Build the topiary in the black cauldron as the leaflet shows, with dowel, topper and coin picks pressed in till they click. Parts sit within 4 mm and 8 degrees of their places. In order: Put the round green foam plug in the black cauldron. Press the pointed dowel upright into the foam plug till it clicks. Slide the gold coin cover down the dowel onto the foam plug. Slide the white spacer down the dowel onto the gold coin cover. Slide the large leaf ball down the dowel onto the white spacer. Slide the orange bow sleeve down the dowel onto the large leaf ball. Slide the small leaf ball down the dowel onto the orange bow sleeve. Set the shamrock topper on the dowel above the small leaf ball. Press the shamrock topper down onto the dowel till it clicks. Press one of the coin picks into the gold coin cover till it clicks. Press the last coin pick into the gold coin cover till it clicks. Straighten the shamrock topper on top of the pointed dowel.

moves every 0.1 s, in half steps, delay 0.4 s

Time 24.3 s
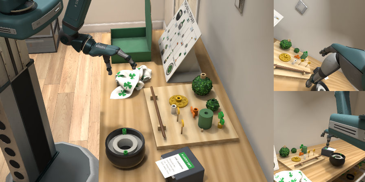C537 R484675523546588488583452470096t515488623i521606624m504606625e463559525

hold
B500500496
B499500486
B498500471
R499500499 B496500456
B495500444
R499500499 B495500434
B495500428
R500500497 B494500424
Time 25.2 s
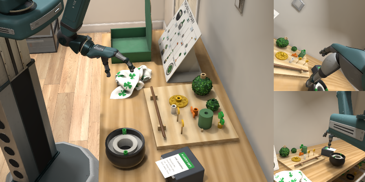C537 R481675517546588486581452466096t515488623i521606624m504606625e461559522

B494500423
B494500425
R500500500500500500500 B494500431
B495500439
B496500450
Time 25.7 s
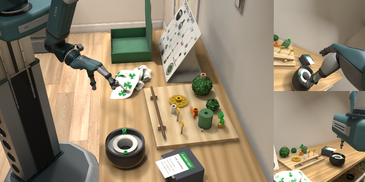C537 R467675493541588475570452447096t515488623i521606624m504606625e449559503

B497500463
R502500501 B498500477
hold
R501500503
R502500501500500500500
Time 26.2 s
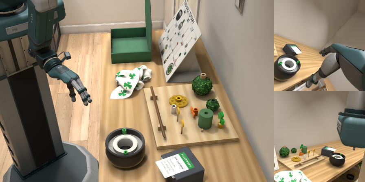C537 R449675475534588466557452433096t515488623i521606624m504606625e433559488

R500500500
hold
hold
R538490506504492501500t500502501i500498501m500498500
R577478514510484503500t500512501i500488501m500488500
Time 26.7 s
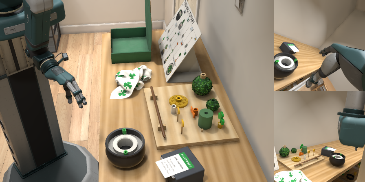C537 R447675473533588466555452431096t515488623i521606624m504606625e430559486

R599470519511480504500t500511501m500488500
R604468522513480506500t500513500i500488500m500488500
R605468521513480506500t500504500i500499500m500499500
R607468521513482506500t500517501i500490501m500494500
R606470523513484506500t500506500i500498500m500498500
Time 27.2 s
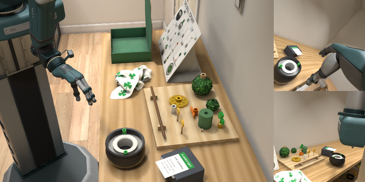C537 R457672475535589472560456434088t515495624i521597626m504599625e432553491

R606470523512486508500t501518499i500489500m500493500
R608468524510486507500t500495499i500501499m500498500
R608468524510488507500
R608468524510488507500
R606470523510490507500
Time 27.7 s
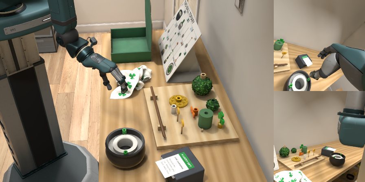C537 R484665481532594487573467440062t515511625i521587626m504590625e433539508

R606470523510492507500
R606470523510492507500
R606470523510492509500
R608470524508492509500
R607470521508494509500
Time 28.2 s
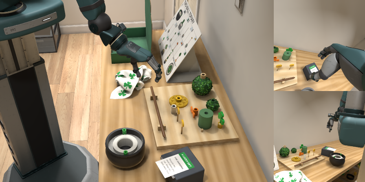C537 R511657487526597499581478446066t515506624i521588625m504588625e434535517

R607470521508496509500
R607470521508496509500
R604470522508496509500
R602472522508496509500
R593474519506498506500
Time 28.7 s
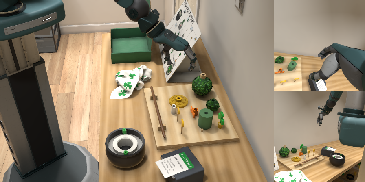C537 R539649493517598508586490449067t515506624i521588625m504588625e441541522

R557484512503498503500
R520492504
hold
hold
hold
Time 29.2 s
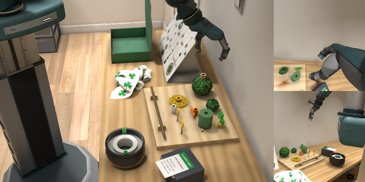C537 R564642498508599515588500452067t515506624i521588625m504588625e453557523

R503500499
hold
hold
hold
hold
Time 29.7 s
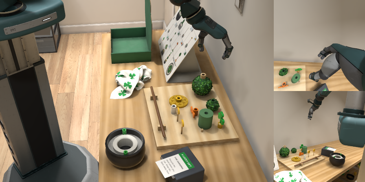C537 R565642499508599515588500452067t515506624i521588625m504588625e454559524

R500502500
R498508499e500508500
R498518499e500518500
R500526500e500528500
R500534500e500536500
R500544500e500544500
R500550500e502548501
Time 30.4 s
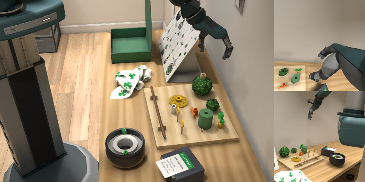C537 R565643499508599515588500452067t515506624i521588625m504588625e454560524

R500554500e503548499
R500550500e502546501
R500544500e500544500
R500542500e500542500
R498540499e500540500
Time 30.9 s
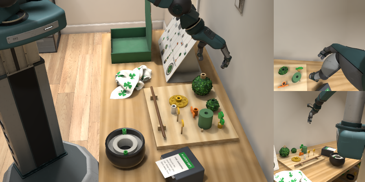C537 R565653499508599515588500452067t515506624i521588625m504588625e454570524

R498540499e500540500
R500544500e500544500
R500542500e500544500
R500544500e500544500
R500542500e500542500
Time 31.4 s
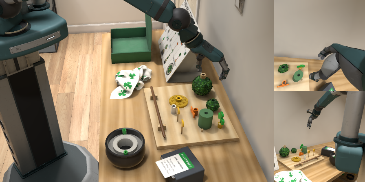C537 R565665499508599515588500452067t515506624i521588625m504588625e454581524

R500540500e500540500
R500538500e500540500
R498542499e500542500
R498542499e500542500
R500542500e500542500
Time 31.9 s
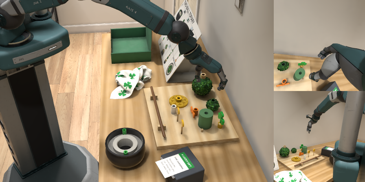C537 R565676499508599515588500452067t515506624i521588625m504588625e455593524

R500538500e500540500
R500540500e500542500
R500542500e500544500
R500544500e500544500
R500544500e500542500
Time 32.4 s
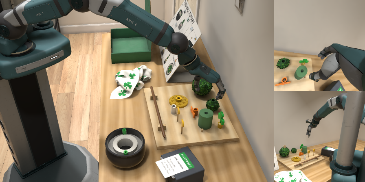C537 R565687499508599515588500452067t515506624i521588625m504588625e454603524

R498540499e500540500
R498542499e500542500
R501540498e500544500
R501536498e500540500
R500526500e497534501
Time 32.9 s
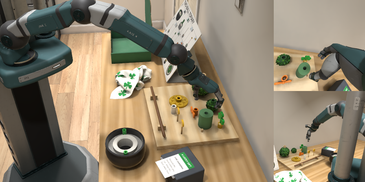C537 R565698499508599515588500452067t515506624i521588625m504588625e454614524

R500516500e497522501
R500508500
hold
hold
hold
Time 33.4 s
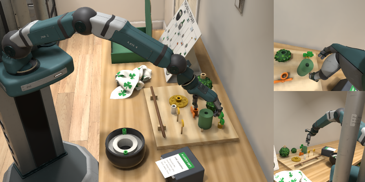C537 R565708498508599515588500452067t515506624i521588625m504588625e454625524

R503530516501500496500
R509556530502500492500
R511560533502500492500
R509542524502500494500
R502522513501500496500
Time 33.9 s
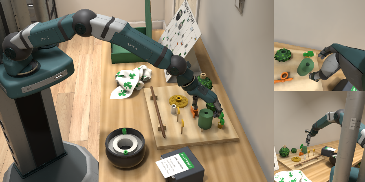C537 R565708498508599515588500452067t515506624i521588625m504588625e454626524

R501508504
hold
hold
Rt500507500i500493500m500494500
Rt500512500i500488500m500488500
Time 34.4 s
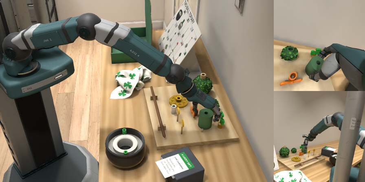C537 R567720505513598516588496452067t515506624i521588625m504588625e457631526

Rt500503500i500498500m500499500
Rt500506500i500497500m500499500
Rt501509499i500495499m500499499
Rt501511499i500493499m500496499
Rt501510499i500492499m500496499
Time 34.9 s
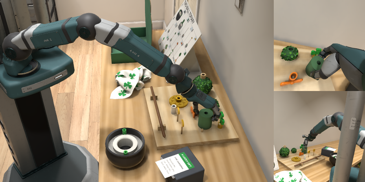C537 R567720505514598516588496452052t515513624i521580625m504580626e457631526

Rt500510499
Ri499492500m500497500
Rm500497500
Rt501510499m500497500
R500496500
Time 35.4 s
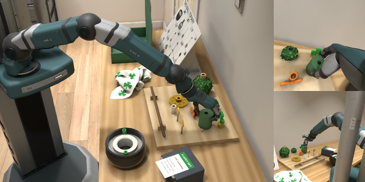C537 R567720505514598516588496452048t515516624i521579625m504580625e457631526

R499478497t501510499i500492499m500497500
R494454492
R479434474500504500500
R461426456500508500500t501510498i500492499m500497499
R448428439500512500500
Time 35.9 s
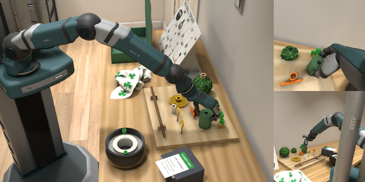C537 R567719505513598516588496452045t515518624i521578625m504578625e457630526

R441434433500512500500t501509499
R435442433500512500500t501507499i500493499m500498500
R428450435499514502500i500494499
R416460440501514503500t501506499i500495499m500499500
R407472448499514502500t500505500i500496500
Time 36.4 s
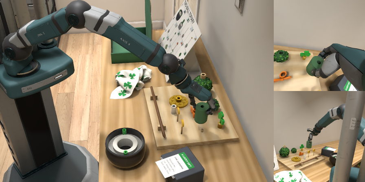C537 R559702495515598515584495446043t515519624i521577625m504577625e450617524

R401484454500514500500t500504500i500497500
R395492460499514502500t500503500
R391500466499512502500t500502500i500498500m500501500
R391506472499512502500t501501500
R392510476501514503500i500499500
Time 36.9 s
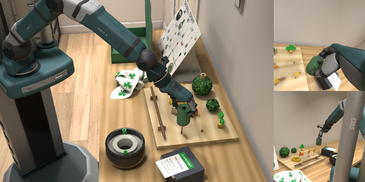C537 R538692480517598514577495437042t515519624i521576625m504577625e436602520

R392514476501514503500t501501500
R390514476499514502500t500501500
R394516477500514500500
R407526481500514500500t500503499i500497499m500499500
R427536485501512503500t500504499
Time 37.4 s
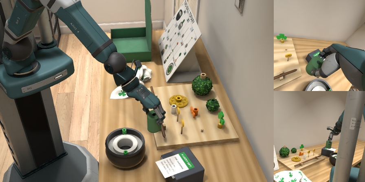C537 R511692472519598512569496428044t515518625i521577626m504577625e420590521

R457526489t500505499
Rt500507499i499495500m500498500
Rt501508499i499494500
hold
Rt501507499i500495499
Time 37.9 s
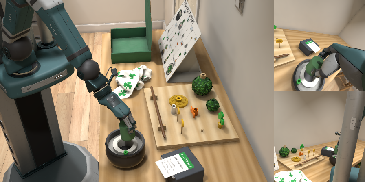C537 R488699468519598510560496420044t515518624i522577625m504577625e410585521

Rt500505500i500496500
Rt500503500i500497500m500499500
Rt500502500i500498500
R500504500m500501500
R497518501497498501500t500501500i500499500
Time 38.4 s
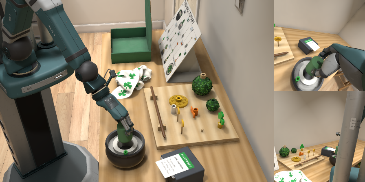C537 R487699467519598509560496420042t515519624i521576625m504576625e410585520

R497534501497496503500
R497542501
R497544501499498502500
R497542501
R500542500
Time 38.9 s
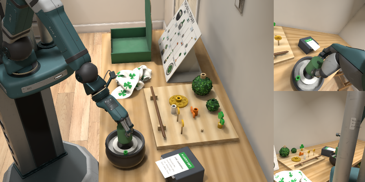C537 R487701468518598509561496421044t515518624i521577626m504577625e411585520

R500540500t501501500
R500536500
R500520500
R500508500
Rt500502500
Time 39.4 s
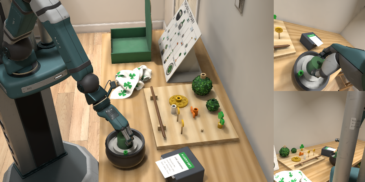C537 R486713468517598509562496422044t515518625i521577626m504577625e417590515

Rt500503500m500499500
Rt500502500
Rt500501500i500499500m500499500
R500498500t500499500i500501500m500502500
Rt500497500i500504500m500504500
Rt500495500i500506500m500506500
R502498501t500485500i500515500m500515500
R501496503m500512500
R506486506500498500500i500508499
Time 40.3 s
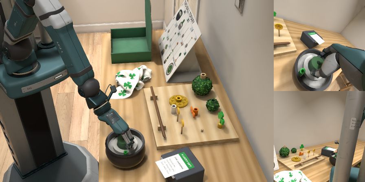C537 R487716468517598509562496422046t515516625i521578626m504578625e419592513

R513474512500496500500
R523456520500494500500
R526448523500492500500
R520462517
Ri500499500
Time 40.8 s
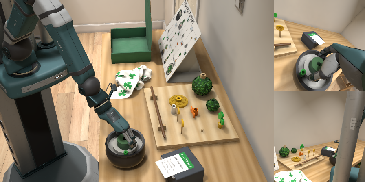C537 R488714469517598509563496422076t515502625i521593626m504592625e419592514

hold
hold
R516502528496486505500t500504500i500493500m500494500
R532504552493472510500t500510500i500487500m500488500
R540506565490466512500t500510500i500487500m500488500
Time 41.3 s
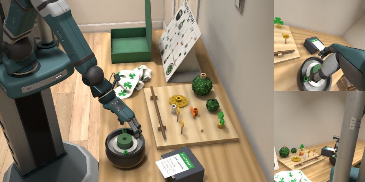C537 R492706472517598509566496425077t515501625i521592625m504593625e416588519

R540506565490466512500t500510500i500488500m500488500
R540506567492466512500t500509500i500495500m500495500
R542506568493466510500t500509500i500496500m500495500
R541506570491466510500t500500499i500497500m500498500
R540506567491466510500t500504499i500494499m500495499
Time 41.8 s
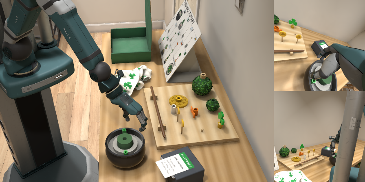C537 R497707482508599506579497439055t515510625i521579625m504581625e418588521

R540508567491466510500t500501500i500499500m500499500
R539506569491466510500t500506500i500499500m500499500
R539506569491466510500t500501500i500501500
R539506569491466510500t500501500i500502500
R539506569489466507500
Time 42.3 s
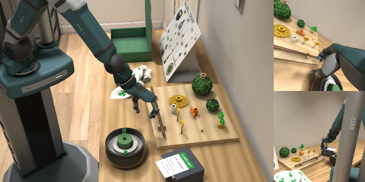C537 R507709498498600499594502466039t515518624i521571625m504573625e424590526

R539510569489466507500
R532526558491470508500
R525538546492476506500
R514530528495486503500
hold
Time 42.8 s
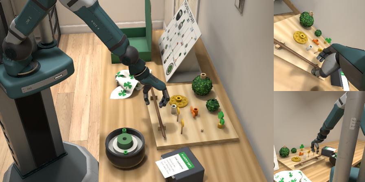C537 R517711515491599487600508496038t515521624i521573625m504573625e431593532

hold
hold
hold
R495530509500500500500
R491558514500498500500
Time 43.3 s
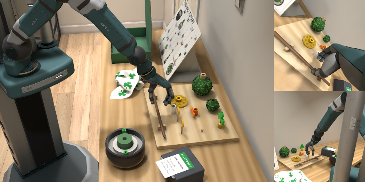C537 R521716522490598481599512510038t515521624i521573625m504573625e437598535

R491562514
R494544511
R496524507
R499508504500500500500
hold
hold
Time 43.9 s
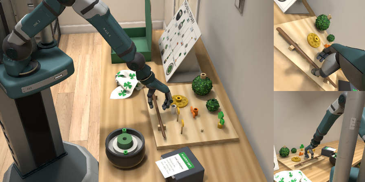C537 R520725525490598482599512511038t515521624i521573625m504573625e441602536

Rt500505500i500496500m500495500
hold
Ri500496500m500495500
Rt500504500i500496500m500495500
Rt500504500i500496500m500495500
Ri500496500m500495500
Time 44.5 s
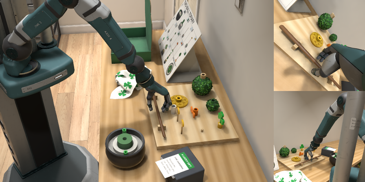C537 R519728526490598482599512512036t515522624i521573625m504572625e442604536

Rt499504500i500496500m500495500
Rt499504500i500496500m500495500
Rt500504500i500496500m500495500
Rt500504500i500496500m500495500
Rt500504500i500496500m500499500
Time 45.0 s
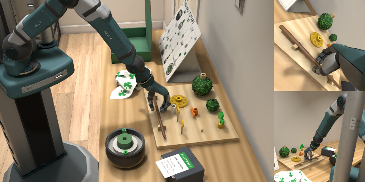C537 R519728526490598482599512512022t516528624i521566625m504564625e442604536

Rt500504500i500496500m500500499
R498500499t500499500i500496500
Rt500501499i500499500m500499499
Rt501508498i499496499m500496499
Rt501516495i499492496m500494498
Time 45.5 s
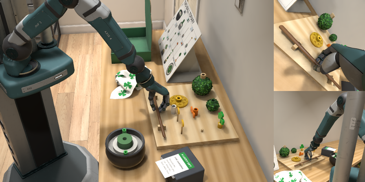C537 R520728526490598482599512512011t515534625i521560625m504559626e442604536

Rt502520493i499488495m500492497
hold
hold
Rt503518494
hold
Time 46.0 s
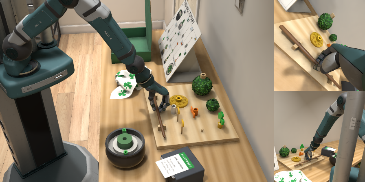C537 R519728526490598482599512512007t515536624i521558625m504559625e442604536

hold
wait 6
R500476500
R499450497501502498500
R493426489504510495500
R486418477507522490500
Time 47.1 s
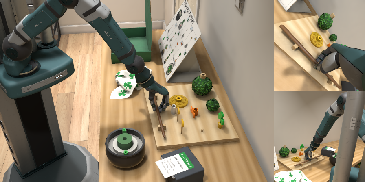C537 R519728526490598482599512512006t515537624i521558625m504558625e442604536

R482426469511528487500
R479440466513532485500
R480450464514532483500
R478454464514532483500
R478454464514530483500
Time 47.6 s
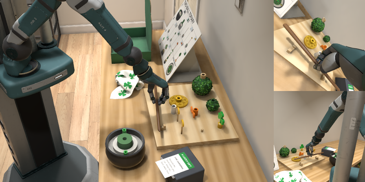C537 R518715524493599485600508505006t516537624i521558625m504558625e434596536

R478456464514530483500
R478456464514530481500
R478456464514530481500
R478454464514530481500
R478456464515530480500
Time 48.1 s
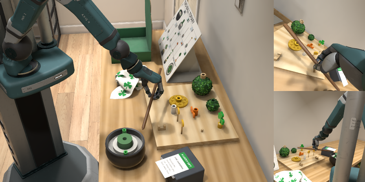C537 R513701516506600498597494477006t516537624i521558625m504558625e422587534

R478458464515530480500
R478462464515528480500
R476464463515528480500
R475466465517528480500
R476468463517528478500
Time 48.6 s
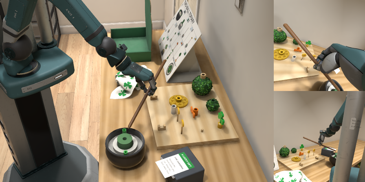C537 R509690507524597508585483450006t516537624i521558625m504558625e411582534

R478472464515526478500
R476476463516526476500
R475476465516524476500
R475478465516524476500
R475480465514524475500
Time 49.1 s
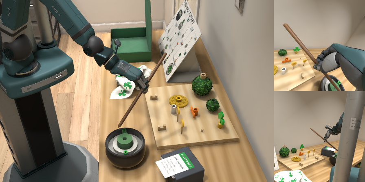C537 R504680498544589513566478428006t516537624i521558625m504558625e402579535

R476484463515524473500
R476486463517524474500
R477488466517522474500
R475490465515522473500
R476490463515520471500
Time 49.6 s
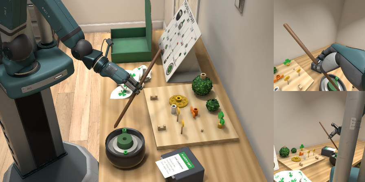C537 R499673490566574513543478412006t516537624i521558625m504558625e397578535

R476492463516520469500
R476492463516520469500
R476492463516518469500
R476490463516516469500
R478494464514516469500
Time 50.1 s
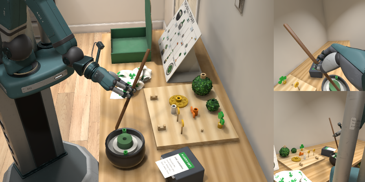C537 R493669481584554508520484403006t516537624i521558625m504558625e397578533

R479506468513514471500
R480520471512512475500
R487518481507506485500
R494508492502502494500
hold
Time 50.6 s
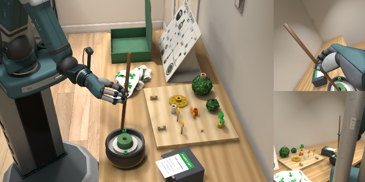C537 R488666471596528500501495400006t516537624i521558625m504558625e401580528

hold
R500498500500500500500
R500498500
hold
hold
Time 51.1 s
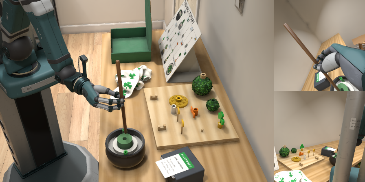C537 R485668467599517496495501400006t516537624i521558625m504558625e406583523

R500516500491498503500
R501530503486498506500
R502536501488498505500
R502528501
R499516502
hold
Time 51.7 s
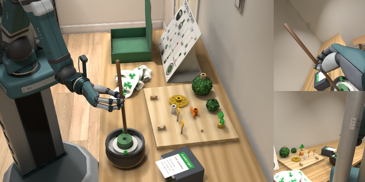C537 R485669467598517496496499400006t516537624i521558625m504558625e407583522

hold
hold
R498522499t500513495i500493497m501496498
R498546499502500501500t502527488i499484493m501491496
R501558498t504538479i498476488m501487493
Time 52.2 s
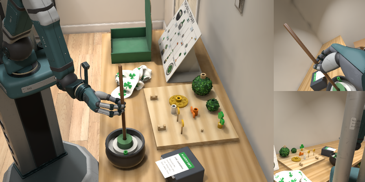C537 R486675468598519495497493400006t516537624i521558625m504558625e412587517

R500552500t504537480m501486493
R499538502
R500526500
R500518500
R498520499
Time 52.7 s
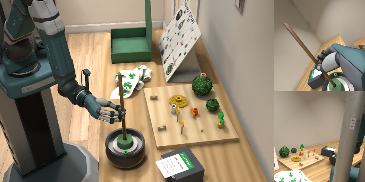C537 R486684468598519495496494400005t516538624i522558625m504558625e418592513

R500520500
R500520500
hold
hold
R500508500
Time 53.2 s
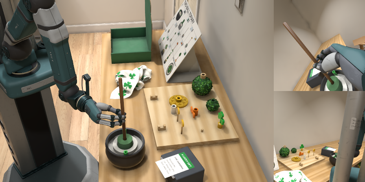C537 R485688468598518495496493400005t519538624i524558625m506558625e422596509

R500500500
R500494500
R498490499
hold
hold
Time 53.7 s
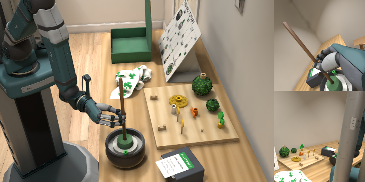C537 R486688468598518495496493400005t520538624i524558625m506558625e423597509

Rt502536480
hold
Rt502532483i497480491m499490496
Rt501528487i497485494m499489494
Rt497505500i495504502m500484482
Rt496475504i493530503m501482466
Rt496454500i494540500m502486457
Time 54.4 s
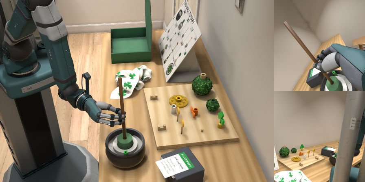C537 R485687468598519495496494400005t519538624i523558625m506558625e421595510

Rt498463498i496532498m502496466
Rt499473495i496522495m500502483
Rt500487497m500500493
Rm500500497
hold
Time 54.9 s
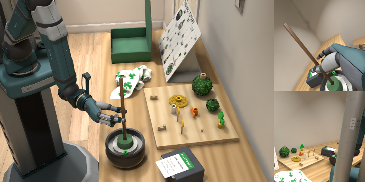C537 R485687468598519495496494400032t516516628i519584629m506541592e421595510

hold
hold
hold
hold
hold
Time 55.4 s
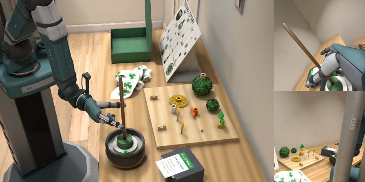C537 R485687468598519495496494400072t515488623i516606624m506544575e421595510

hold
hold
hold
hold
hold
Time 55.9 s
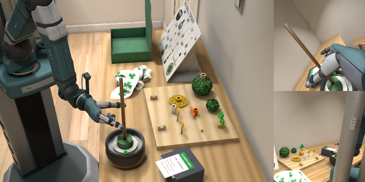C537 R485687468598519495496494400072t515487623i516606624m506544575e421595510

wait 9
R487514500500502500500t500511502i500490502
R475528500499504502500t500517502i500483502
R466542502501504509500t500515501i500484501
R463546505505504518500t500510500i500489500
R470538507506500529500t500510500i500490500
R482524509508498536500t500505500i500495500
R493512510508494536500t500504500i500496500
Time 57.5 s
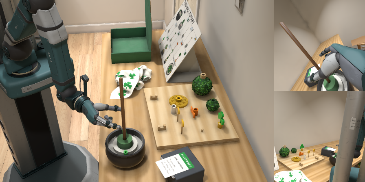C537 R482690468598521494495494400053t515500625i516592626m506544575e422596508

R497508516509492537500t500503500
R501508523509488537500
R504506533508486534500t500500499i500498500
R508506547509482532500t500507499i500490499m500500498
R512506561509478532500t500502500i500497500m500500499
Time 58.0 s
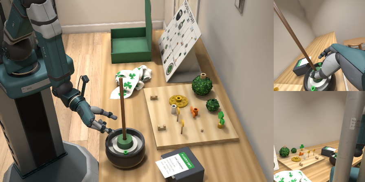C537 R476699470589546497498499400037t515510625i516581626m506544575e417592510

R515504572507474530500t499500500i500503500m500499500
R522504583507472525500t500498500m500500501
R533506588503470522500
R548510588500466519500t500499500
R564514583498466514500
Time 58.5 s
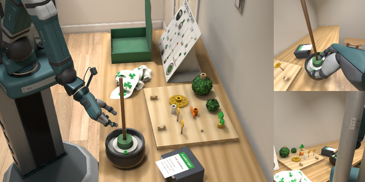C537 R477702482571569514512507401029t515515624i516576625m506544573e409584521

R578518579496466511500
R586522573493466508500
R592522567492468504500
R596524562493472502500
R599524559492474499500
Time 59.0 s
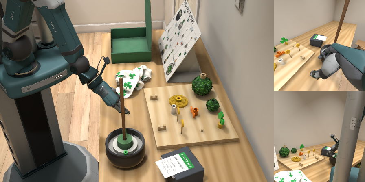C537 R488705504551580531538512408034t515513624i515580625m506544574e410582529

R600526555490474497500
R601524553491476495500
R599526552491478495500
R596528554490478497500
R587538551492480498500
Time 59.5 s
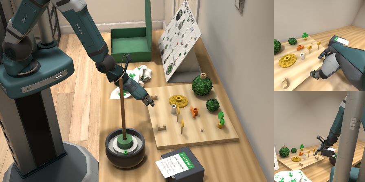C537 R511711519538584538560508421034t515513624i516580625m506544574e425590532

R570544543495486496500
R542532526
R515512511499498497500
hold
R500500500501500498500
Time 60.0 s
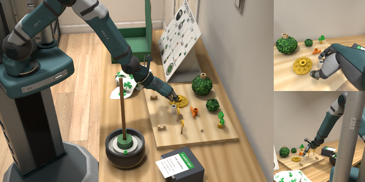C537 R534719533532587538575502434034t515513624i516580625m506544574e441602536

hold
hold
hold
R515518517500496500500t500505500i500495500
R529536534500494500500
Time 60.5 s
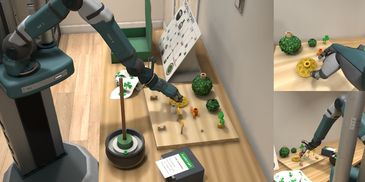C537 R538722535532587538576500435034t515513624i516580625m506544574e445607537

R532538537500492500500t500505500i500495500
R523526528t500504500i500495500
R512514514t500504500i500495500
Rt500504500i500495500
R499500502500500500500t500504500i500495500
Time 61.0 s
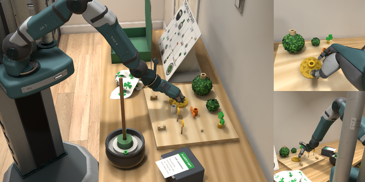C537 R541727540531587539578500438028t515517624i516576625m506544574e448611538

Rt500504500i500495500
Rt500504500i500495500
Rt500504500i500495500
Rt500504500i500495500
Rt500504500i500495500
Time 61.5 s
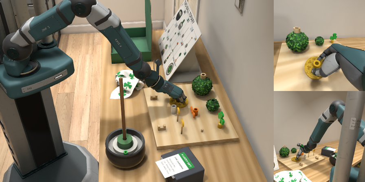C537 R544729542530587540579500439019t515523624i516569626m506544574e451615540

Rt500502499i500497499
Rt500506499i500494498m500500498
Rt500510497i501490496m500500497
Rm500500497
Rt501512497i502490497m500500497
Rm500500497
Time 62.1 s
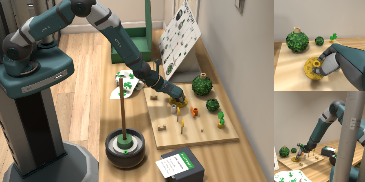C537 R544729542530587540579500439013t515526625i516564626m506544574e451614540

Rm500500497
Rm499497499
Rt500511498m499497499
hold
Rm500498500
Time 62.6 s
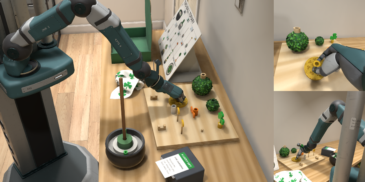C537 R544729542530587540579500439011t516527624i516562625m506544570e451614540

hold
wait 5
R501476496
R499448489500502500500
R498424468500506500500
R494416446500510500500
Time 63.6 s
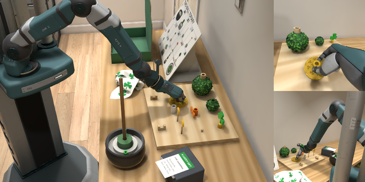C537 R544729542530587540579500439009t515528624i516563625m506540569e451614540

R494414427500512500500
R492420418500514500500
R492422413500514500500
R494422414500514500500
R492422413500514500500
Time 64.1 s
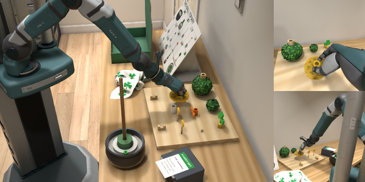C537 R543713534533586538576500435009t515528625i516563625m506540569e444606538

R487422414499514502500
R480422416499514502500
R471422419500514500500
R460422422500516500500
R452424426500516500500
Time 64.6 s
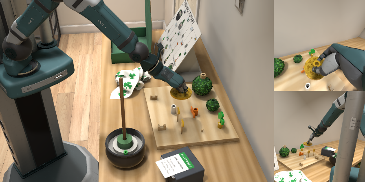C537 R541693512537586534567500426009t515528625i516563625m506540569e434596532

R445424428500514500500
R442426431500514500500
R437426434500514500500
R432428437500516500500
R429428438499516502500
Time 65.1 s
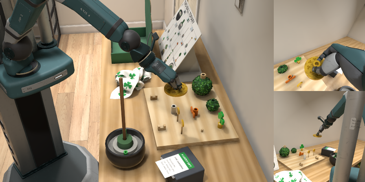C537 R532673493542586529556500417009t515528625i516563625m506540569e421588529

R429428440499516502500
R429430440499516502500
R429432440500516500500
R432434443500516500500
R442442452499514502500
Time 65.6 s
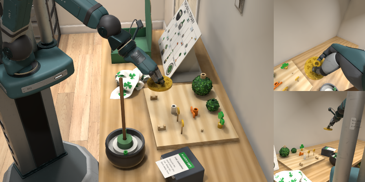C537 R516654476545586522544500410009t515528625i516563625m506540569e406581530

R463466470499508502500
R485488487
R497500495
hold
hold
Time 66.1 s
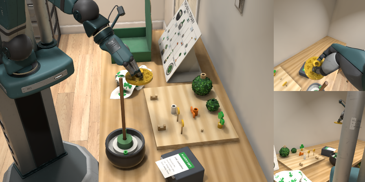C537 R500637463548586516532500405009t515528625i516563625m506540569e394577534

hold
hold
R471504512500502500500
R443508522500504500500
R433510525500506500500
R445516520
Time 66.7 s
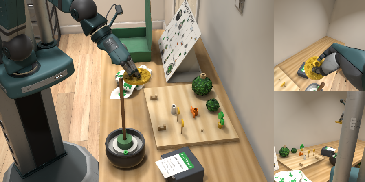C537 R499637462547587516531500405009t515528625i516563625m506540569e393577534

R470522509
R489522503
R498514499
R500506500
hold
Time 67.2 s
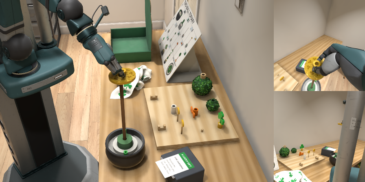C537 R486640467548587514528500404009t515528625i516563625m506540569e385575540

hold
R500532500
R500566500
R500592500
R500600500
R498604499501502498500
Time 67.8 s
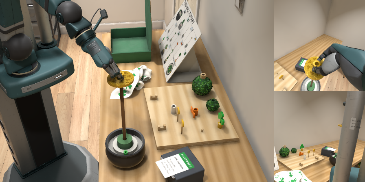C537 R486643467548587514528500404009t515528625i516563625m506540569e384575541

R499604497
R498606499
R500606500
R500604500
R498604499
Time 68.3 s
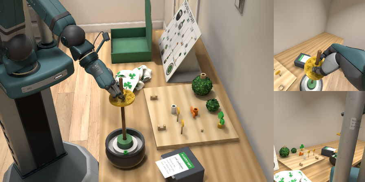C537 R486665467548587514528500404009t515528625i516563625m506540569e391576535

R498600499
R498592499
R498572499
R498550499
R498524499
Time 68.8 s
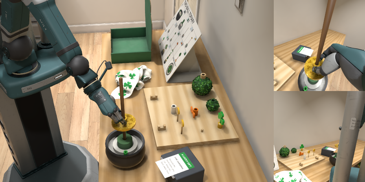C537 R486692467548586514528500404009t515528625i516563625m506540569e405582523

hold
hold
hold
hold
Rt500505499i501495499
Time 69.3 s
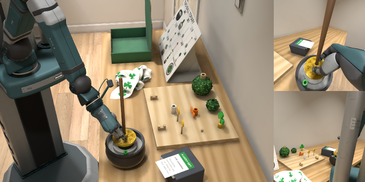C537 R486709467548586514528500404009t515528625i516563625m506540569e415589515

R498496499t500501500i500499500
R490482497500502500500t500498500i500502500
R478468497500504500500t500496500i500504500
R456454507497502501500t500490500i500511500m500501501
R436452522494498505500t500489500i499513500m500502503
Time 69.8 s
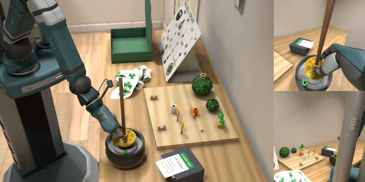C537 R486709467548586514528500404009t515527625i516563625m506540569e415589515

R430468543489490509500t500492500m500503504
R437490560484482510500m500502504
R464504560482474511500t500499500
R494506553481470513500
R515508545481468513500m500501501
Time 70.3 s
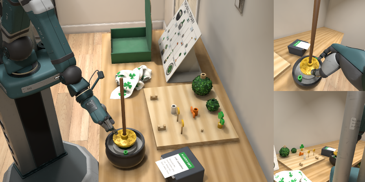C537 R475699469547588511527498404027t515517625i516576625m506541571e406583521

R525508541482468511500
R529508541482468511500
R532506539480468510500
R534506538481468509500
R536506539481468509500
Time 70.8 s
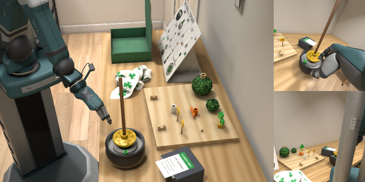C537 R470701482535593506551486415031t515515625i515578625m506543574e400579528

R539508537481468509500
R539508537481468507500
R540508538479468506500
R540508538479468506500
R541506536479468506500
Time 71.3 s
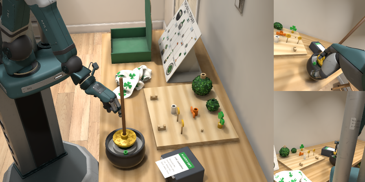C537 R478702491526597498574479437031t515515625i515578625m506544574e404580529

R541506536479468506500
R541508536477470505500
R543508537478470503500
R544510539478470504500
R544508539478470504500
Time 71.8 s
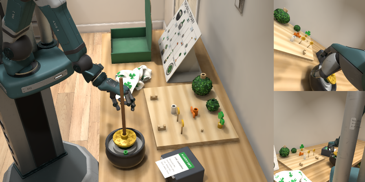C537 R488704500522596486590474465031t515515625i515578625m506544574e411583530

R542508539475470505500
R543508537476470503500
R542510539476470503500
R542510539476470503500
R542508539475470500500
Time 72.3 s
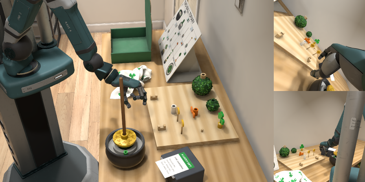C537 R499707508524593472597474496031t515515625i515578625m506544574e418586532

R542510539475472500500
R544510539475472500500
R544510539475472500500
R542510539473472500500
R542510539473472498500
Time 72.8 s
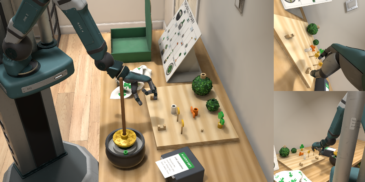C537 R510709517531586459594479528031t515515625i515578625m506544574e426590535

R544510539473472498500
R545514537473474498500
R549522524475478498500
R551530512479484500500
R534522505488490498500
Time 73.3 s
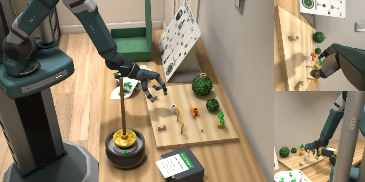C537 R522711526543574448583490554031t515515625i515578625m506544574e433595539

R512508502
hold
R500500500500500500500
R500500500
hold
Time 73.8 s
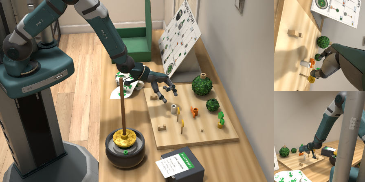C537 R533716530551564443574500567031t515515625i515578625m506544574e442603541

hold
R500500500
R503504499t500506500i500495500
R510528488500502500500
R517552480500504500500i500495500
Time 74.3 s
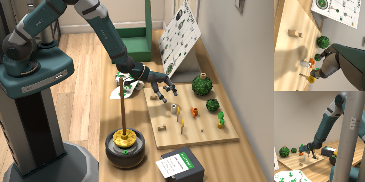C537 R533716530551564443574500567031t515515625i515578625m506544574e442603541

R517556478t500505500i500495500
R511542485500502500500t500505500i500495500
R505520491t500505500i500495500
R501508496t500505500i500495500
R500500500500500500500t500506500i500495500
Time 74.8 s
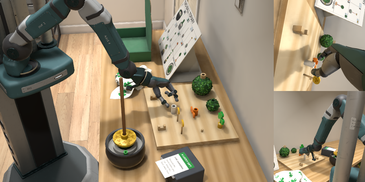C537 R535723527550564442576500566023t515520625i515574625m506544574e446607540

R500500500t500506500i500495500
Rt500506500i500495500
Rt500506500i500495500
Rt500502499i500498499
Rt500506498i500494498m500500499
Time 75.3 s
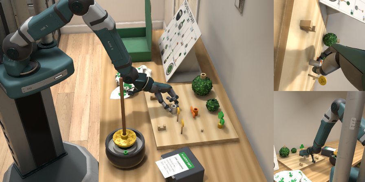C537 R536727526550564442576500565012t515528625i516566626m506544574e449612539

Rt501509497i501490497m501500497
Rt501511497i502489497
Rt501511497i502489497m500500497
Rm500500497
Rm500500497
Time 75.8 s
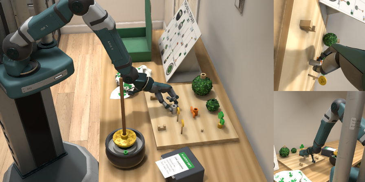C537 R536727525550564442576500565007t515532625i515564625m506544574e449612539

Rt501509497i501491497m500500497
Rt500506498i500494498m500500497
Rt500505499i500495499m500500497
Rt500505499
Ri501495499
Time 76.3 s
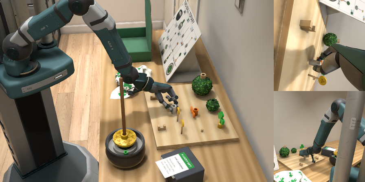C537 R536727525550564442576500565006t515532624i516563625m507544569e449612539

hold
hold
hold
hold
hold
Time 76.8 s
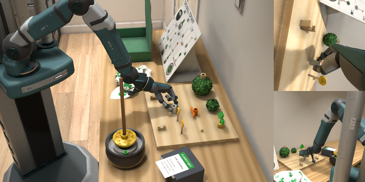C537 R536727525550564442576500565007t515532624i515563626m507544566e449612539

Rm499498501
hold
hold
Rm500499501
Rm500499501
Rm500499501
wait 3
R498476499
R497448497
R488422486500502500500
R477410472500506500500
R467406458500508500500
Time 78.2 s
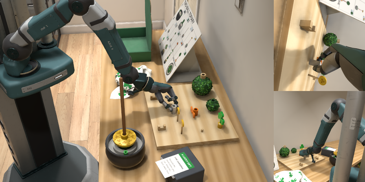C537 R536727525550564442576500565005t515532624i516563626m506541568e449612539

R459408449500510500500
R455410444500512500500
R455412442500512500500
R456414440500514500500
R456414440499514502500
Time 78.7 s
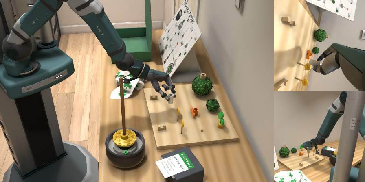C537 R531706519548564440579500562005t515532624i516563626m506541568e437598538

R454414441499514502500
R454412441500514500500
R454412439500514500500
R454414439499514502500
R454412439499514502500
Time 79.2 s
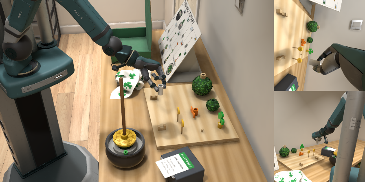C537 R519683505541564435585500553005t515532624i516563626m506541568e417584536

R454412439500514500500
R454414439500516500500
R454416439500516500500
R453416437500516500500
R450422434500516500500
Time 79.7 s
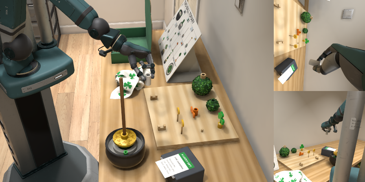C537 R507660491532564431591500542005t515532624i516563626m506541568e397577539

R448436433500518500500
R451454436499516502500
R468476456499510502500
hold
hold
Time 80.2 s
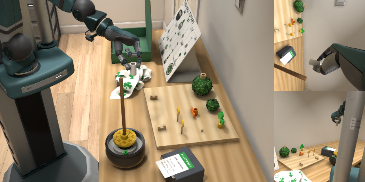C537 R495639475522564427596500529005t515532624i516563626m506541568e383575543

hold
hold
hold
hold
R485510500499502497500
R477522499499504497500
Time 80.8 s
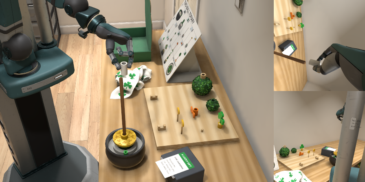C537 R489635468517564426597500523005t515532624i516563626m506541568e381575544

R481526500
R492524499
R498516499
hold
hold
hold
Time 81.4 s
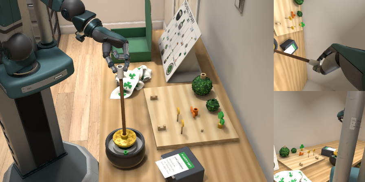C537 R486638468517564425598499521005t515532624i516563626m506541568e379575545

R502528501
R502558501
R503580499
R500592500
R500598500
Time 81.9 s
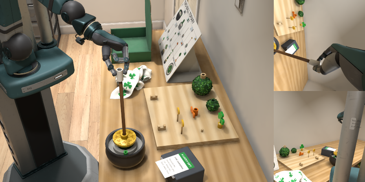C537 R486641468517564425598499521005t515532624i516563626m506541568e380575545

R499598502
R500598500
R499598502
R502598501
R501596503
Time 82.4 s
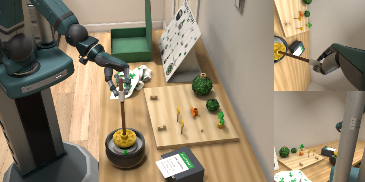C537 R486663468517564425598499521005t515532624i516563626m506541568e388576539

R499590502501500503500
R499582502
R500562500500500500500
R502542501
R499522502
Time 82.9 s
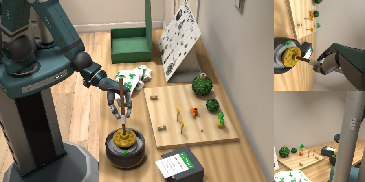C537 R486688468517564425598500521005t515532624i516563626m506541568e404580529

hold
hold
hold
Rt500503499i500497499
R499500504t501500500i500499500
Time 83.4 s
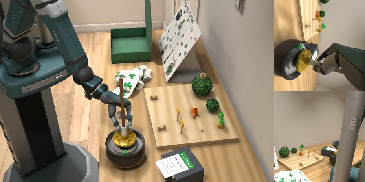C537 R486701468516564425598500521005t515532624i516563626m506541568e415586522

R496500520500496500500t500498500i500502500
R494502538500494500500t500496500i500504500
R503502564508494496500t500489500i500510500m500501502
R517502579517494493500t500483500i500515500m500501504
R538500577526500489500m500501504
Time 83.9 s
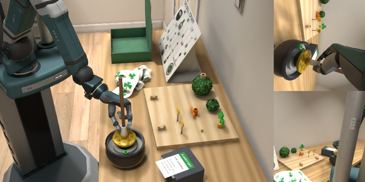C537 R486701469517564425598500522006t516531625i515564626m506541568e415586522

R555498566533506487500t500492500m500502504
R564496556537508489500
R565496554537510489500
R565494554537512489500
R565496554537512491500
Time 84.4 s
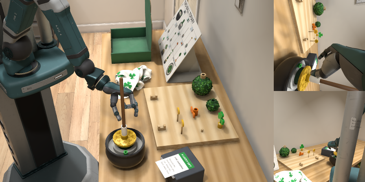C537 R491701486523573435597491524031t515515625i515579626m506542572e414585527

R563496552537512491500
R563496552537512491500
R563496552536514492500
R563496552536514492500
R563496552535514494500
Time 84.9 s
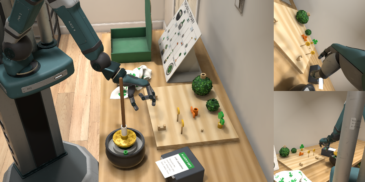C537 R507701500525588460597476509034t515513625i515580626m506543574e419586531

R561496551535516494500
R561496551535516494500
R562496551535516496500
R562498549535516496500
R562498549535518496500
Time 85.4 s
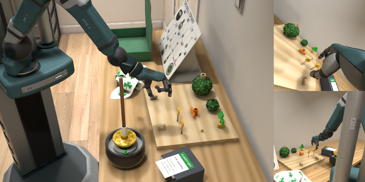C537 R524700513527595486595471487034t515513625i515580626m506543574e426590533

R562498549535518496500
R560498548534518498500
R560500548534518500500
R560498548534520500500
R560498548534520498500
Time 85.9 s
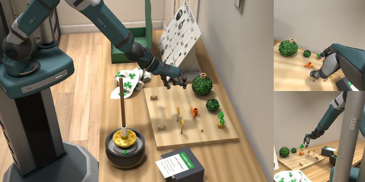C537 R540700527529595513590477464034t515513625i515580626m506543574e434595536

R560502550534520500500
R560516550529516501500
R554528549523512501500
R534522532513506500500
hold
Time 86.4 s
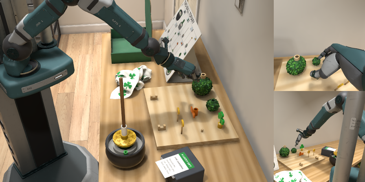C537 R556699541534587536582491444034t515513625i515580626m506543574e442603540

hold
hold
hold
R515516519501498498500t500506500i500495500
R530532539501494498500
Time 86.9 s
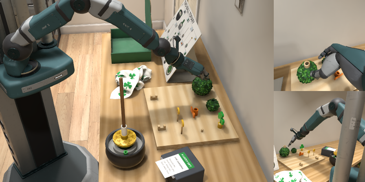C537 R565703549535582545578500438034t515513625i515580626m506543574e449612543

R532536544500494500500i500495500
R523526533500496500500t500505500i500495500
R510510516t500504500i500494500
R503504505t500504500i500494500
Rt500505500i500494500
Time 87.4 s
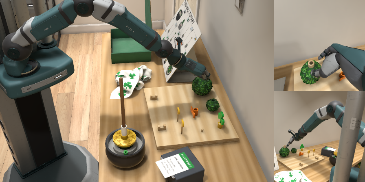C537 R569707554535582546580500440027t515518625i516576626m506543574e452616545

Rt499505500i499494500
Rt500505500i500494500
R500498500500500500500t500505500i500494500
Rt500506500i500493500
Rt500501499i500497499
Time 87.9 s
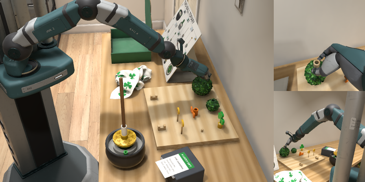C537 R571710557534582546581500441017t516524625i516568626m506543574e455621546

Rt500505498i501494498
Rt501509497i502491497m500500497
Rt501513497i502489497
Rt501512497m500500497
Rm500500497
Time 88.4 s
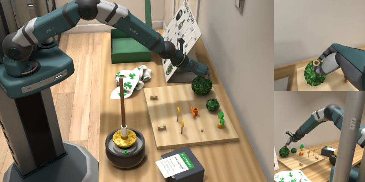C537 R571710557534582546581500441011t515527625i515563626m506544574e455620546

Rm500500497
Rm500500497
Rm499497499
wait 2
Rm500498500
Rm500498501
hold
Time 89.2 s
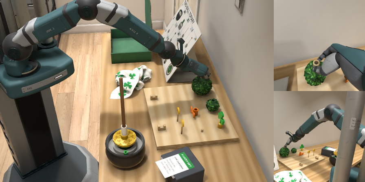C537 R571710557534582546581500441009t515529624i516562626m506542568e455621546

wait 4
R498476499
R497452497
R486426483500502500500
R472416468500504500500
R459416449500508500500
R448426438500510500500
R444434432500510500500
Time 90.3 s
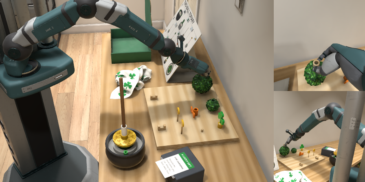C537 R571705557534582546580500441007t515529624i516562626m505539569e453618546

R445436430499512502500
R445436430499512502500
R443436429499512502500
R441436429499512502500
R443434429500514500500
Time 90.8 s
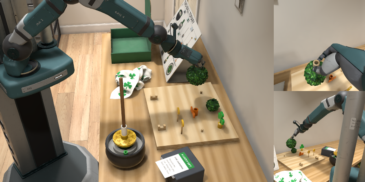C537 R561685544538581544576499435007t515529624i516562626m505539569e440601542

R443434427500514500500
R443436427499514502500
R441436427499514502500
R441436427499514502500
R443434427500516500500
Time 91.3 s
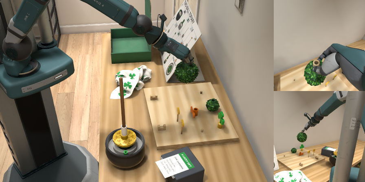C537 R546668526543581539568500427007t515529624i516562626m505539569e424588537

R443436427500516500500
R443436427499516502500
R443436427499516502500
R441434427500516500500
R441434427500516500500
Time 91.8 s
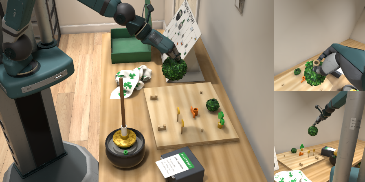C537 R532652508547581534558500419007t515529624i516562626m505539569e408581536

R441434427500518500500
R443436427499518502500
R441436427499518502500
R443436427499518502500
R446440433500516500500
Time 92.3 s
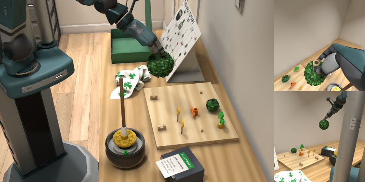C537 R517635490552581526546500411007t515529624i516562626m505539569e396577537

R454450441500514500500
R470468463498508499500
hold
R497500495
hold
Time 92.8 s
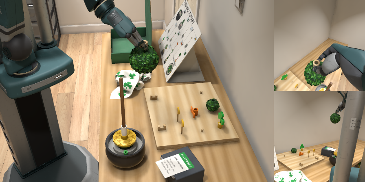C537 R503618472555582518531500405007t515529624i516562626m505539569e389576538

hold
hold
hold
R469510499502504501500
R439520500502508501500
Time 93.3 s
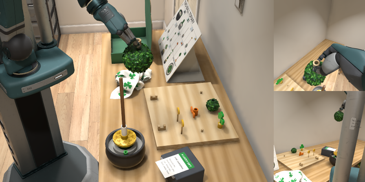C537 R499614467556582516528499404007t515529624i516562626m505539569e388576538

R429524500502510501500
R440526498502508501500
R468528496
R486526498499502502500
R496516499
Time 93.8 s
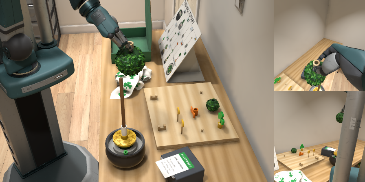C537 R491617467556582514524500403007t515529624i516562626m505539569e384575541

R498506499
hold
hold
R500528500
R500558500
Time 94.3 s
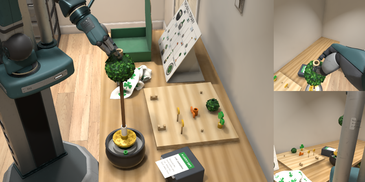C537 R485623467556582513521500402007t515529624i516562626m505539569e379575545

R501582498
R500590500
R500596500
R500598500
R500598500
R500598500
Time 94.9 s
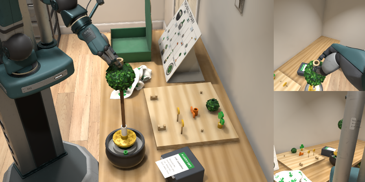C537 R485633466556582513521501402007t515529624i516562626m505539569e381575544

R498592499
R498582499
R498562499499500497500
R500542500
R500522500500500500500
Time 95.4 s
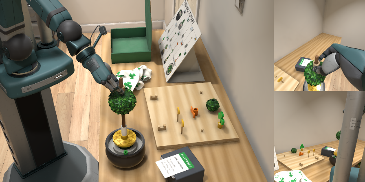C537 R486658467556582513521500402007t515529624i516562626m505539569e388576538

hold
hold
hold
hold
Rt501508498i501492498m500499501
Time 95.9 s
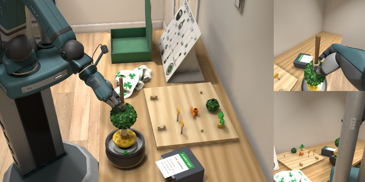C537 R485673467556582512521500402007t515529624i516562626m505539569e394577532

R496496499t500503499i500497499
R488484498500502500500t500499500i500501500m500500499
R477470499500504500500t500497500i500503500m500501499
R456454507497502501500t500495500i500505500
R440448519494500505500t500489500i500512499m500501501
R433458540491492508500t500493500i499510499m501501501
R442480557489484513500t500497500i499506500m501503504
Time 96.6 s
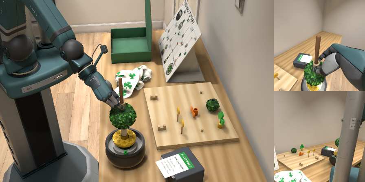C537 R485672466556582512521500402008t515528624i516563626m505538570e393577533

R473502559487476515500
R505514552485470514500m500503503
R528522544485468514500i500499500m500502502
R539526542487468515500
R546526540486468512500
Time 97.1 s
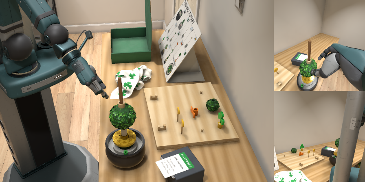C537 R470662473552585509525495403024t515519624i515575625m506540571e377575547

R549528538486466512500
R551530539484468512500
R553530538484468510500
R556530536484468510500
R559530538484468510500
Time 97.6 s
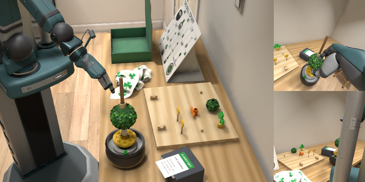C537 R476668485538592509551487415025t515519624i515575626m506544574e379575545

R559532538484468510500
R559532538482468509500
R560532536482468509500
R562534536483468507500
R563534539481468507500
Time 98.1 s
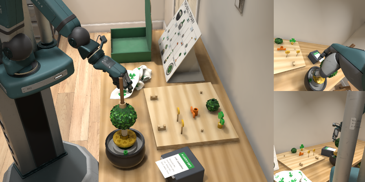C537 R489676493526596505575483436025t515519624i515574626m506544574e390576539

R563534539481468507500
R561534538481468507500
R561536538481470507500
R563536539481468507500
R563536539480468504500
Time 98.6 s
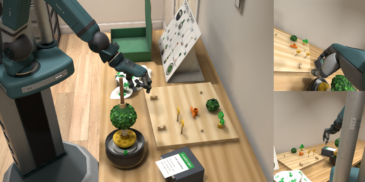C537 R504685502518598495591482463025t515519624i515574626m506544574e405580535

R563536539480470504500
R563536541480470504500
R563538541480470504500
R563538541480470504500
R563538541480470504500
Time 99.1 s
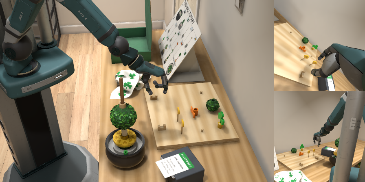C537 R520694511515597482599484494025t515519624i515574626m506544574e421587534

R565538539478468503500
R565538539478468504500
R565540539479470502500
R561550528483476501500
R550556514485482501500
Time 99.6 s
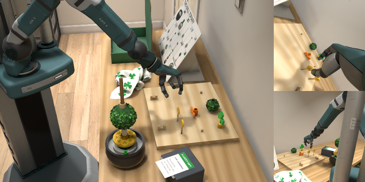C537 R537704520517593468597491524025t515519624i515574626m506544574e436597536

R530540505492490499500
hold
hold
R500498500
hold
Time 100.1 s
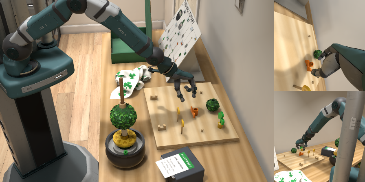C537 R553716527523587457588500547025t515519624i515574626m506544574e449612539

hold
R498500499
hold
hold
hold
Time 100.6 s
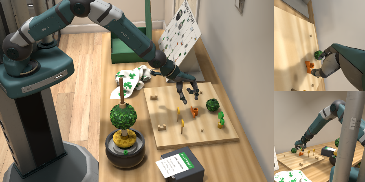C537 R555718527524587456588500548025t515519624i515574626m506544574e450614539

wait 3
R501530496
R504558495
R504564495
R503546497500500500500
R501524498
hold
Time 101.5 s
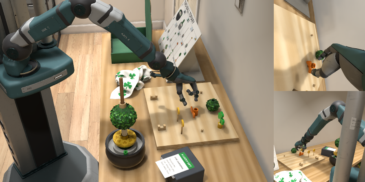C537 R554722527524587456588500548025t515519624i515574626m506544574e451615539

hold
hold
R497498497t500505500i500494500
R495500496
R495500496500500500500i500494500
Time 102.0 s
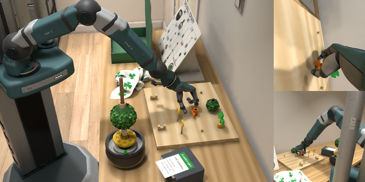C537 R555730526524587456588500548025t515519624i515574626m506544574e455622538

Rt500504500i500494500
Rt500504500i500494500
Rt500504500i500494500
Rt500504500i500493500
Rt500504500i501493500
Rt500504500i501493500
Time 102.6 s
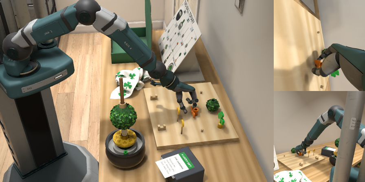C537 R554730525524587456588500547016t515524624i515567626m506544574e455621538

Rt500504500i501493500
Rt500505500i501493499
Rt500505500
Rt500505500
Rt500503499i500496499
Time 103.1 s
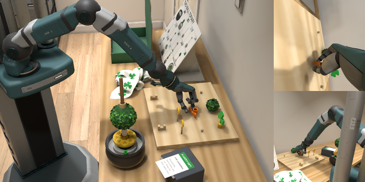C537 R554730525524587456588500547005t515530624i516557626m506544574e455621538

Rt500506497i501492497m500500498
Rt501509496i502487495m500500497
Rt501510497m500500497
Ri502490496m500500497
Rm500500497
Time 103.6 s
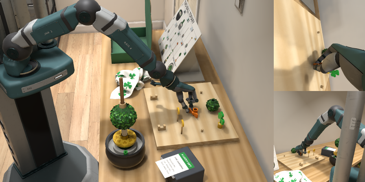C537 R554730525524587456588500547000t515535625i516553626m506544574e455621538

Rm500500497
Rm499497499
Rm499497499
hold
Rm500498500
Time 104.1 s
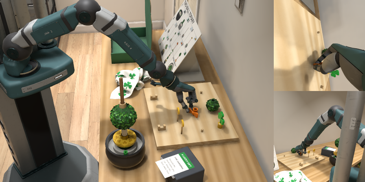C537 R555730525524587456588500547000t515535624i517551625m507544569e455621538

hold
Rm500499501
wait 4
R500474500
R496448499
R486418491500502500500
R474404481500504500500
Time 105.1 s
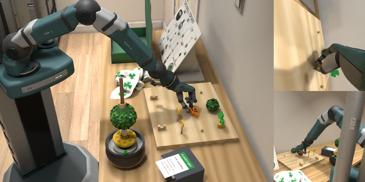C537 R554730525524587456588500547000t515535624i517551625m506540569e455621538

R463400471500506500500
R455402465500508500500
R449404461499508502500
R446406458499508502500
R446406458499508502500
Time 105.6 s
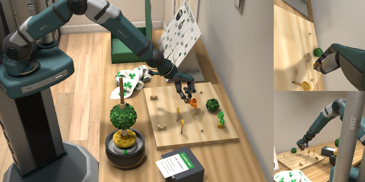C537 R551712523523586455589500546000t515535624i517551625m506540569e448611538

R447406456500510500500
R447406456500510500500
R445406455499510502500
R446406458499510502500
R447404456499510502500
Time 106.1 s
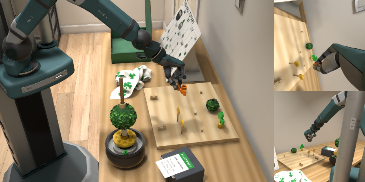C537 R538688513520586454592500540000t515535624i517551625m506540569e431593536

R447406456499510502500
R445406455500512500500
R443408455500512500500
R440410452499512502500
R435422446499514502500
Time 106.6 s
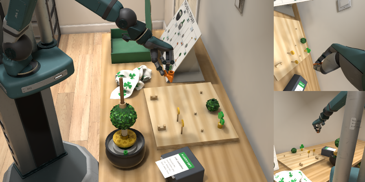C537 R524663503516586452595500532000t515535624i517551625m506540569e412582536

R427434439500518500500
R418452434500520500500
R415464431499520502500
R416478434499520502500
R425488439499520502500
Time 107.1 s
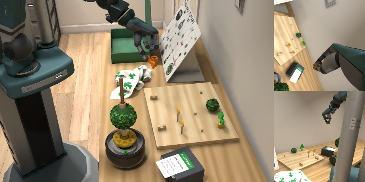C537 R508642491511586451598500521000t515535624i517551625m506540569e395577539

R452496460
R481500481
hold
hold
hold
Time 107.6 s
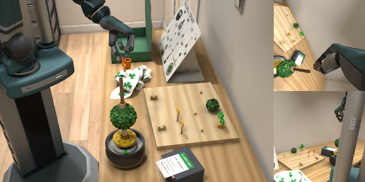C537 R488634477503587450600500505000t515535624i517551625m506540569e383575543

hold
hold
R490520491503506499500
R481540481503510497500
R484544484
R492534493500504500500
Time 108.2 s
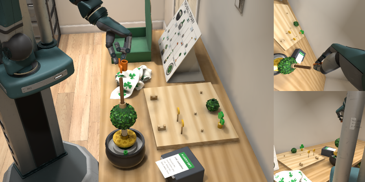C537 R487635475502586450600500504000t515535624i517551625m506540569e382575543

R498518499
hold
R500500500500500500500
hold
R500504500
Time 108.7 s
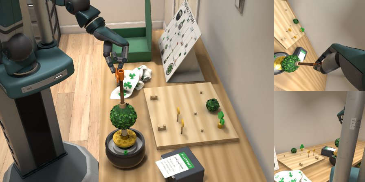C537 R484642473500587451600499499000t515535624i517551625m506540569e383575543

R500522500
R500544500
R500566500
R500576500
R500572500
R500562500
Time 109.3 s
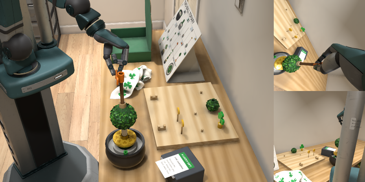C537 R484645473500587451600499499000t515535624i517551625m506540569e383575542

R500548500
R499534502
R499516502
hold
hold
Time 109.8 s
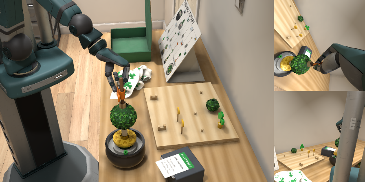C537 R484662473500587451600499499000t515535624i517551625m506540569e389576539

hold
Rt501505499i501495498m500499501
Rt499500500i500499500m500500501
Rt500498500i500502500m500500499
Rt500496500i499504500m500501499
Rt500490500i498515500m500501501
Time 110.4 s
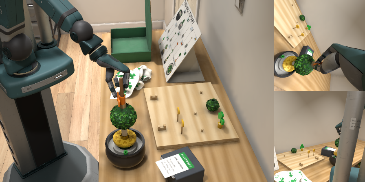C537 R484667473500587451600499499000t515535624i517551625m506540569e390576538

Rt500489500i498515500m500502503
Rt500496500i499510500
Rm500502503
Rm500502503
Rm500501501
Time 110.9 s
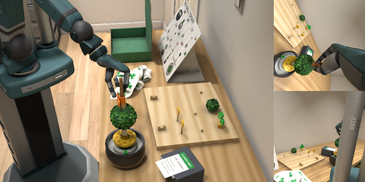C537 R484667473500587451600499499003t515530624i516557626m506540569e390576538

R499504508498498499500m500501501
R499506523498494499500
R501510544500492500500
R500514561500488500500
R501514557500488500500
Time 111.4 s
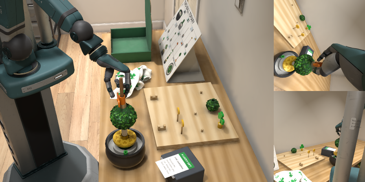C537 R484667473500587451600499499014t515526624i516567626m506543573e390576538

R500508532
hold
hold
hold
hold
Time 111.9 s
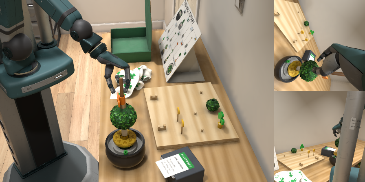C537 R484669484505587451600499507014t515526624i516567626m506543574e387576540

hold
Rt500496501i500506501m500500505
Rt500485502i500518502m500502520
Rt500472501i503528501m498523542
Rt500468498i504527498m497555544
Rt500476496i505520496m499553528
Rm501539508
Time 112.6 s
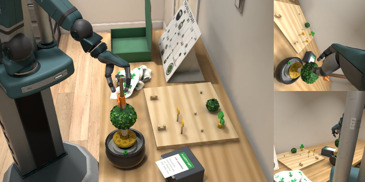C537 R484670485505587451600499508018t515524625i516571626m506543577e387576541

Rm501518500
hold
hold
R533514517509502499500t500511502i500497500m500494500
R568528532518506495500i500492500m500488500
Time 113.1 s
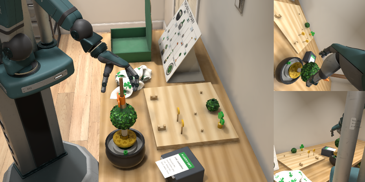C537 R484670485505587451600499508096t515489623i520601626m504601626e387576541

R590538541523508495500t500510501m500489500
R592538546523508493500i501499499m500495500
R592536548523510493500t500502500i501500499m500498500
R594538549525510495500t500504501m500498500
R596540549525512495500t500501500m500499500
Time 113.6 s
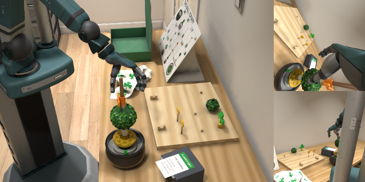C537 R493674489505591458600497505084t515497624i520594627m504597625e393576538

R596540549525512495500
R596538549525514495500
R596538549524514497500t500499500
R596538549524514497500
R594540549524516497500
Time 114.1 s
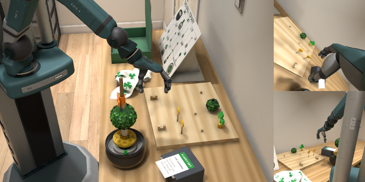C537 R517684501506597478600493494077t515502625i521593625m504593625e413583533

R595540545522516497500
R596542541521516498500
R598544535520516498500
R598546529518514497500
R599548519513512498500
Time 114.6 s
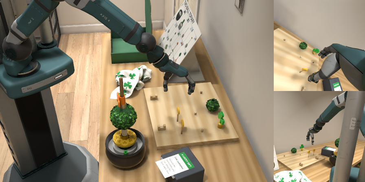C537 R541694514505600498598495479078t515500624i521593625m504593625e434596533

R597554512511510499500
R582564507509508499500
R561566507505506497500
R534544505
hold
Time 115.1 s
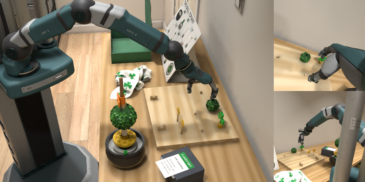C537 R566706521505599513594499467078t515500624i521593625m504593625e452618533

R503500499
hold
hold
hold
hold
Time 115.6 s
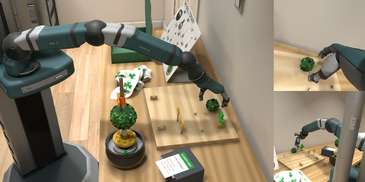C537 R577717523506599516593500464078t515500624i521593625m504593625e461641533

R507524517500498500500t500504500i500495500m500495500
R513548531500496500500
R512554535500496500500t500504500i500495500m500495500
R509538526t500504500i500495500m500495500
R504520514501498498500t500504500i500495500m500495500
Rt500504500i500495500m500495500
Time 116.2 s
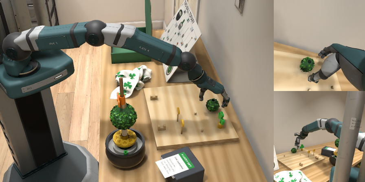C537 R577718524506598516593500464076t515501625i521592625m504592625e462643533

R500500500500500500500t500504500i500495500m500495500
Rt500504500i500495500m500495500
Rt500504500i500495500m500495500
Rt500504500i500495500m500495500
Rt500499500i499500500m500495500
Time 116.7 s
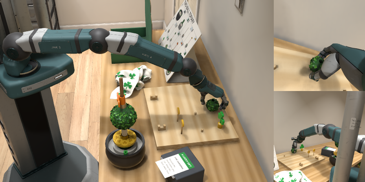C537 R579727529506598517594500467061t515507624i521584625m504584625e463651536

Rt500501500i500499500m499500500
Rt500505500i500497500m500499500
Rt500510499i500494499m500498499
Rt500511499i500493499m500497499
hold
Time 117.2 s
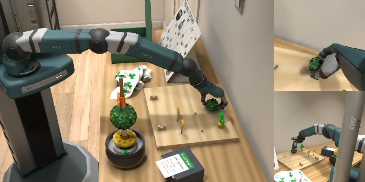C537 R579727529506598517594500467052t515511625i521579626m504577626e463651536

Rt501511499i499492499m500495499
hold
hold
Ri500492499
Ri500493499
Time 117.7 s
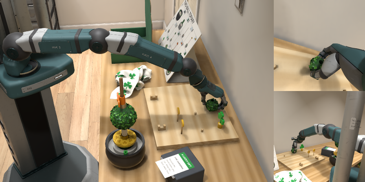C537 R579727529506598517594500467050t515512624i522578625m504578625e463651536

hold
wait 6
R500476500
R499448497
R486422485500502500500
R470412469500504500500
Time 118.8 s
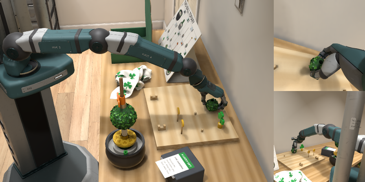C537 R579727529506598517594500467050t515512624i521578625m504577625e463651536

R454414452500508500500
R445422443500510500500
R442426438499510502500
R439428435499510502500
R439428435499512502500
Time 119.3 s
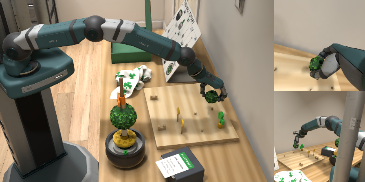C537 R576711525507598516594499465050t515512624i521578625m504577625e461637535

R437428434501512503500
R439430435501512503500
R441430433499512502500
R440428433499512502500
R438428432499512502500
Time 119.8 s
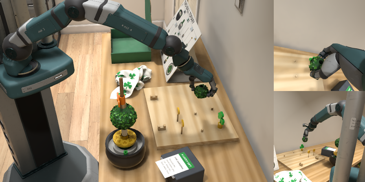C537 R560692509509598516590499456050t515512624i521578625m504577625e448613529

R439428435500514500500
R440428433500514500500
R440428433499514502500
R440430433499514502500
R439430435499514502500
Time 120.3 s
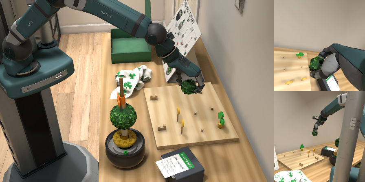C537 R545673492510598515584499446050t515512624i521578625m504577625e435599526

R437430434499514502500
R431432438500514500500
R423434444500516500500
R412438453500516500500
R407444462499514502500
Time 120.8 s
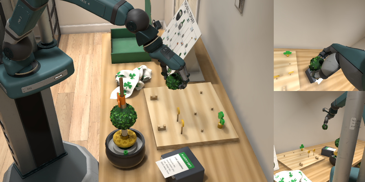C537 R529655476512598513576500436050t515512624i521578625m504577625e422590524

R400452471501514503500
R398456478499514502500
R402462486499514502500
R413470491499512502500
R445484493
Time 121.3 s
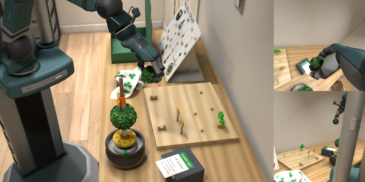C537 R508639464514598512567499426050t515512624i521578625m504577625e408582526

hold
hold
hold
hold
R496512518500498500500
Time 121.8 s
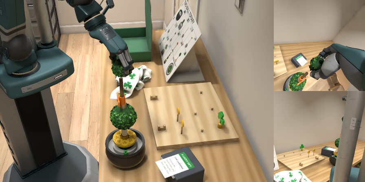C537 R488631461515598510560499420050t515512624i521578625m504577625e393577533

R494526532500496500500
R494530534
R495530522502498501500
R501526511
R501520504
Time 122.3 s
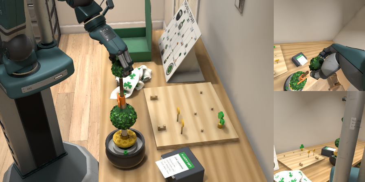C537 R488633463514598511561500421050t515512624i521578625m504577625e392577534

R501510503
R499504502
hold
hold
R500524500
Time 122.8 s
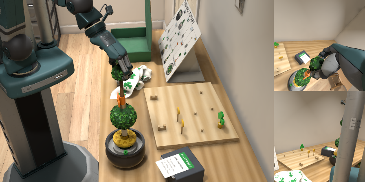C537 R487640467514598511562500421050t515512624i521578625m504577625e390576536

R501548498
R501562498498498499500
R500562500
R500550500
R500536500
R500518500
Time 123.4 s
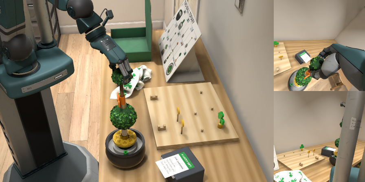C537 R487645467514598511562501421050t515512624i521578625m504577625e391577535

hold
hold
hold
Rt501505500i500497500m500498500
Rt500501500i500499500m500499500
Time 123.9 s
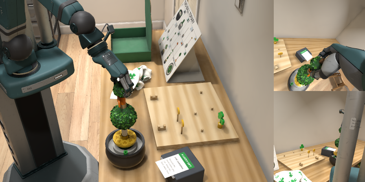C537 R487656467514598511563500422050t515512624i521578625m504577625e393577534

R502500501t500498500i500502500m500502500
Rt500496500i500504500m500504500
Rt500490500i500512500m500513500
Ri500511500m500512500
Rt500495500
hold
R507498504500498500500t500501500
R519496514500496500500
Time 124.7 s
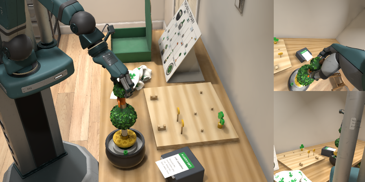C537 R488656467514598511563500422061t515507625i521584625m504583626e394577534

R533492527500492500500
R549488538500488500500
R545488535500488500500
R525496520
hold
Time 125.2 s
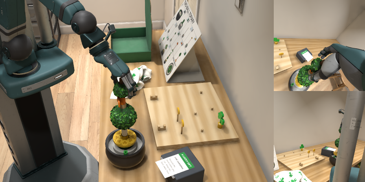C537 R489656468514598511564500423073t515502625i521591625m504591625e394577533

hold
hold
hold
R527516513493486502500t500505500i500494500m500494500
R555532524486472504500t500511500i500488500m500488500
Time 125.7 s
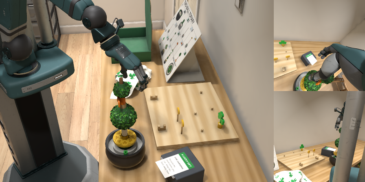C537 R497654474513598512569500428073t515503625i521591625m504591625e397578533

R573544529484466505500t500511500i500488500m500488500
R572544531482466503500t500510500i500488500m500488500
R570544531482466503500t500510500i500495500m500495500
R571542533480466502500t500503500i500495500m500495500
R575544534480466502500t500503500
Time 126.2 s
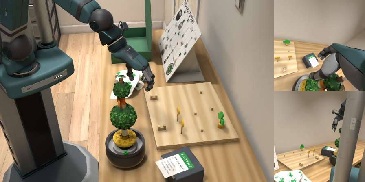C537 R504658477509599507578497437058t515510625i521582625m504582625e401579532

R575546534480466502500i500498500m500499500
R573546534480468502500t500506499i500496499m500498499
R575546534480468502500t500502500i500499500m500499500
R575546536479468502500
R575548536479468502500
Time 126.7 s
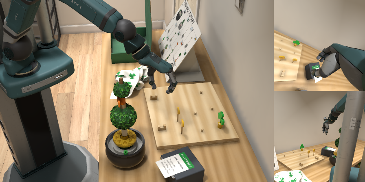C537 R523670485506600493593492465039t515519625i521573625m504573625e415585528

R575548536479468500500i500501500
R575548534479468500500
R577550535477468499500
R579550535477468499500
R577550535477468499500
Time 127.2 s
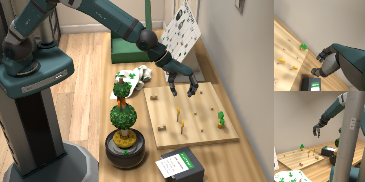C537 R542682492507597477599491495036t515521625i521572625m504572625e431595527

R576552537477468499500
R578552537475470498500
R578554533475470498500
R571560520480476498500
R561562507484484497500
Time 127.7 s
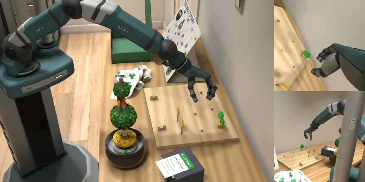C537 R562695500516591461597494525036t515521625i521572625m504572625e447611529

R536542499490490497500
R515514500
hold
hold
hold
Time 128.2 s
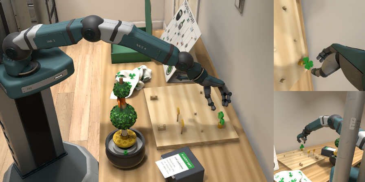C537 R580710505525583450589500545036t515521625i521572625m504572625e459635531

hold
hold
R502530492500502500500
R504558487
R504564487
R503546490500502500500
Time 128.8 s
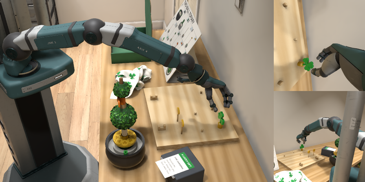C537 R581710505526582449589500546036t515521625i521572625m504572625e460638531

R500524494
hold
hold
hold
Rt500506500i500496500m500495500
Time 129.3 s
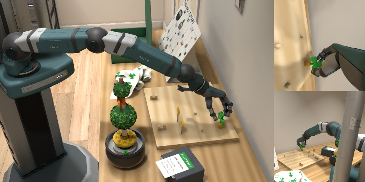C537 R582721503526582449589500545036t515521625i521572625m504572625e462647529

hold
Rt500506500i500496500m500495500
Rt500505500i500495500m500495500
Rt500505500m500495500
Rt500505500i500495500m500494500
Rt500505500i500495500m500494500
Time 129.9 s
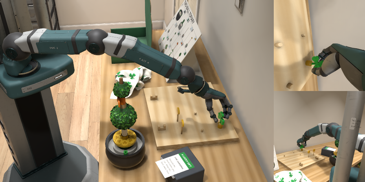C537 R582722503526582449589500545029t515525625i521569625m504568625e462648529

Rt500505500i500495500m500494500
Rt500505500i500495500m500494500
Rt499505500i500495500m500494500
Rt499505500i500495500m500494500
Rt500502499i500499500m500499499
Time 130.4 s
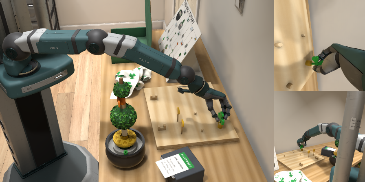C537 R582722503526582449589500545014t516532625i521563625m504560626e462648529

Rt501508497i499497498m500498498
Rt501514495i499494497m501496497
Rt501516494i499491496m501494497
hold
hold
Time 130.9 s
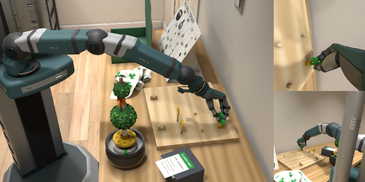C537 R582722503526582449589500545005t515536625i521557626m504554626e462648529

Rt501514495
Ri500492497
hold
hold
Rt502514495
hold
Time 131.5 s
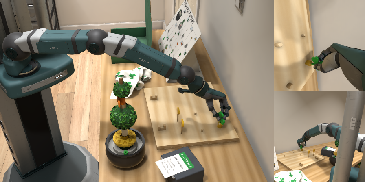C537 R582722503526582449589500545003t516538624i521557625m504555626e462648529

Rt501514495
hold
Rt500514495
hold
hold
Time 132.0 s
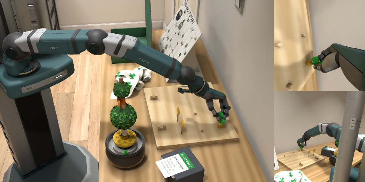C537 R582722503526582449589500545003t516538624i521557625m504555625e462648529

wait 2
R500476500
R496448499
R483418495
R464406487500502500500
R441408479500504500500
R424418474502506501500
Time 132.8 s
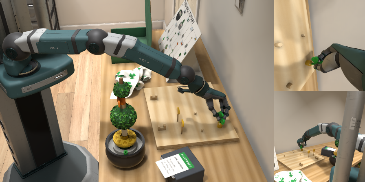C537 R582721503526582449589500545003t516538624i521557625m504555625e462647529

R415422469501508503500
R414426467501508503500
R414426467499508502500
R413428468499508502500
R414426467501510503500
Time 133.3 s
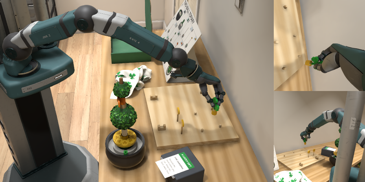C537 R571699499525582448591499542003t516538624i521557625m504555625e453621529

R416426467501510503500
R415426465499510502500
R414428467499510502500
R415428465500510500500
R415426465502512501500
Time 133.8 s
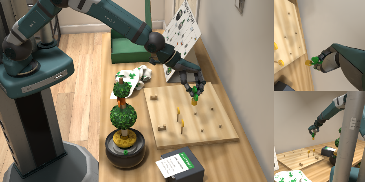C537 R549680492521582446593500536003t516538624i521557625m504555625e435598529

R415426465501512503500
R415426465501512503500
R415426465499512502500
R413426464499512502500
R415426465499514502500
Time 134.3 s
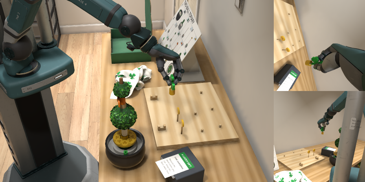C537 R527661484516582445596499527003t516538624i521557625m504555625e415584531

R415428465500514500500
R420432466500514500500
R429440471501512503500
R456462480501508503500
hold
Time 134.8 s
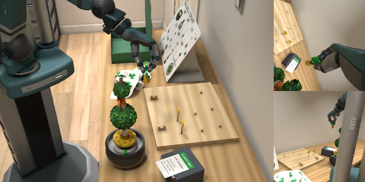C537 R505642476510582443598500517003t516538624i521557625m504555625e395577537

R498498493
hold
hold
hold
hold
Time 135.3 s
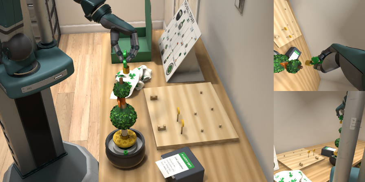C537 R491630471505582443600500509003t516538624i521557625m504555625e385575541

Rt500506498i500498499m500498499
Rt502520492i499489496m500493497
Rt504533483i498480490m500488493
Rt505538479i498476488m501486492
Ri496478489
Ri494481490m500485492
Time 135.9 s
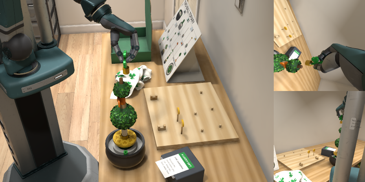C537 R491630470505582443600500509003t516538624i521557625m504555626e385575541

hold
Ri498479490
R496502499499500497500
R483512493492502491500
R470522488486502485500i499477488
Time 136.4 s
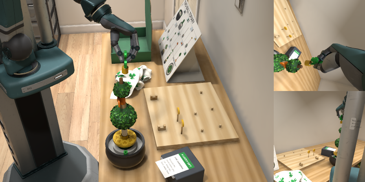C537 R491630470505582443600500509001t515539624i521555624m505555626e385575541

R475526492489502488500
R489526496495500496500
R499518497
hold
hold
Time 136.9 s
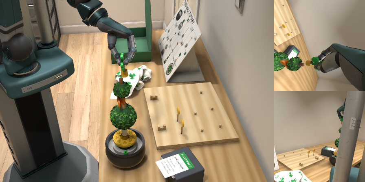C537 R488632469509579439600495508001t515539624i521556625m501554625e382575543

hold
R500500500
R500490500503500505500
R504486499505498512500
R504486501507498517500
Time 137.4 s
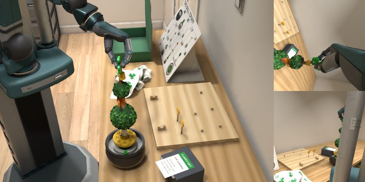C537 R487634468511577437599493508001t514539624i520556624m501554625e381575544

R502492501507498513500
hold
R500498500
Rt505537480m504486493
hold
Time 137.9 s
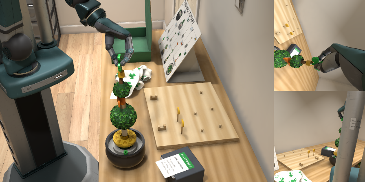C537 R487632469505580440600501509001t515539624i520556624m501554625e382575543

hold
R500508500505502504500
R500514500508502507500
R503518499
R501518498
R498516499
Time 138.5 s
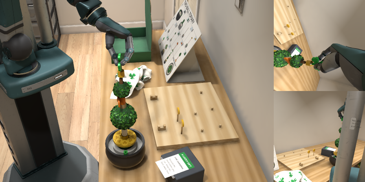C537 R487632469504580441600502509001t515539624i520556624m501553625e383575542

R498516499t504537480m504486492
R500510500
hold
Rm500487493
R500500500
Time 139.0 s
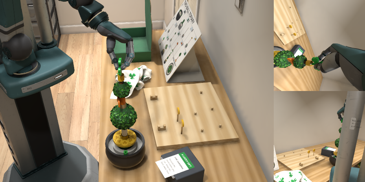C537 R487636469501582443600505508001t515539624i520556624m501553625e385575541

hold
Rm502486492
Rt502529486i500483492m502489494
Rt501510497i500494498m502496498
Rt500499500i499501500m501501500
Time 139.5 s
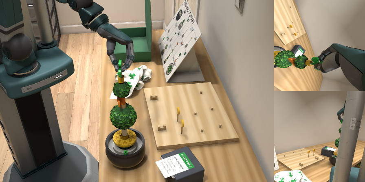C537 R487637469501582443600505508001t515539624i520556624m503554625e385575541

Rt500497500i499503500m500503500
R500500500498498499500t500496500i499505500m500505500
Rt500496499i500507500m501508499
R499500502498498499500t500497500i500504501m502505500
R497502501490494497500i501500500
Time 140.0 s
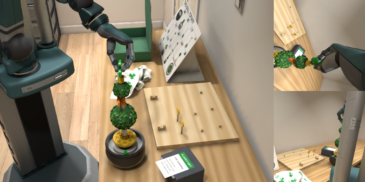C537 R487637469501582443600505509004t515537625i521556625m502554625e385575541

R497504503481490494500i501498500
R497504503475486492500
R497504503473486492500t501501500
R497504503471486491500
R497504503473488492500
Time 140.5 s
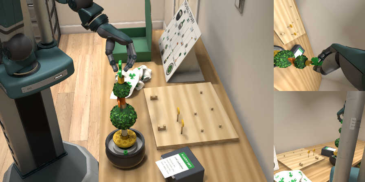C537 R487637469503580440599504511016t514532624i521563625m503562625e384575541

R497502503483492495500
hold
R500502500
hold
hold
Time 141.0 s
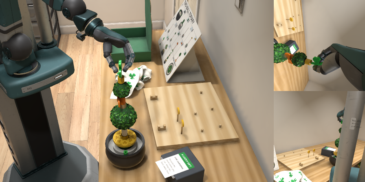C537 R487638469517564425597500522014t515532624i521561625m504562625e379575545

hold
Rt500505500i500497500m501495500
hold
Rt500505500i500496500m500495500
Rt500505500i500496500m500495500
Rt499500500i500501500m500495500
Rt500507498i499497499m500498499
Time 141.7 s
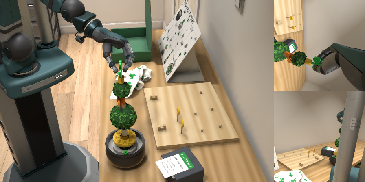C537 R487638469519561423597500524012t515533624i521561625m504561625e379575545

Rt502522491i499487495m500494496
Rt505535482i498479490m501490493
Rt505537479i498477488m501487493
Rm501486493
Ri493481491
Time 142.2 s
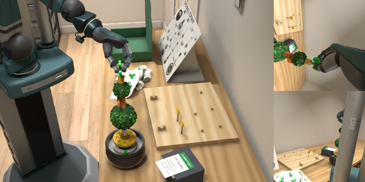C537 R487638469519561423597500524005t515536625i521558625m504555626e379575545

Rt506536480i496479490
hold
hold
hold
hold
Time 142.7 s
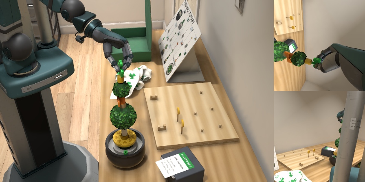C537 R487638469519561423597500524001t515540624i523555624m506557625e379575545

hold
hold
R500506500
R500514500
R500516500
R500516500t508535480i499477488m498485492
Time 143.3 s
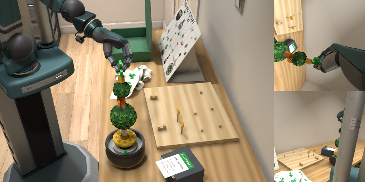C537 R487638469519561423597500524001t515540624i520556625m507556625e379575545

R501518498
hold
Rt510536480i498479489m503487493
hold
R503508499
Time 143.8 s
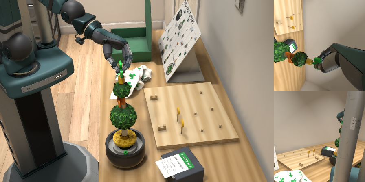C537 R487639469519561423597499524001t513540624i521556625m503556625e379575545

R503502499
R502496501
R502494501
R502494501
hold
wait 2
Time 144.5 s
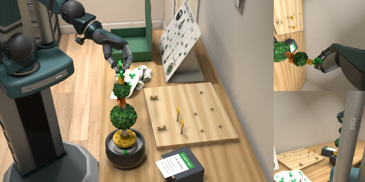C537 R486639469519561423597500524001t513540624i521555624m502556625e379575545

Rt506519492i499489495m502493497
Rt501500500i500499500m500499500
R499500502t500498500i500502500m499502500
Rt500496500i500504500m499504500
Rt501489500i500511500m500510500
Rt501483500i500517500m501514500
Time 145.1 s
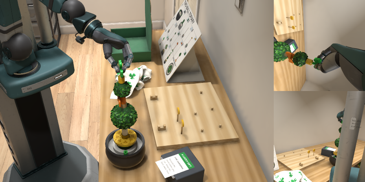C537 R487639469519561423597500524002t513539624i521556625m502556625e379575545

Rt502488500i500511500m502511500
Ri500504500m502505500
Rt501499500
Rm501500500
hold
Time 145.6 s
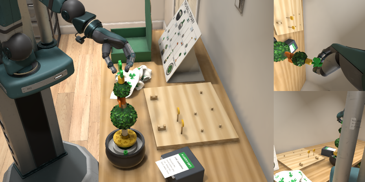C537 R487639469519561423597500524030t514525624i521570625m502569625e379575545

hold
R498508506500498500500
R495520515
R497538530500494500500
R501556549502492501500
R512566562506490502500
R526568571510488503500
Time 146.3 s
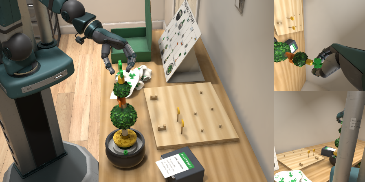C537 R486640470519561423597500524034t515522624i521571625m504571625e379575545

R539566575511488504500
R548564574514488502500
R553564571513488504500
R559566567511488504500
R564568562511490504500
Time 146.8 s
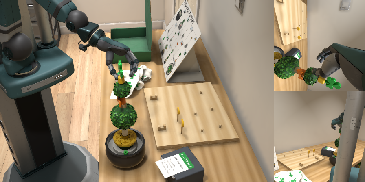C537 R490655484525565428595500532034t515522624i521571625m504571625e380575544

R569568555511490504500
R570568550510492503500
R574568544510492503500
R577570541509494505500
R578570539508494502500
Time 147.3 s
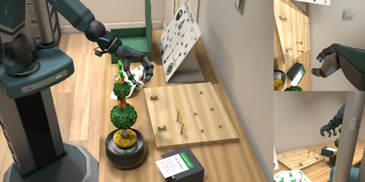C537 R504672500528573438591499541034t515522624i521571625m504571625e395577540

R578570537508496502500
R577568535508496502500
R573570527505498504500
R563572512506500502500
R546558502
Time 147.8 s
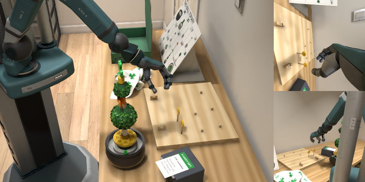C537 R523691511529579445589500546034t515522624i521571625m504571625e419585536

R523530499
hold
hold
R500498500500500500500
hold
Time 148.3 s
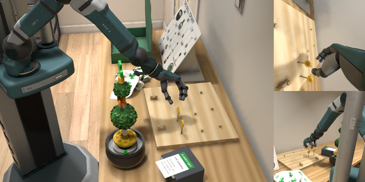C537 R538708514527582449588500547034t515522624i521571625m504571625e438599535

hold
R500500500
hold
R501516498
R504546493500502500500
R506562489
R506556489
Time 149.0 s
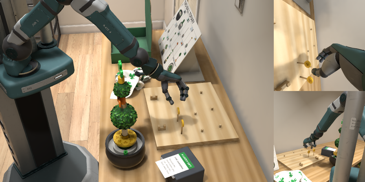C537 R539708514527582449588500547034t515522624i521571625m504571625e439600535

R502536494
R501516498
hold
hold
Rt500504500i500497500m500495500
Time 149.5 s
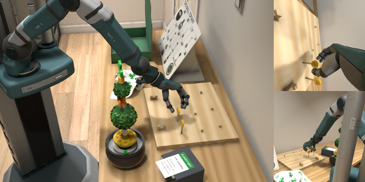C537 R540718513526582449589500546034t515522624i521571625m504571625e444607533

hold
Rt500504500i500497500m500495500
Rt500503500i500497500m500495500
Rt500503500i500497500m500495500
Rt500503500i500497500m500495500
Rt500503500i500497500m500495500
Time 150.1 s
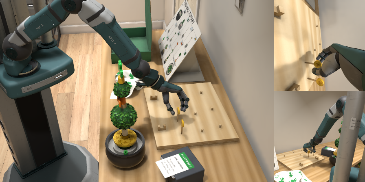C537 R540720512526582449589500546029t515525624i521569625m504568625e445608533

Rt500504500i500497500m500495500
Ri500497500m500495500
Rt500498500i500497500m500495500
Ri500497500m500495500
Ri500497500m500495500
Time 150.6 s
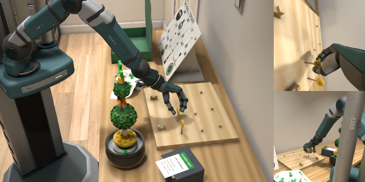C537 R540720512526582449589500546019t515529624i521565625m504560625e445608533

Rt500504500i499500500m500500499
Rt501510498i499498499m500499499
Rt500505500i500496500m500498500
Rt500503501i501497501
Rt499497501i500498501
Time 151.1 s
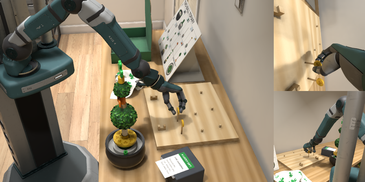C537 R540720512526582449589500546013t515528624i521560625m504553625e445608533

Ri500495500
Ri500494500
Rt500503499i500498499
Rt500508498i500497498m500498499
Rt501511497i499495497m500497498
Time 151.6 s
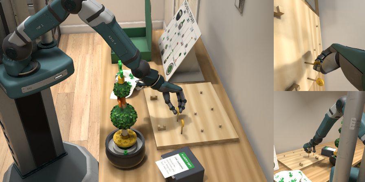C537 R540720512526582449589500546005t515534625i521557626m504551625e445608533

Rt501508498
Rt501508498i499494498
Rt501509498m501496499
hold
Rm501496498
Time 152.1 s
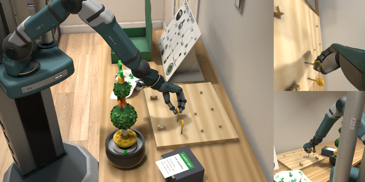C537 R540720512526582449589500546002t515535624i521555625m504550625e445608533

hold
hold
hold
hold
hold
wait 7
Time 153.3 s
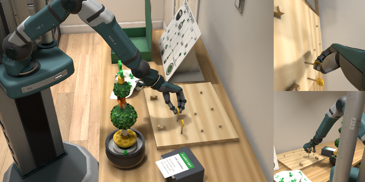C537 R540720512526582449589500546002t515536624i521554625m505550625e445608533

hold
hold
Rt500508497
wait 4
R500474500
R496448499
R481422494
R462418486498502499500
R434434475496504499500
R408460465494504498500
R395474460492506499500
R394480458492506499500
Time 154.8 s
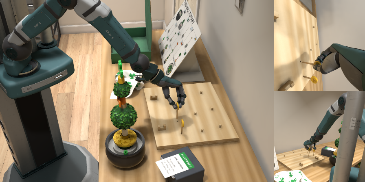C537 R538711512526582449589500546002t515535624i521554625m505550625e440602534

R394482458492508499500
R392484455492510499500
R394486450492512499500
R401488441494514500500
R419492432496518501500
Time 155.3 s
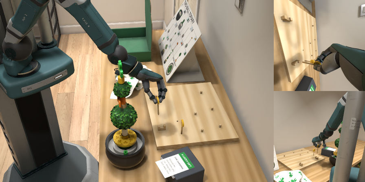C537 R516699504526578443591501542002t515535624i521554625m505550625e423588533

R437496428497520501500
R464500449
R484500476499506502500
hold
hold
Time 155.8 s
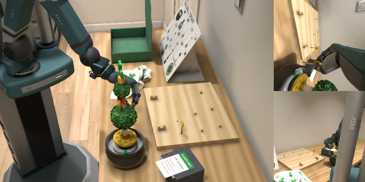C537 R491696491520575437595502532002t515535624i521554625m505550625e408581533

hold
hold
hold
R501510498497498503500
R499518496496496507500
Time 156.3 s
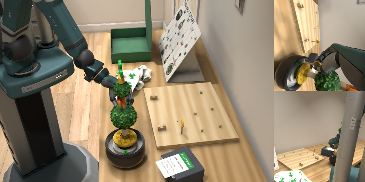C537 R486696485516575435596502526002t515535624i521554625m505550625e406581531

R501520496498498506500
R501516498
R500510500
hold
hold
hold
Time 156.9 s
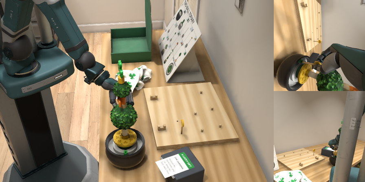C537 R486699484515574434596506528002t515535624i521554625m505550625e408582530

R501510496506506500500
R501520492511510499500
R501526490505506497500
R501524492495500496500
R499514496
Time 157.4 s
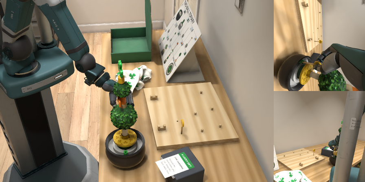C537 R486700484514574435596506528002t515535624i521554625m505550625e410582529

hold
hold
R498504499498498499500t500503499i500498499m500499499
R498510499t501514496i500492497m500496498
R498516499498498499500t503524491i499486494m500492496
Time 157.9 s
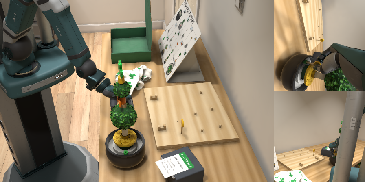C537 R486705482514575435597504525002t515535624i521554625m505550625e414585526

R500518500t503527489i499484493m500490495
R498520499t504528488i499483492m501489494
R498522499t505531485i499481490m501488493
R498524499501500503500t506534482i498478488
Rt505536481i498478488m498487493
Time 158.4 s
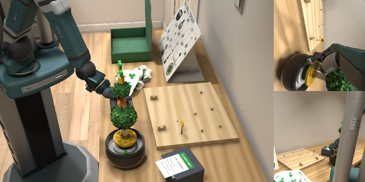C537 R486707482515574434597503526000t514537624i520553625m504551625e415586526

R497524501m497488493
hold
R500514500
R501504498
R501498498
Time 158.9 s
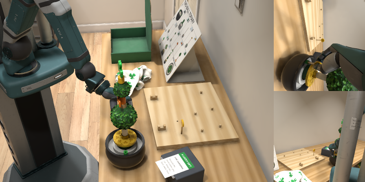C537 R486707482515573434597503526000t514537623i520552624m505550625e417586525

R498496499
R498496499
hold
R501496498
hold
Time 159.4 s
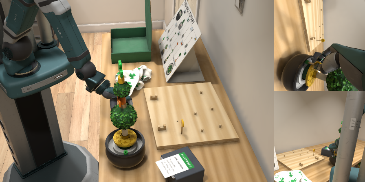C537 R486707483515574434597504526000t514537623i520553624m502550625e416586526

R500500500
hold
hold
hold
hold
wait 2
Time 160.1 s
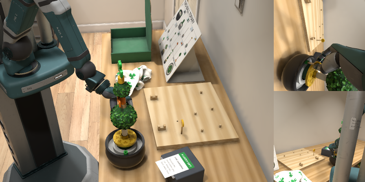C537 R486707483514574434597504526000t514537624i520552624m502550625e416586526

hold
Rt504534482
R500498500t501517493i500489495m502494497
R500496500t500499500i500501500m500501500
Rt500498500i500502500m499502500
R497496501t500496500i500504500m499504500
Rt500490500i500512500m499515500
R498498506t500484500i500518500m500518500
R496496518500496500500t500490500i500513500m501515500
R496490532502494501500t500496500m502507500
R510484543511498499500m503503500
R530482545520504498500
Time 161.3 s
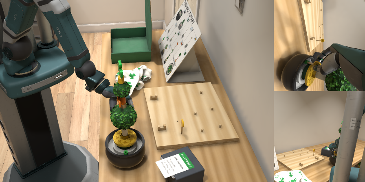C537 R486706483515574434597504526011t515531624i521558625m501556625e415585526

R554486528527512496500
R569492507530518497500
R577498495532524498500
R576498493530524497500
R574498492530526497500
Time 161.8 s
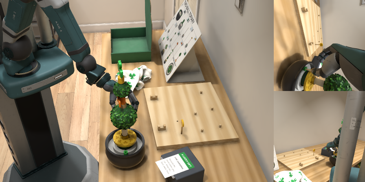C537 R488703491516578440596501527035t515522624i521571625m504571625e412583530

R574498490530526497500
R576500491528526496500
R574500490528526496500
R574500490528528498500
R573498489528528498500
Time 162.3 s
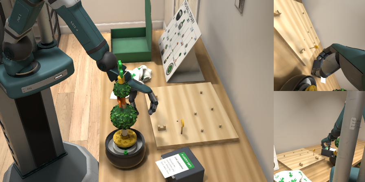C537 R506703491508592461600494506035t515522624i521571625m504572625e421588528

R573500489526528498500
R571504489524528497500
R564520489521526498500
R555534492519522500500
R533528496511512499500
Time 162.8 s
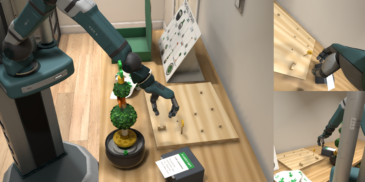C537 R526703489502599485598495480035t515522624i521571625m504572625e432597524

hold
hold
hold
hold
R506530514
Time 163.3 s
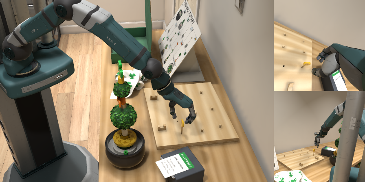C537 R541708488501600503592501460035t515522624i521571625m504572625e442608521

R511556526500496500500
R510560528500496500500
R508544521500496500500
R503522511
hold
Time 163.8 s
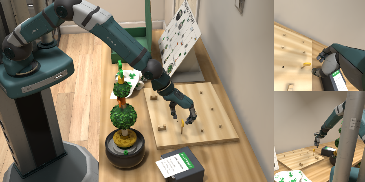C537 R541710489502600503592500460035t515522624i521571625m504572625e443609521

hold
hold
Rt500504500i500497500m500496500
hold
Rt500504500m500495500
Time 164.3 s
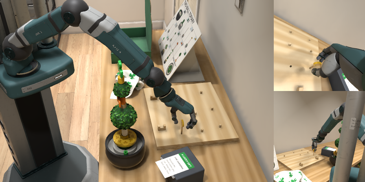C537 R543720493501600503593500463035t515522624i521571625m504572625e447614521

Rt500503500i500497500m500495500
Rt500503500m500495500
Rt500503500i500497500m500495500
Rt500503500m500495500
Rt500503500i500497500m500495500
Rt500503500m500495500
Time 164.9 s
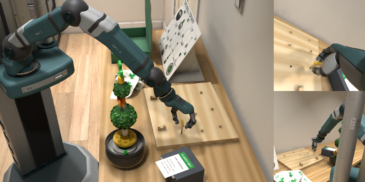C537 R543720493501600503593500463026t515526624i521568625m504566625e447614521

Rt500498500i500497501m500495500
Ri500497501m500495500
Ri500496500m500500499
Ri500494500m500501500
Ri500494500
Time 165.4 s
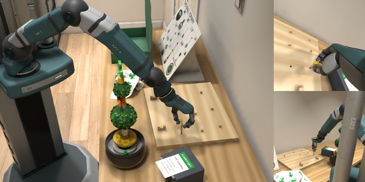C537 R543720493501600503593500463016t515530624i521564625m504558625e447614521

Ri500495500
Ri500494500
Rt500502500i500498499m500498499
Rt501507499i500497498m500497499
Rt501512497i499495497m500495498
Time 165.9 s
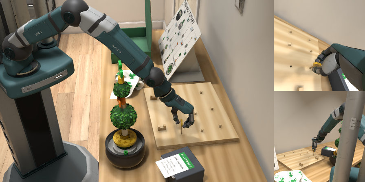C537 R543720493501600503593500463015t515528624i521557626m504558626e447614521

Rt501513496i499494497
Rm501496498
Ri500493498m501495498
Rt500504499i500496499m500497499
hold
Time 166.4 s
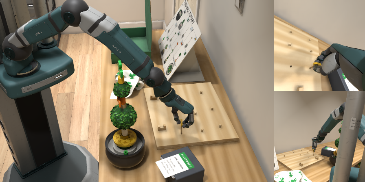C537 R543720493501600503593500463005t516533623i521551624m504556625e447614521

hold
Rt500506499i500495498m500497499
hold
hold
hold
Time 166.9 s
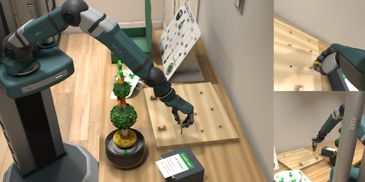C537 R543720493501600503593500463003t516534623i521551624m504554625e447614521

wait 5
Rt501507498i499494498
hold
Rt500507498
hold
hold
Rt499507498
hold
hold
hold
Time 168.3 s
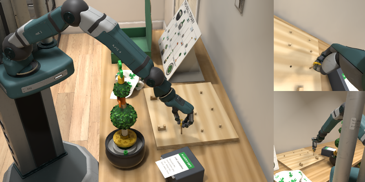C537 R543720493501600503593500463003t516534623i520551625m504554625e447614522

R498500499506512494500
R497502497514524488500
R495502496519528487500
R497500497519528487500
R497502497519528487500
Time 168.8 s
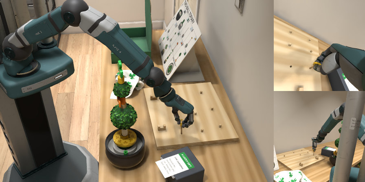C537 R543720493502600504593500462003t515534623i520550625m504554625e447614522

R497502497519528485500
R497502497519528485500
R496502499519526485500
R494502498519526485500
R496502499519524487500
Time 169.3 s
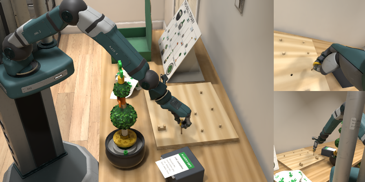C537 R542720493516597517580497440003t515534623i520550624m504554625e446613521

R498502499511516491500
hold
Rt502507498
hold
Rt503507498
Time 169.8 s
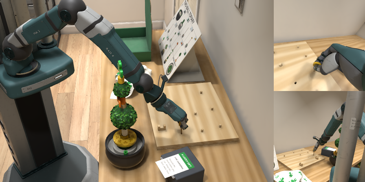C537 R542720493533590527564500423003t514534623i520550625m504554625e445612520

hold
hold
R501500504
hold
hold
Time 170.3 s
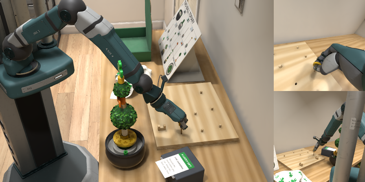C537 R542720492534590528563500423003t515534623i520550625m504554625e445612520

hold
R499478502
R499452504500500500500
R491422514
R481416527502498501500t501507498
R465432552500494500500
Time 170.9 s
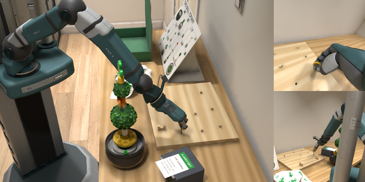C537 R542720493534590528563500423003t515534623i520550625m504554625e445612520

R449456574500490500500t500507498
R441472588500488500500
R439478592501488503500
R439482592501486503500
R439482592502486501500
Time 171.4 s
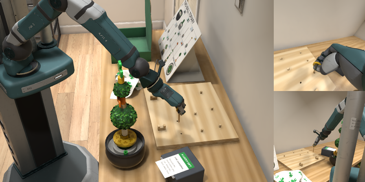C537 R538704499534590529565500424003t516534623i520550625m504553625e436600525

R439480594502486501500
R441480595502484501500
R441482595499482502500
R441480595500482500500
R438480596502482501500
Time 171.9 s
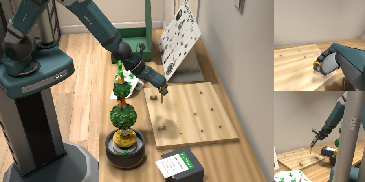C537 R522698521531590532573500431002t515534623i520550625m504553625e423588535

R438480596501480503500
R438482596501478503500
R440480596502478501500
R440480596502476501500
R440480596502476501500
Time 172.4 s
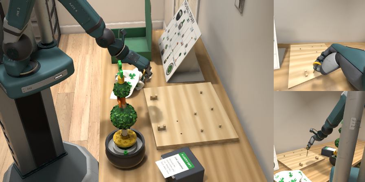C537 R506692544526589537582500443002t515534623i520550625m504553625e409581543

R440480596502474501500
R440480598502474501500
R441482595501474503500
R446484586501474503500
R465488558
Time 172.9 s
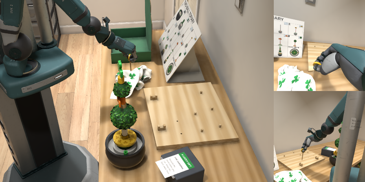C537 R490687567518589541591500460002t515534623i520550625m504553625e394576547

R485496527502492501500
R497500510
hold
hold
hold
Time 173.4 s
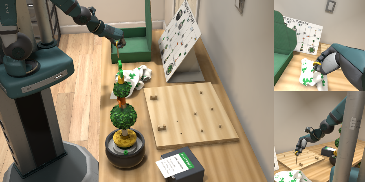C537 R476683587509589544598501479002t515534623i520550625m504553625e384575546

B500500498
B500500492
B500500483
B500500473
R501500498500500500500 B500500463
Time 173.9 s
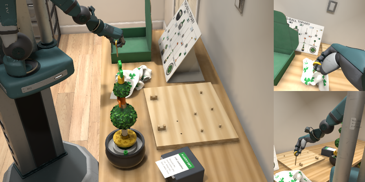C537 R476683588509589544598501480002t515534623i520550625m504553625e384575547

B500500455
B500500447
B500500440
B500500434
R500500498 B500500429
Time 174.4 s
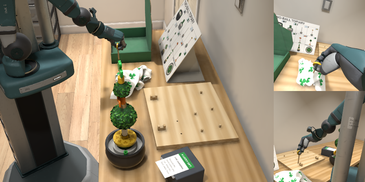C537 R478683580512589544596501473002t515534623i520550625m504553625e383575546

B500500423
B500500419
B500500417
B500500416
B500500414
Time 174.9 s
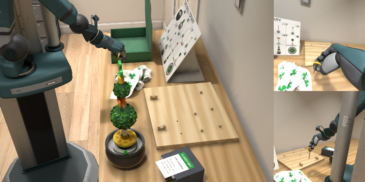C537 R481683556521589540588501452002t515534623i520550625m504553625e380575543

B500500414
B500500416
B500500419
B500500423
B500500427
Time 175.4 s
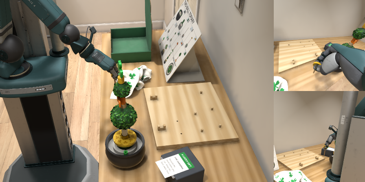C537 R475683523532589532570501428002t515534623i520550625m504553625e376575540

B500500432
B500500439
B500500446
B500500454
B500500463
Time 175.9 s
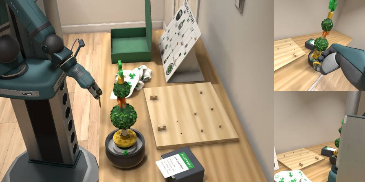C537 R461683494540589521546501411002t515534623i520550625m504553625e371575539

B500500472
R501500501 B500500480
B500500490
B501500498
B506500506
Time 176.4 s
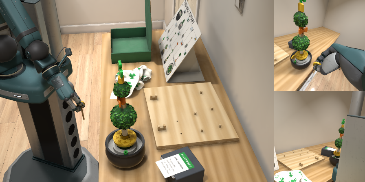C537 R448683478543589514529501404002t515534623i520550625m504553625e368575539

B514500513
R499500499 B522500519
B528500525
B535501531
B541501536
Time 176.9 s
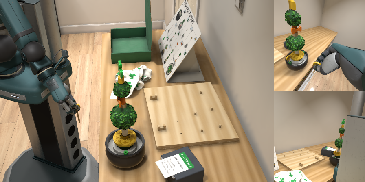C537 R445683475543589512526501403002t515534623i520550625m504553625e367575539

R500500500 B547502540
B553502544
B558502548
B562503551
B566503556
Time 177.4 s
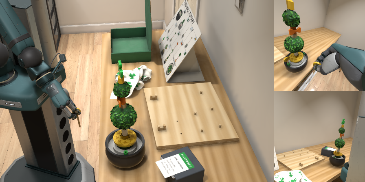C537 R446683468542589516535501406002t515534623i520550625m504553625e362575524

B570504558
R502500499 B573504560
B574504561
B575504562
B575505563
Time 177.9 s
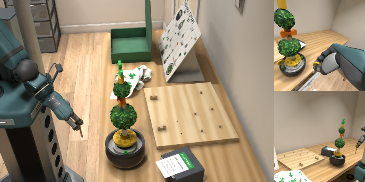C537 R451683454539589524551501414002t515534623i520550625m504553625e358575495

B575505563
B575504560
B573504559
B570504559
B567504556
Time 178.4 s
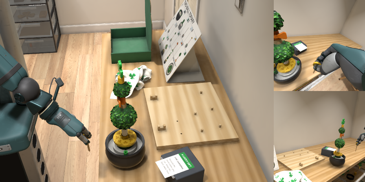C537 R460683438532589532569501428002t515534623i520550625m504553625e360575457

B565504552
B561503549
B556503545
B550502541
B544502536
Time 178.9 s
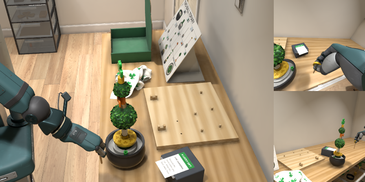C537 R472683425525589538583501444002t515534623i520550625m504553625e371575422

B538502531
B532501526
B525501519
B517501514
R498500500 B510501509
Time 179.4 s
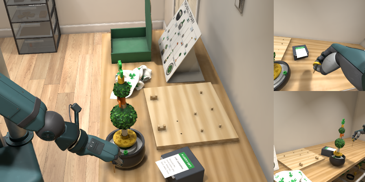C537 R482683417518589542591501458002t515534623i520550625m504553625e383575397

hold
hold
hold
hold
hold
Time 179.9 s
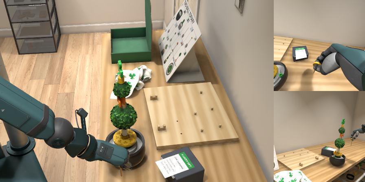C537 R487683414515589543594501465002t515534623i520550625m504553625e390575387

hold
R501506522504498499500 B500500500
R501516545506494499500
R501524571510492500500
R502530591514490498500
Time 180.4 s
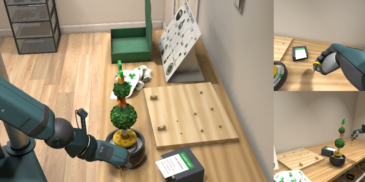C537 R487683414515589542594501465002t515534623i520550625m504553625e390575387

R505534604514488498500
R505534604512486500500
R504534598508484501500
R503530587504484501500
R502518555
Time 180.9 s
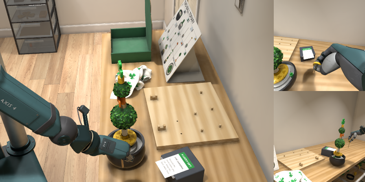C537 R488687427514586549595502470002t515534623i520550625m504553625e397576390

R500506524502496498500
R497500506
hold
hold
hold
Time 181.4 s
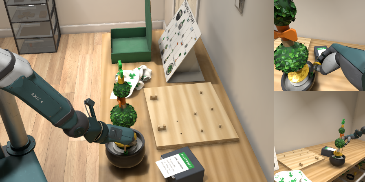C537 R489695449507583555598504481002t515534623i520550625m504553625e411580399

hold
hold
hold
R500498498
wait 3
R503508507494494501500
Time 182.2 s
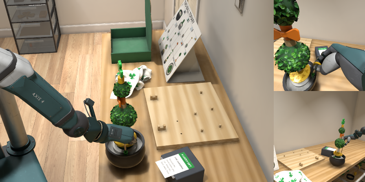C537 R489695449507583555598503482002t515534623i520550625m504553625e411580400

R504516511490488502500
R502518510490490500500
R501516506494494501500
R500510502
hold
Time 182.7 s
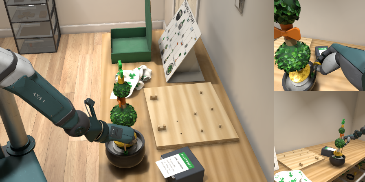C537 R489696450506584553599503484002t515534623i520550625m504553625e411580400

hold
hold
R497508504496494497500t501508498i500496498
R499516506492490497500t502518494i500490495m501495497
R499520508490488497500t503526489i499484492m501492496
R499518510490488499500t503525490
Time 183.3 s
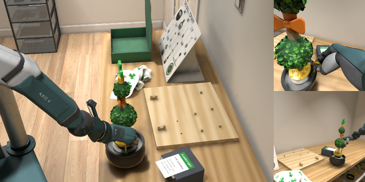C537 R489699451503587550599504488002t515534623i520550625m504553625e414582402

R499516510490488499500
R501514508492490499500
R499508504i498483492m500491496
hold
R498500500500500500500
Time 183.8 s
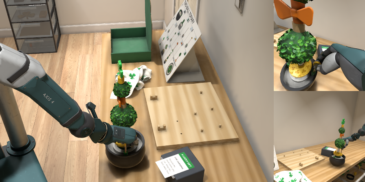C537 R489703452501589545600501496001t515536623i521551624m505553624e417583404

R500500500
hold
hold
hold
hold
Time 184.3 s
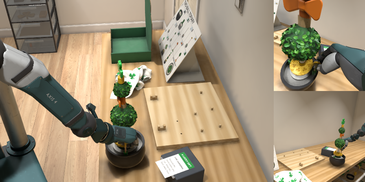C537 R489705453500591541600500500000t515536623i522551625m504553625e418584405

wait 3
R500502500
R500506500
R500512500500500502500
R500516500
R500520500t504528487i497481490m501491495
R500524500t504531485i497479488m501489494
R498524500t504535482i497478487
R498524500
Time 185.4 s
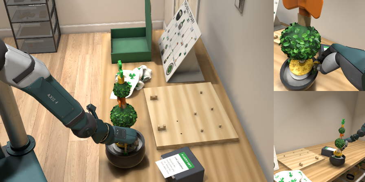C537 R489706453499591541600501500000t516536623i522550625m504553625e419585405

Rt504534482
hold
R500516498
R500508498
R500502500
R500498500
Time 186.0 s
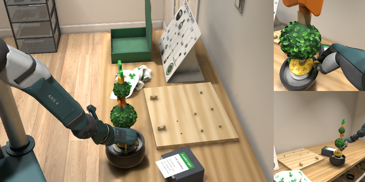C537 R489706453500591542600500500000t516537623i521550624m506552624e420585406

R500498500
R500498500
Rt504528487i498481491m499491495
Rt503524490i498484493m499492496
Rt502518493i499488494m499494497
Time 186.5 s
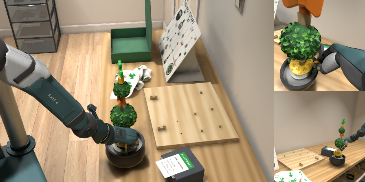C537 R489706453499591541600501500000t516537623i521551624m506553624e419585405

R500498498t501507498i499496498m500498499
Rt500499500i498501500m501501500
Rt500498500i499503500m501503500
R500500498500500500500t500496500i500505500m501505500
R500500498t500487500i500518500m501515500
R499500496t500486500m500514501
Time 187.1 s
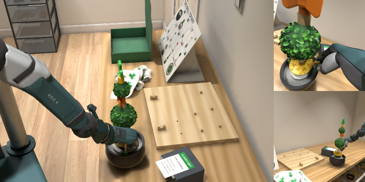C537 R489706453499591541600501500001t516535624i522551625m504553625e419585405

R498498484500504500500t500493500i500511500m499510500
R499496469500506500500t499500500
R496490447500510500500t500503500m499501500
R491480428500514500500
R484466417500518500500
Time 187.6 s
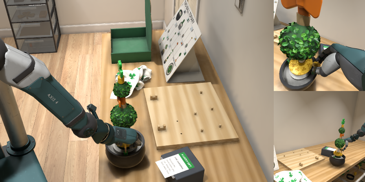C537 R489706453499591541600501500028t516523624i521566625m506566625e419584405

R480456416500518500500
R477454422500516500500
R480458434498514500500
R486472457
hold
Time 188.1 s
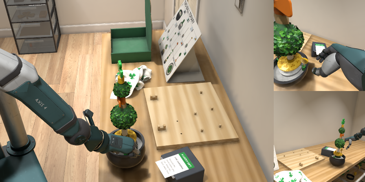C537 R487701438504591541599501489031t515524624i521569625m505570625e412580398

hold
hold
hold
hold
hold
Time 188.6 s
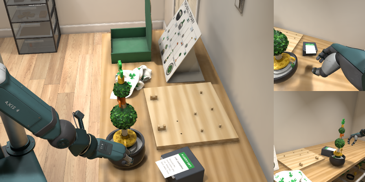C537 R483693425508591540598501480031t515524624i521569625m505570625e399576391

R503472523506500499500t500504500i500496500m500495500
R505442547510498498500
R505424559513498496500t500501500i500499500m500499500
R507420564515496496500t500507499i499497499m500498499
R506420566515496496500t500501500i500499500m500499500
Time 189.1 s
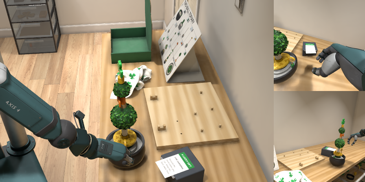C537 R483693425508591540598501480030t515524624i521569625m505570625e399576391

R506424568514496498500t500506499i500496499m500497499
R506446570514496498500t501512497i500492498m500495499
R506472568512494500500t500501500i500500501m499500500
R505490547t499494502i500504502m500502501
Rm500503501
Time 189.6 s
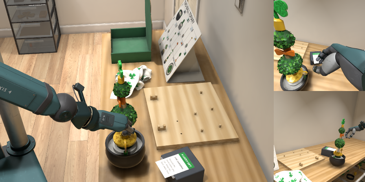C537 R485673441509585551598500482020t516530624i521565625m505565625e389575388

Ri500502500
hold
hold
hold
hold
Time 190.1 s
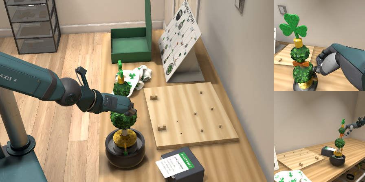C537 R487667452508582557599501485021t515529625i521565626m504565625e390575389

R493500521500494498500
R486500538500490498500
R486500540500490498500
R490500529500494500500
R489500517500496500500
R491500507
R492500501
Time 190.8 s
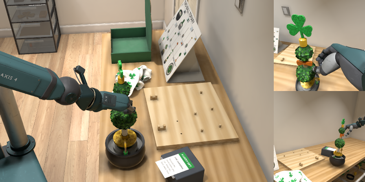C537 R485667456507582557599500489022t515528625i521565625m504565625e391575390

R494500499
R496500499
R496498499500500500500
hold
hold
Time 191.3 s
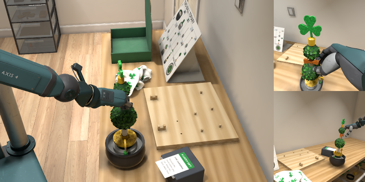C537 R483667460505582557600500492022t515528625i521565625m504565625e391575390

hold
R498500500
hold
R498500500
hold
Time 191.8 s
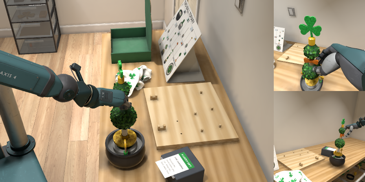C537 R482667460505582557600500492022t515528625i521565625m504565625e390575390

hold
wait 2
R503500490500502500500t500496499i500504500m500504500
R510500475500506500500t500486499i500514500m500514500
R511500453500512500500t500487500
R512498433500516500500
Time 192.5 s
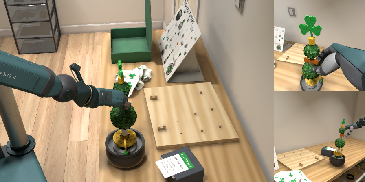C537 R482667460504582557600500492022t515528625i521565625m504565625e390575390

R511492413500520500500
R509490398500524500500
R507490398500524500500
R506490408498522500500
R505494442498514500500
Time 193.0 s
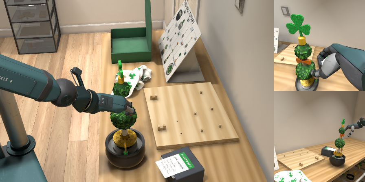C537 R484667451509582557599500485048t515516624i521578625m504578625e387575388

R504498474
hold
hold
hold
hold
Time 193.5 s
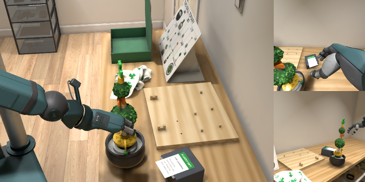C537 R486664430519581555595500468050t515514625i521579625m504579625e378575384

hold
R503468521496492501500t501506500i500495500m500495500
R504438541490482502500
R506420555486476502500t500506500i500495500m500495500
R505416559486476502500i500498500m500499500
R505414561488476502500t501512498i500493499m500497499
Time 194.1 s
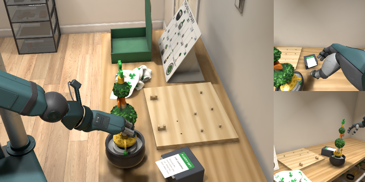C537 R486665429519582554594500467050t515514625i521579625m504579625e378575384

R503416561488476502500t500504499i500497500m500498500
R505416563488476502500t500498500i500500501m500499500
R505420563488476502500i500503501
R503442563488476500500
R501468561490480500500
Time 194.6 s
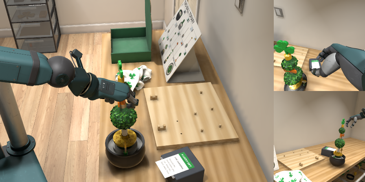C537 R487646441508588548599499486034t515523624i521572625m504573625e377575383

R500488540496488499500
hold
R495500503
R496500501500500500500
hold
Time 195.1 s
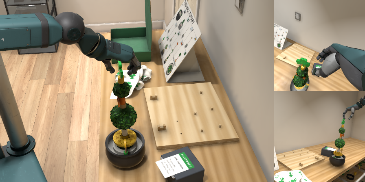C537 R488629456497593538600500507036t515522624i521573626m504572625e385575386

hold
hold
R496520524500496500500t500505500i500494499m500496500
R495542544500492500500
R495544548500490500500t500505500i500495500m500496500
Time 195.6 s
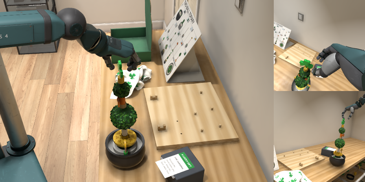C537 R488629458497593537600500509036t515522624i521573626m504572625e386575387

R495532536i500498500m500499500
R495516519t501511497i500493498m500497499
R497506506500498500500t500504499i500497499m500499500
R498500502t501509498i500494499m500497499
Rt500497501i500502501m500501500
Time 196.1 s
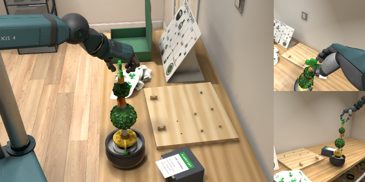C537 R487635465495593537599500513027t515526624i521567625m504568625e389575389

Rt499494502i500504502m500500501
Ri500505501
Rt499502501i500496501m500496501
Rt500505500i500494500m500495500
Rt500506500i500494500m500494500
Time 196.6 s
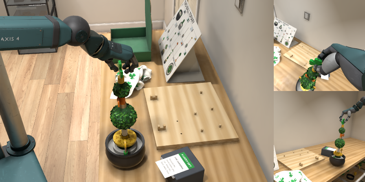C537 R487637467494593537599500515014t516534623i521561624m504566624e390575390

Rt500505500i500493500m500494500
Rt500505500i500494500m500495500
Rt500505500i500493500m500494500
Rt500501500i500497499m500494500
Rt500503499i500496498m500499499
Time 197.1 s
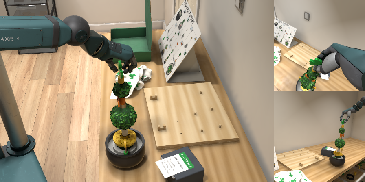C537 R487637467494593537599500515013t515533625i521560626m504562626e390575390

Rt501508497i499495497m500499498
Rt501513496i499493498m500499498
Rt501513496i499492498m500497499
Ri499491497
Rt501511496m500496498
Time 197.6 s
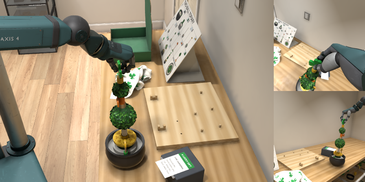C537 R487637467494593537599500515005t515535625i521554626m504556626e390575390

hold
hold
R500500498506506501500
R500500498510510501500
R499502496512512500500
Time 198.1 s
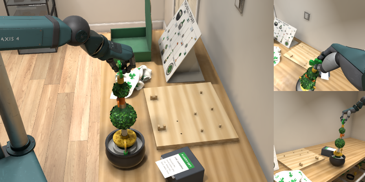C537 R487637467494593537599500515004t515537625i521554626m504556626e390575390

R498502498512510500500
R500502498510508501500
R500500498506506501500
R500500498504504501500
hold
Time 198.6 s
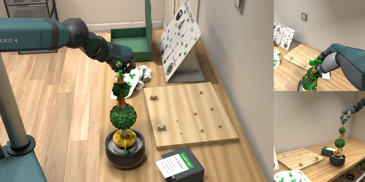C537 R487637467496590542600500510004t514536624i521554626m504556625e389575389

R500500500
hold
hold
hold
Rt501506499i500496499m500499500
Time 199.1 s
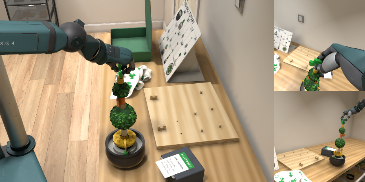C537 R487637467498588547600500504004t514536624i521554626m504556625e388575388

Rt500501500i500499500m500499500
Rt500498500i500502500m500502500
Rt500496500i500504500m500504500
Rt500490499i500514499m500511500
Rt501479499i500524499m500517500
Rt501482500m500517500
Rt500489500i500511500m500512500
hold
Rt500499500
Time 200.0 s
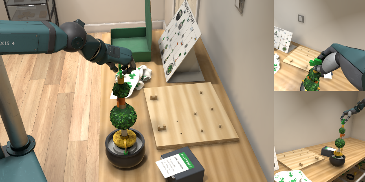C537 R487637467498588547600500505014t514531625i521560626m504561625e388575388

hold
hold
hold
R500498498
hold
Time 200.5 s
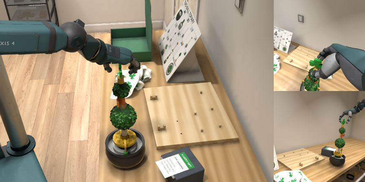C537 R487637467498588547600500505050t515514624i521579626m504579625e388575388

R498498498
R499496492
R500488484500502500500
R501478470500506500500
R501466454500510500500
R502460436500512500500
R504462422500516500500
R506470418500518502500
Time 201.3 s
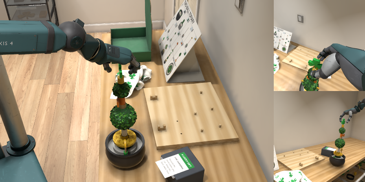C537 R487636465498588547600500504050t515514624i521579626m504579625e387575388

R506476422500518502500
R505484440498512500500
R503494468
hold
hold
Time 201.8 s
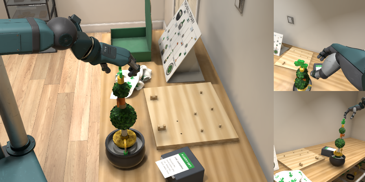C537 R487627449504588548600500492050t515514624i521579626m504579625e378575383

R502500498
hold
hold
hold
hold
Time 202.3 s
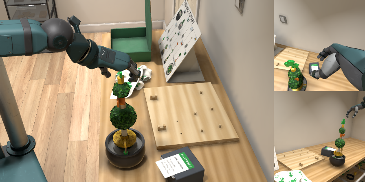C537 R488625442506588547599500486050t515514624i521579626m504579625e375576382

hold
hold
hold
hold
hold
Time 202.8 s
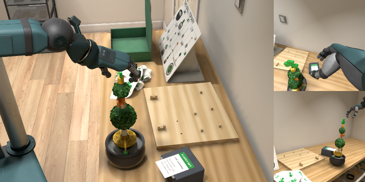C537 R488625442506588546599500486050t515514624i521579626m504579625e375576382

hold
hold
hold
hold
hold
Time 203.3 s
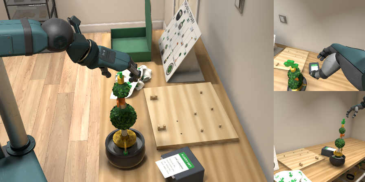C537 R488625442506588546599500486050t515514624i521579626m504579625e375576382

done
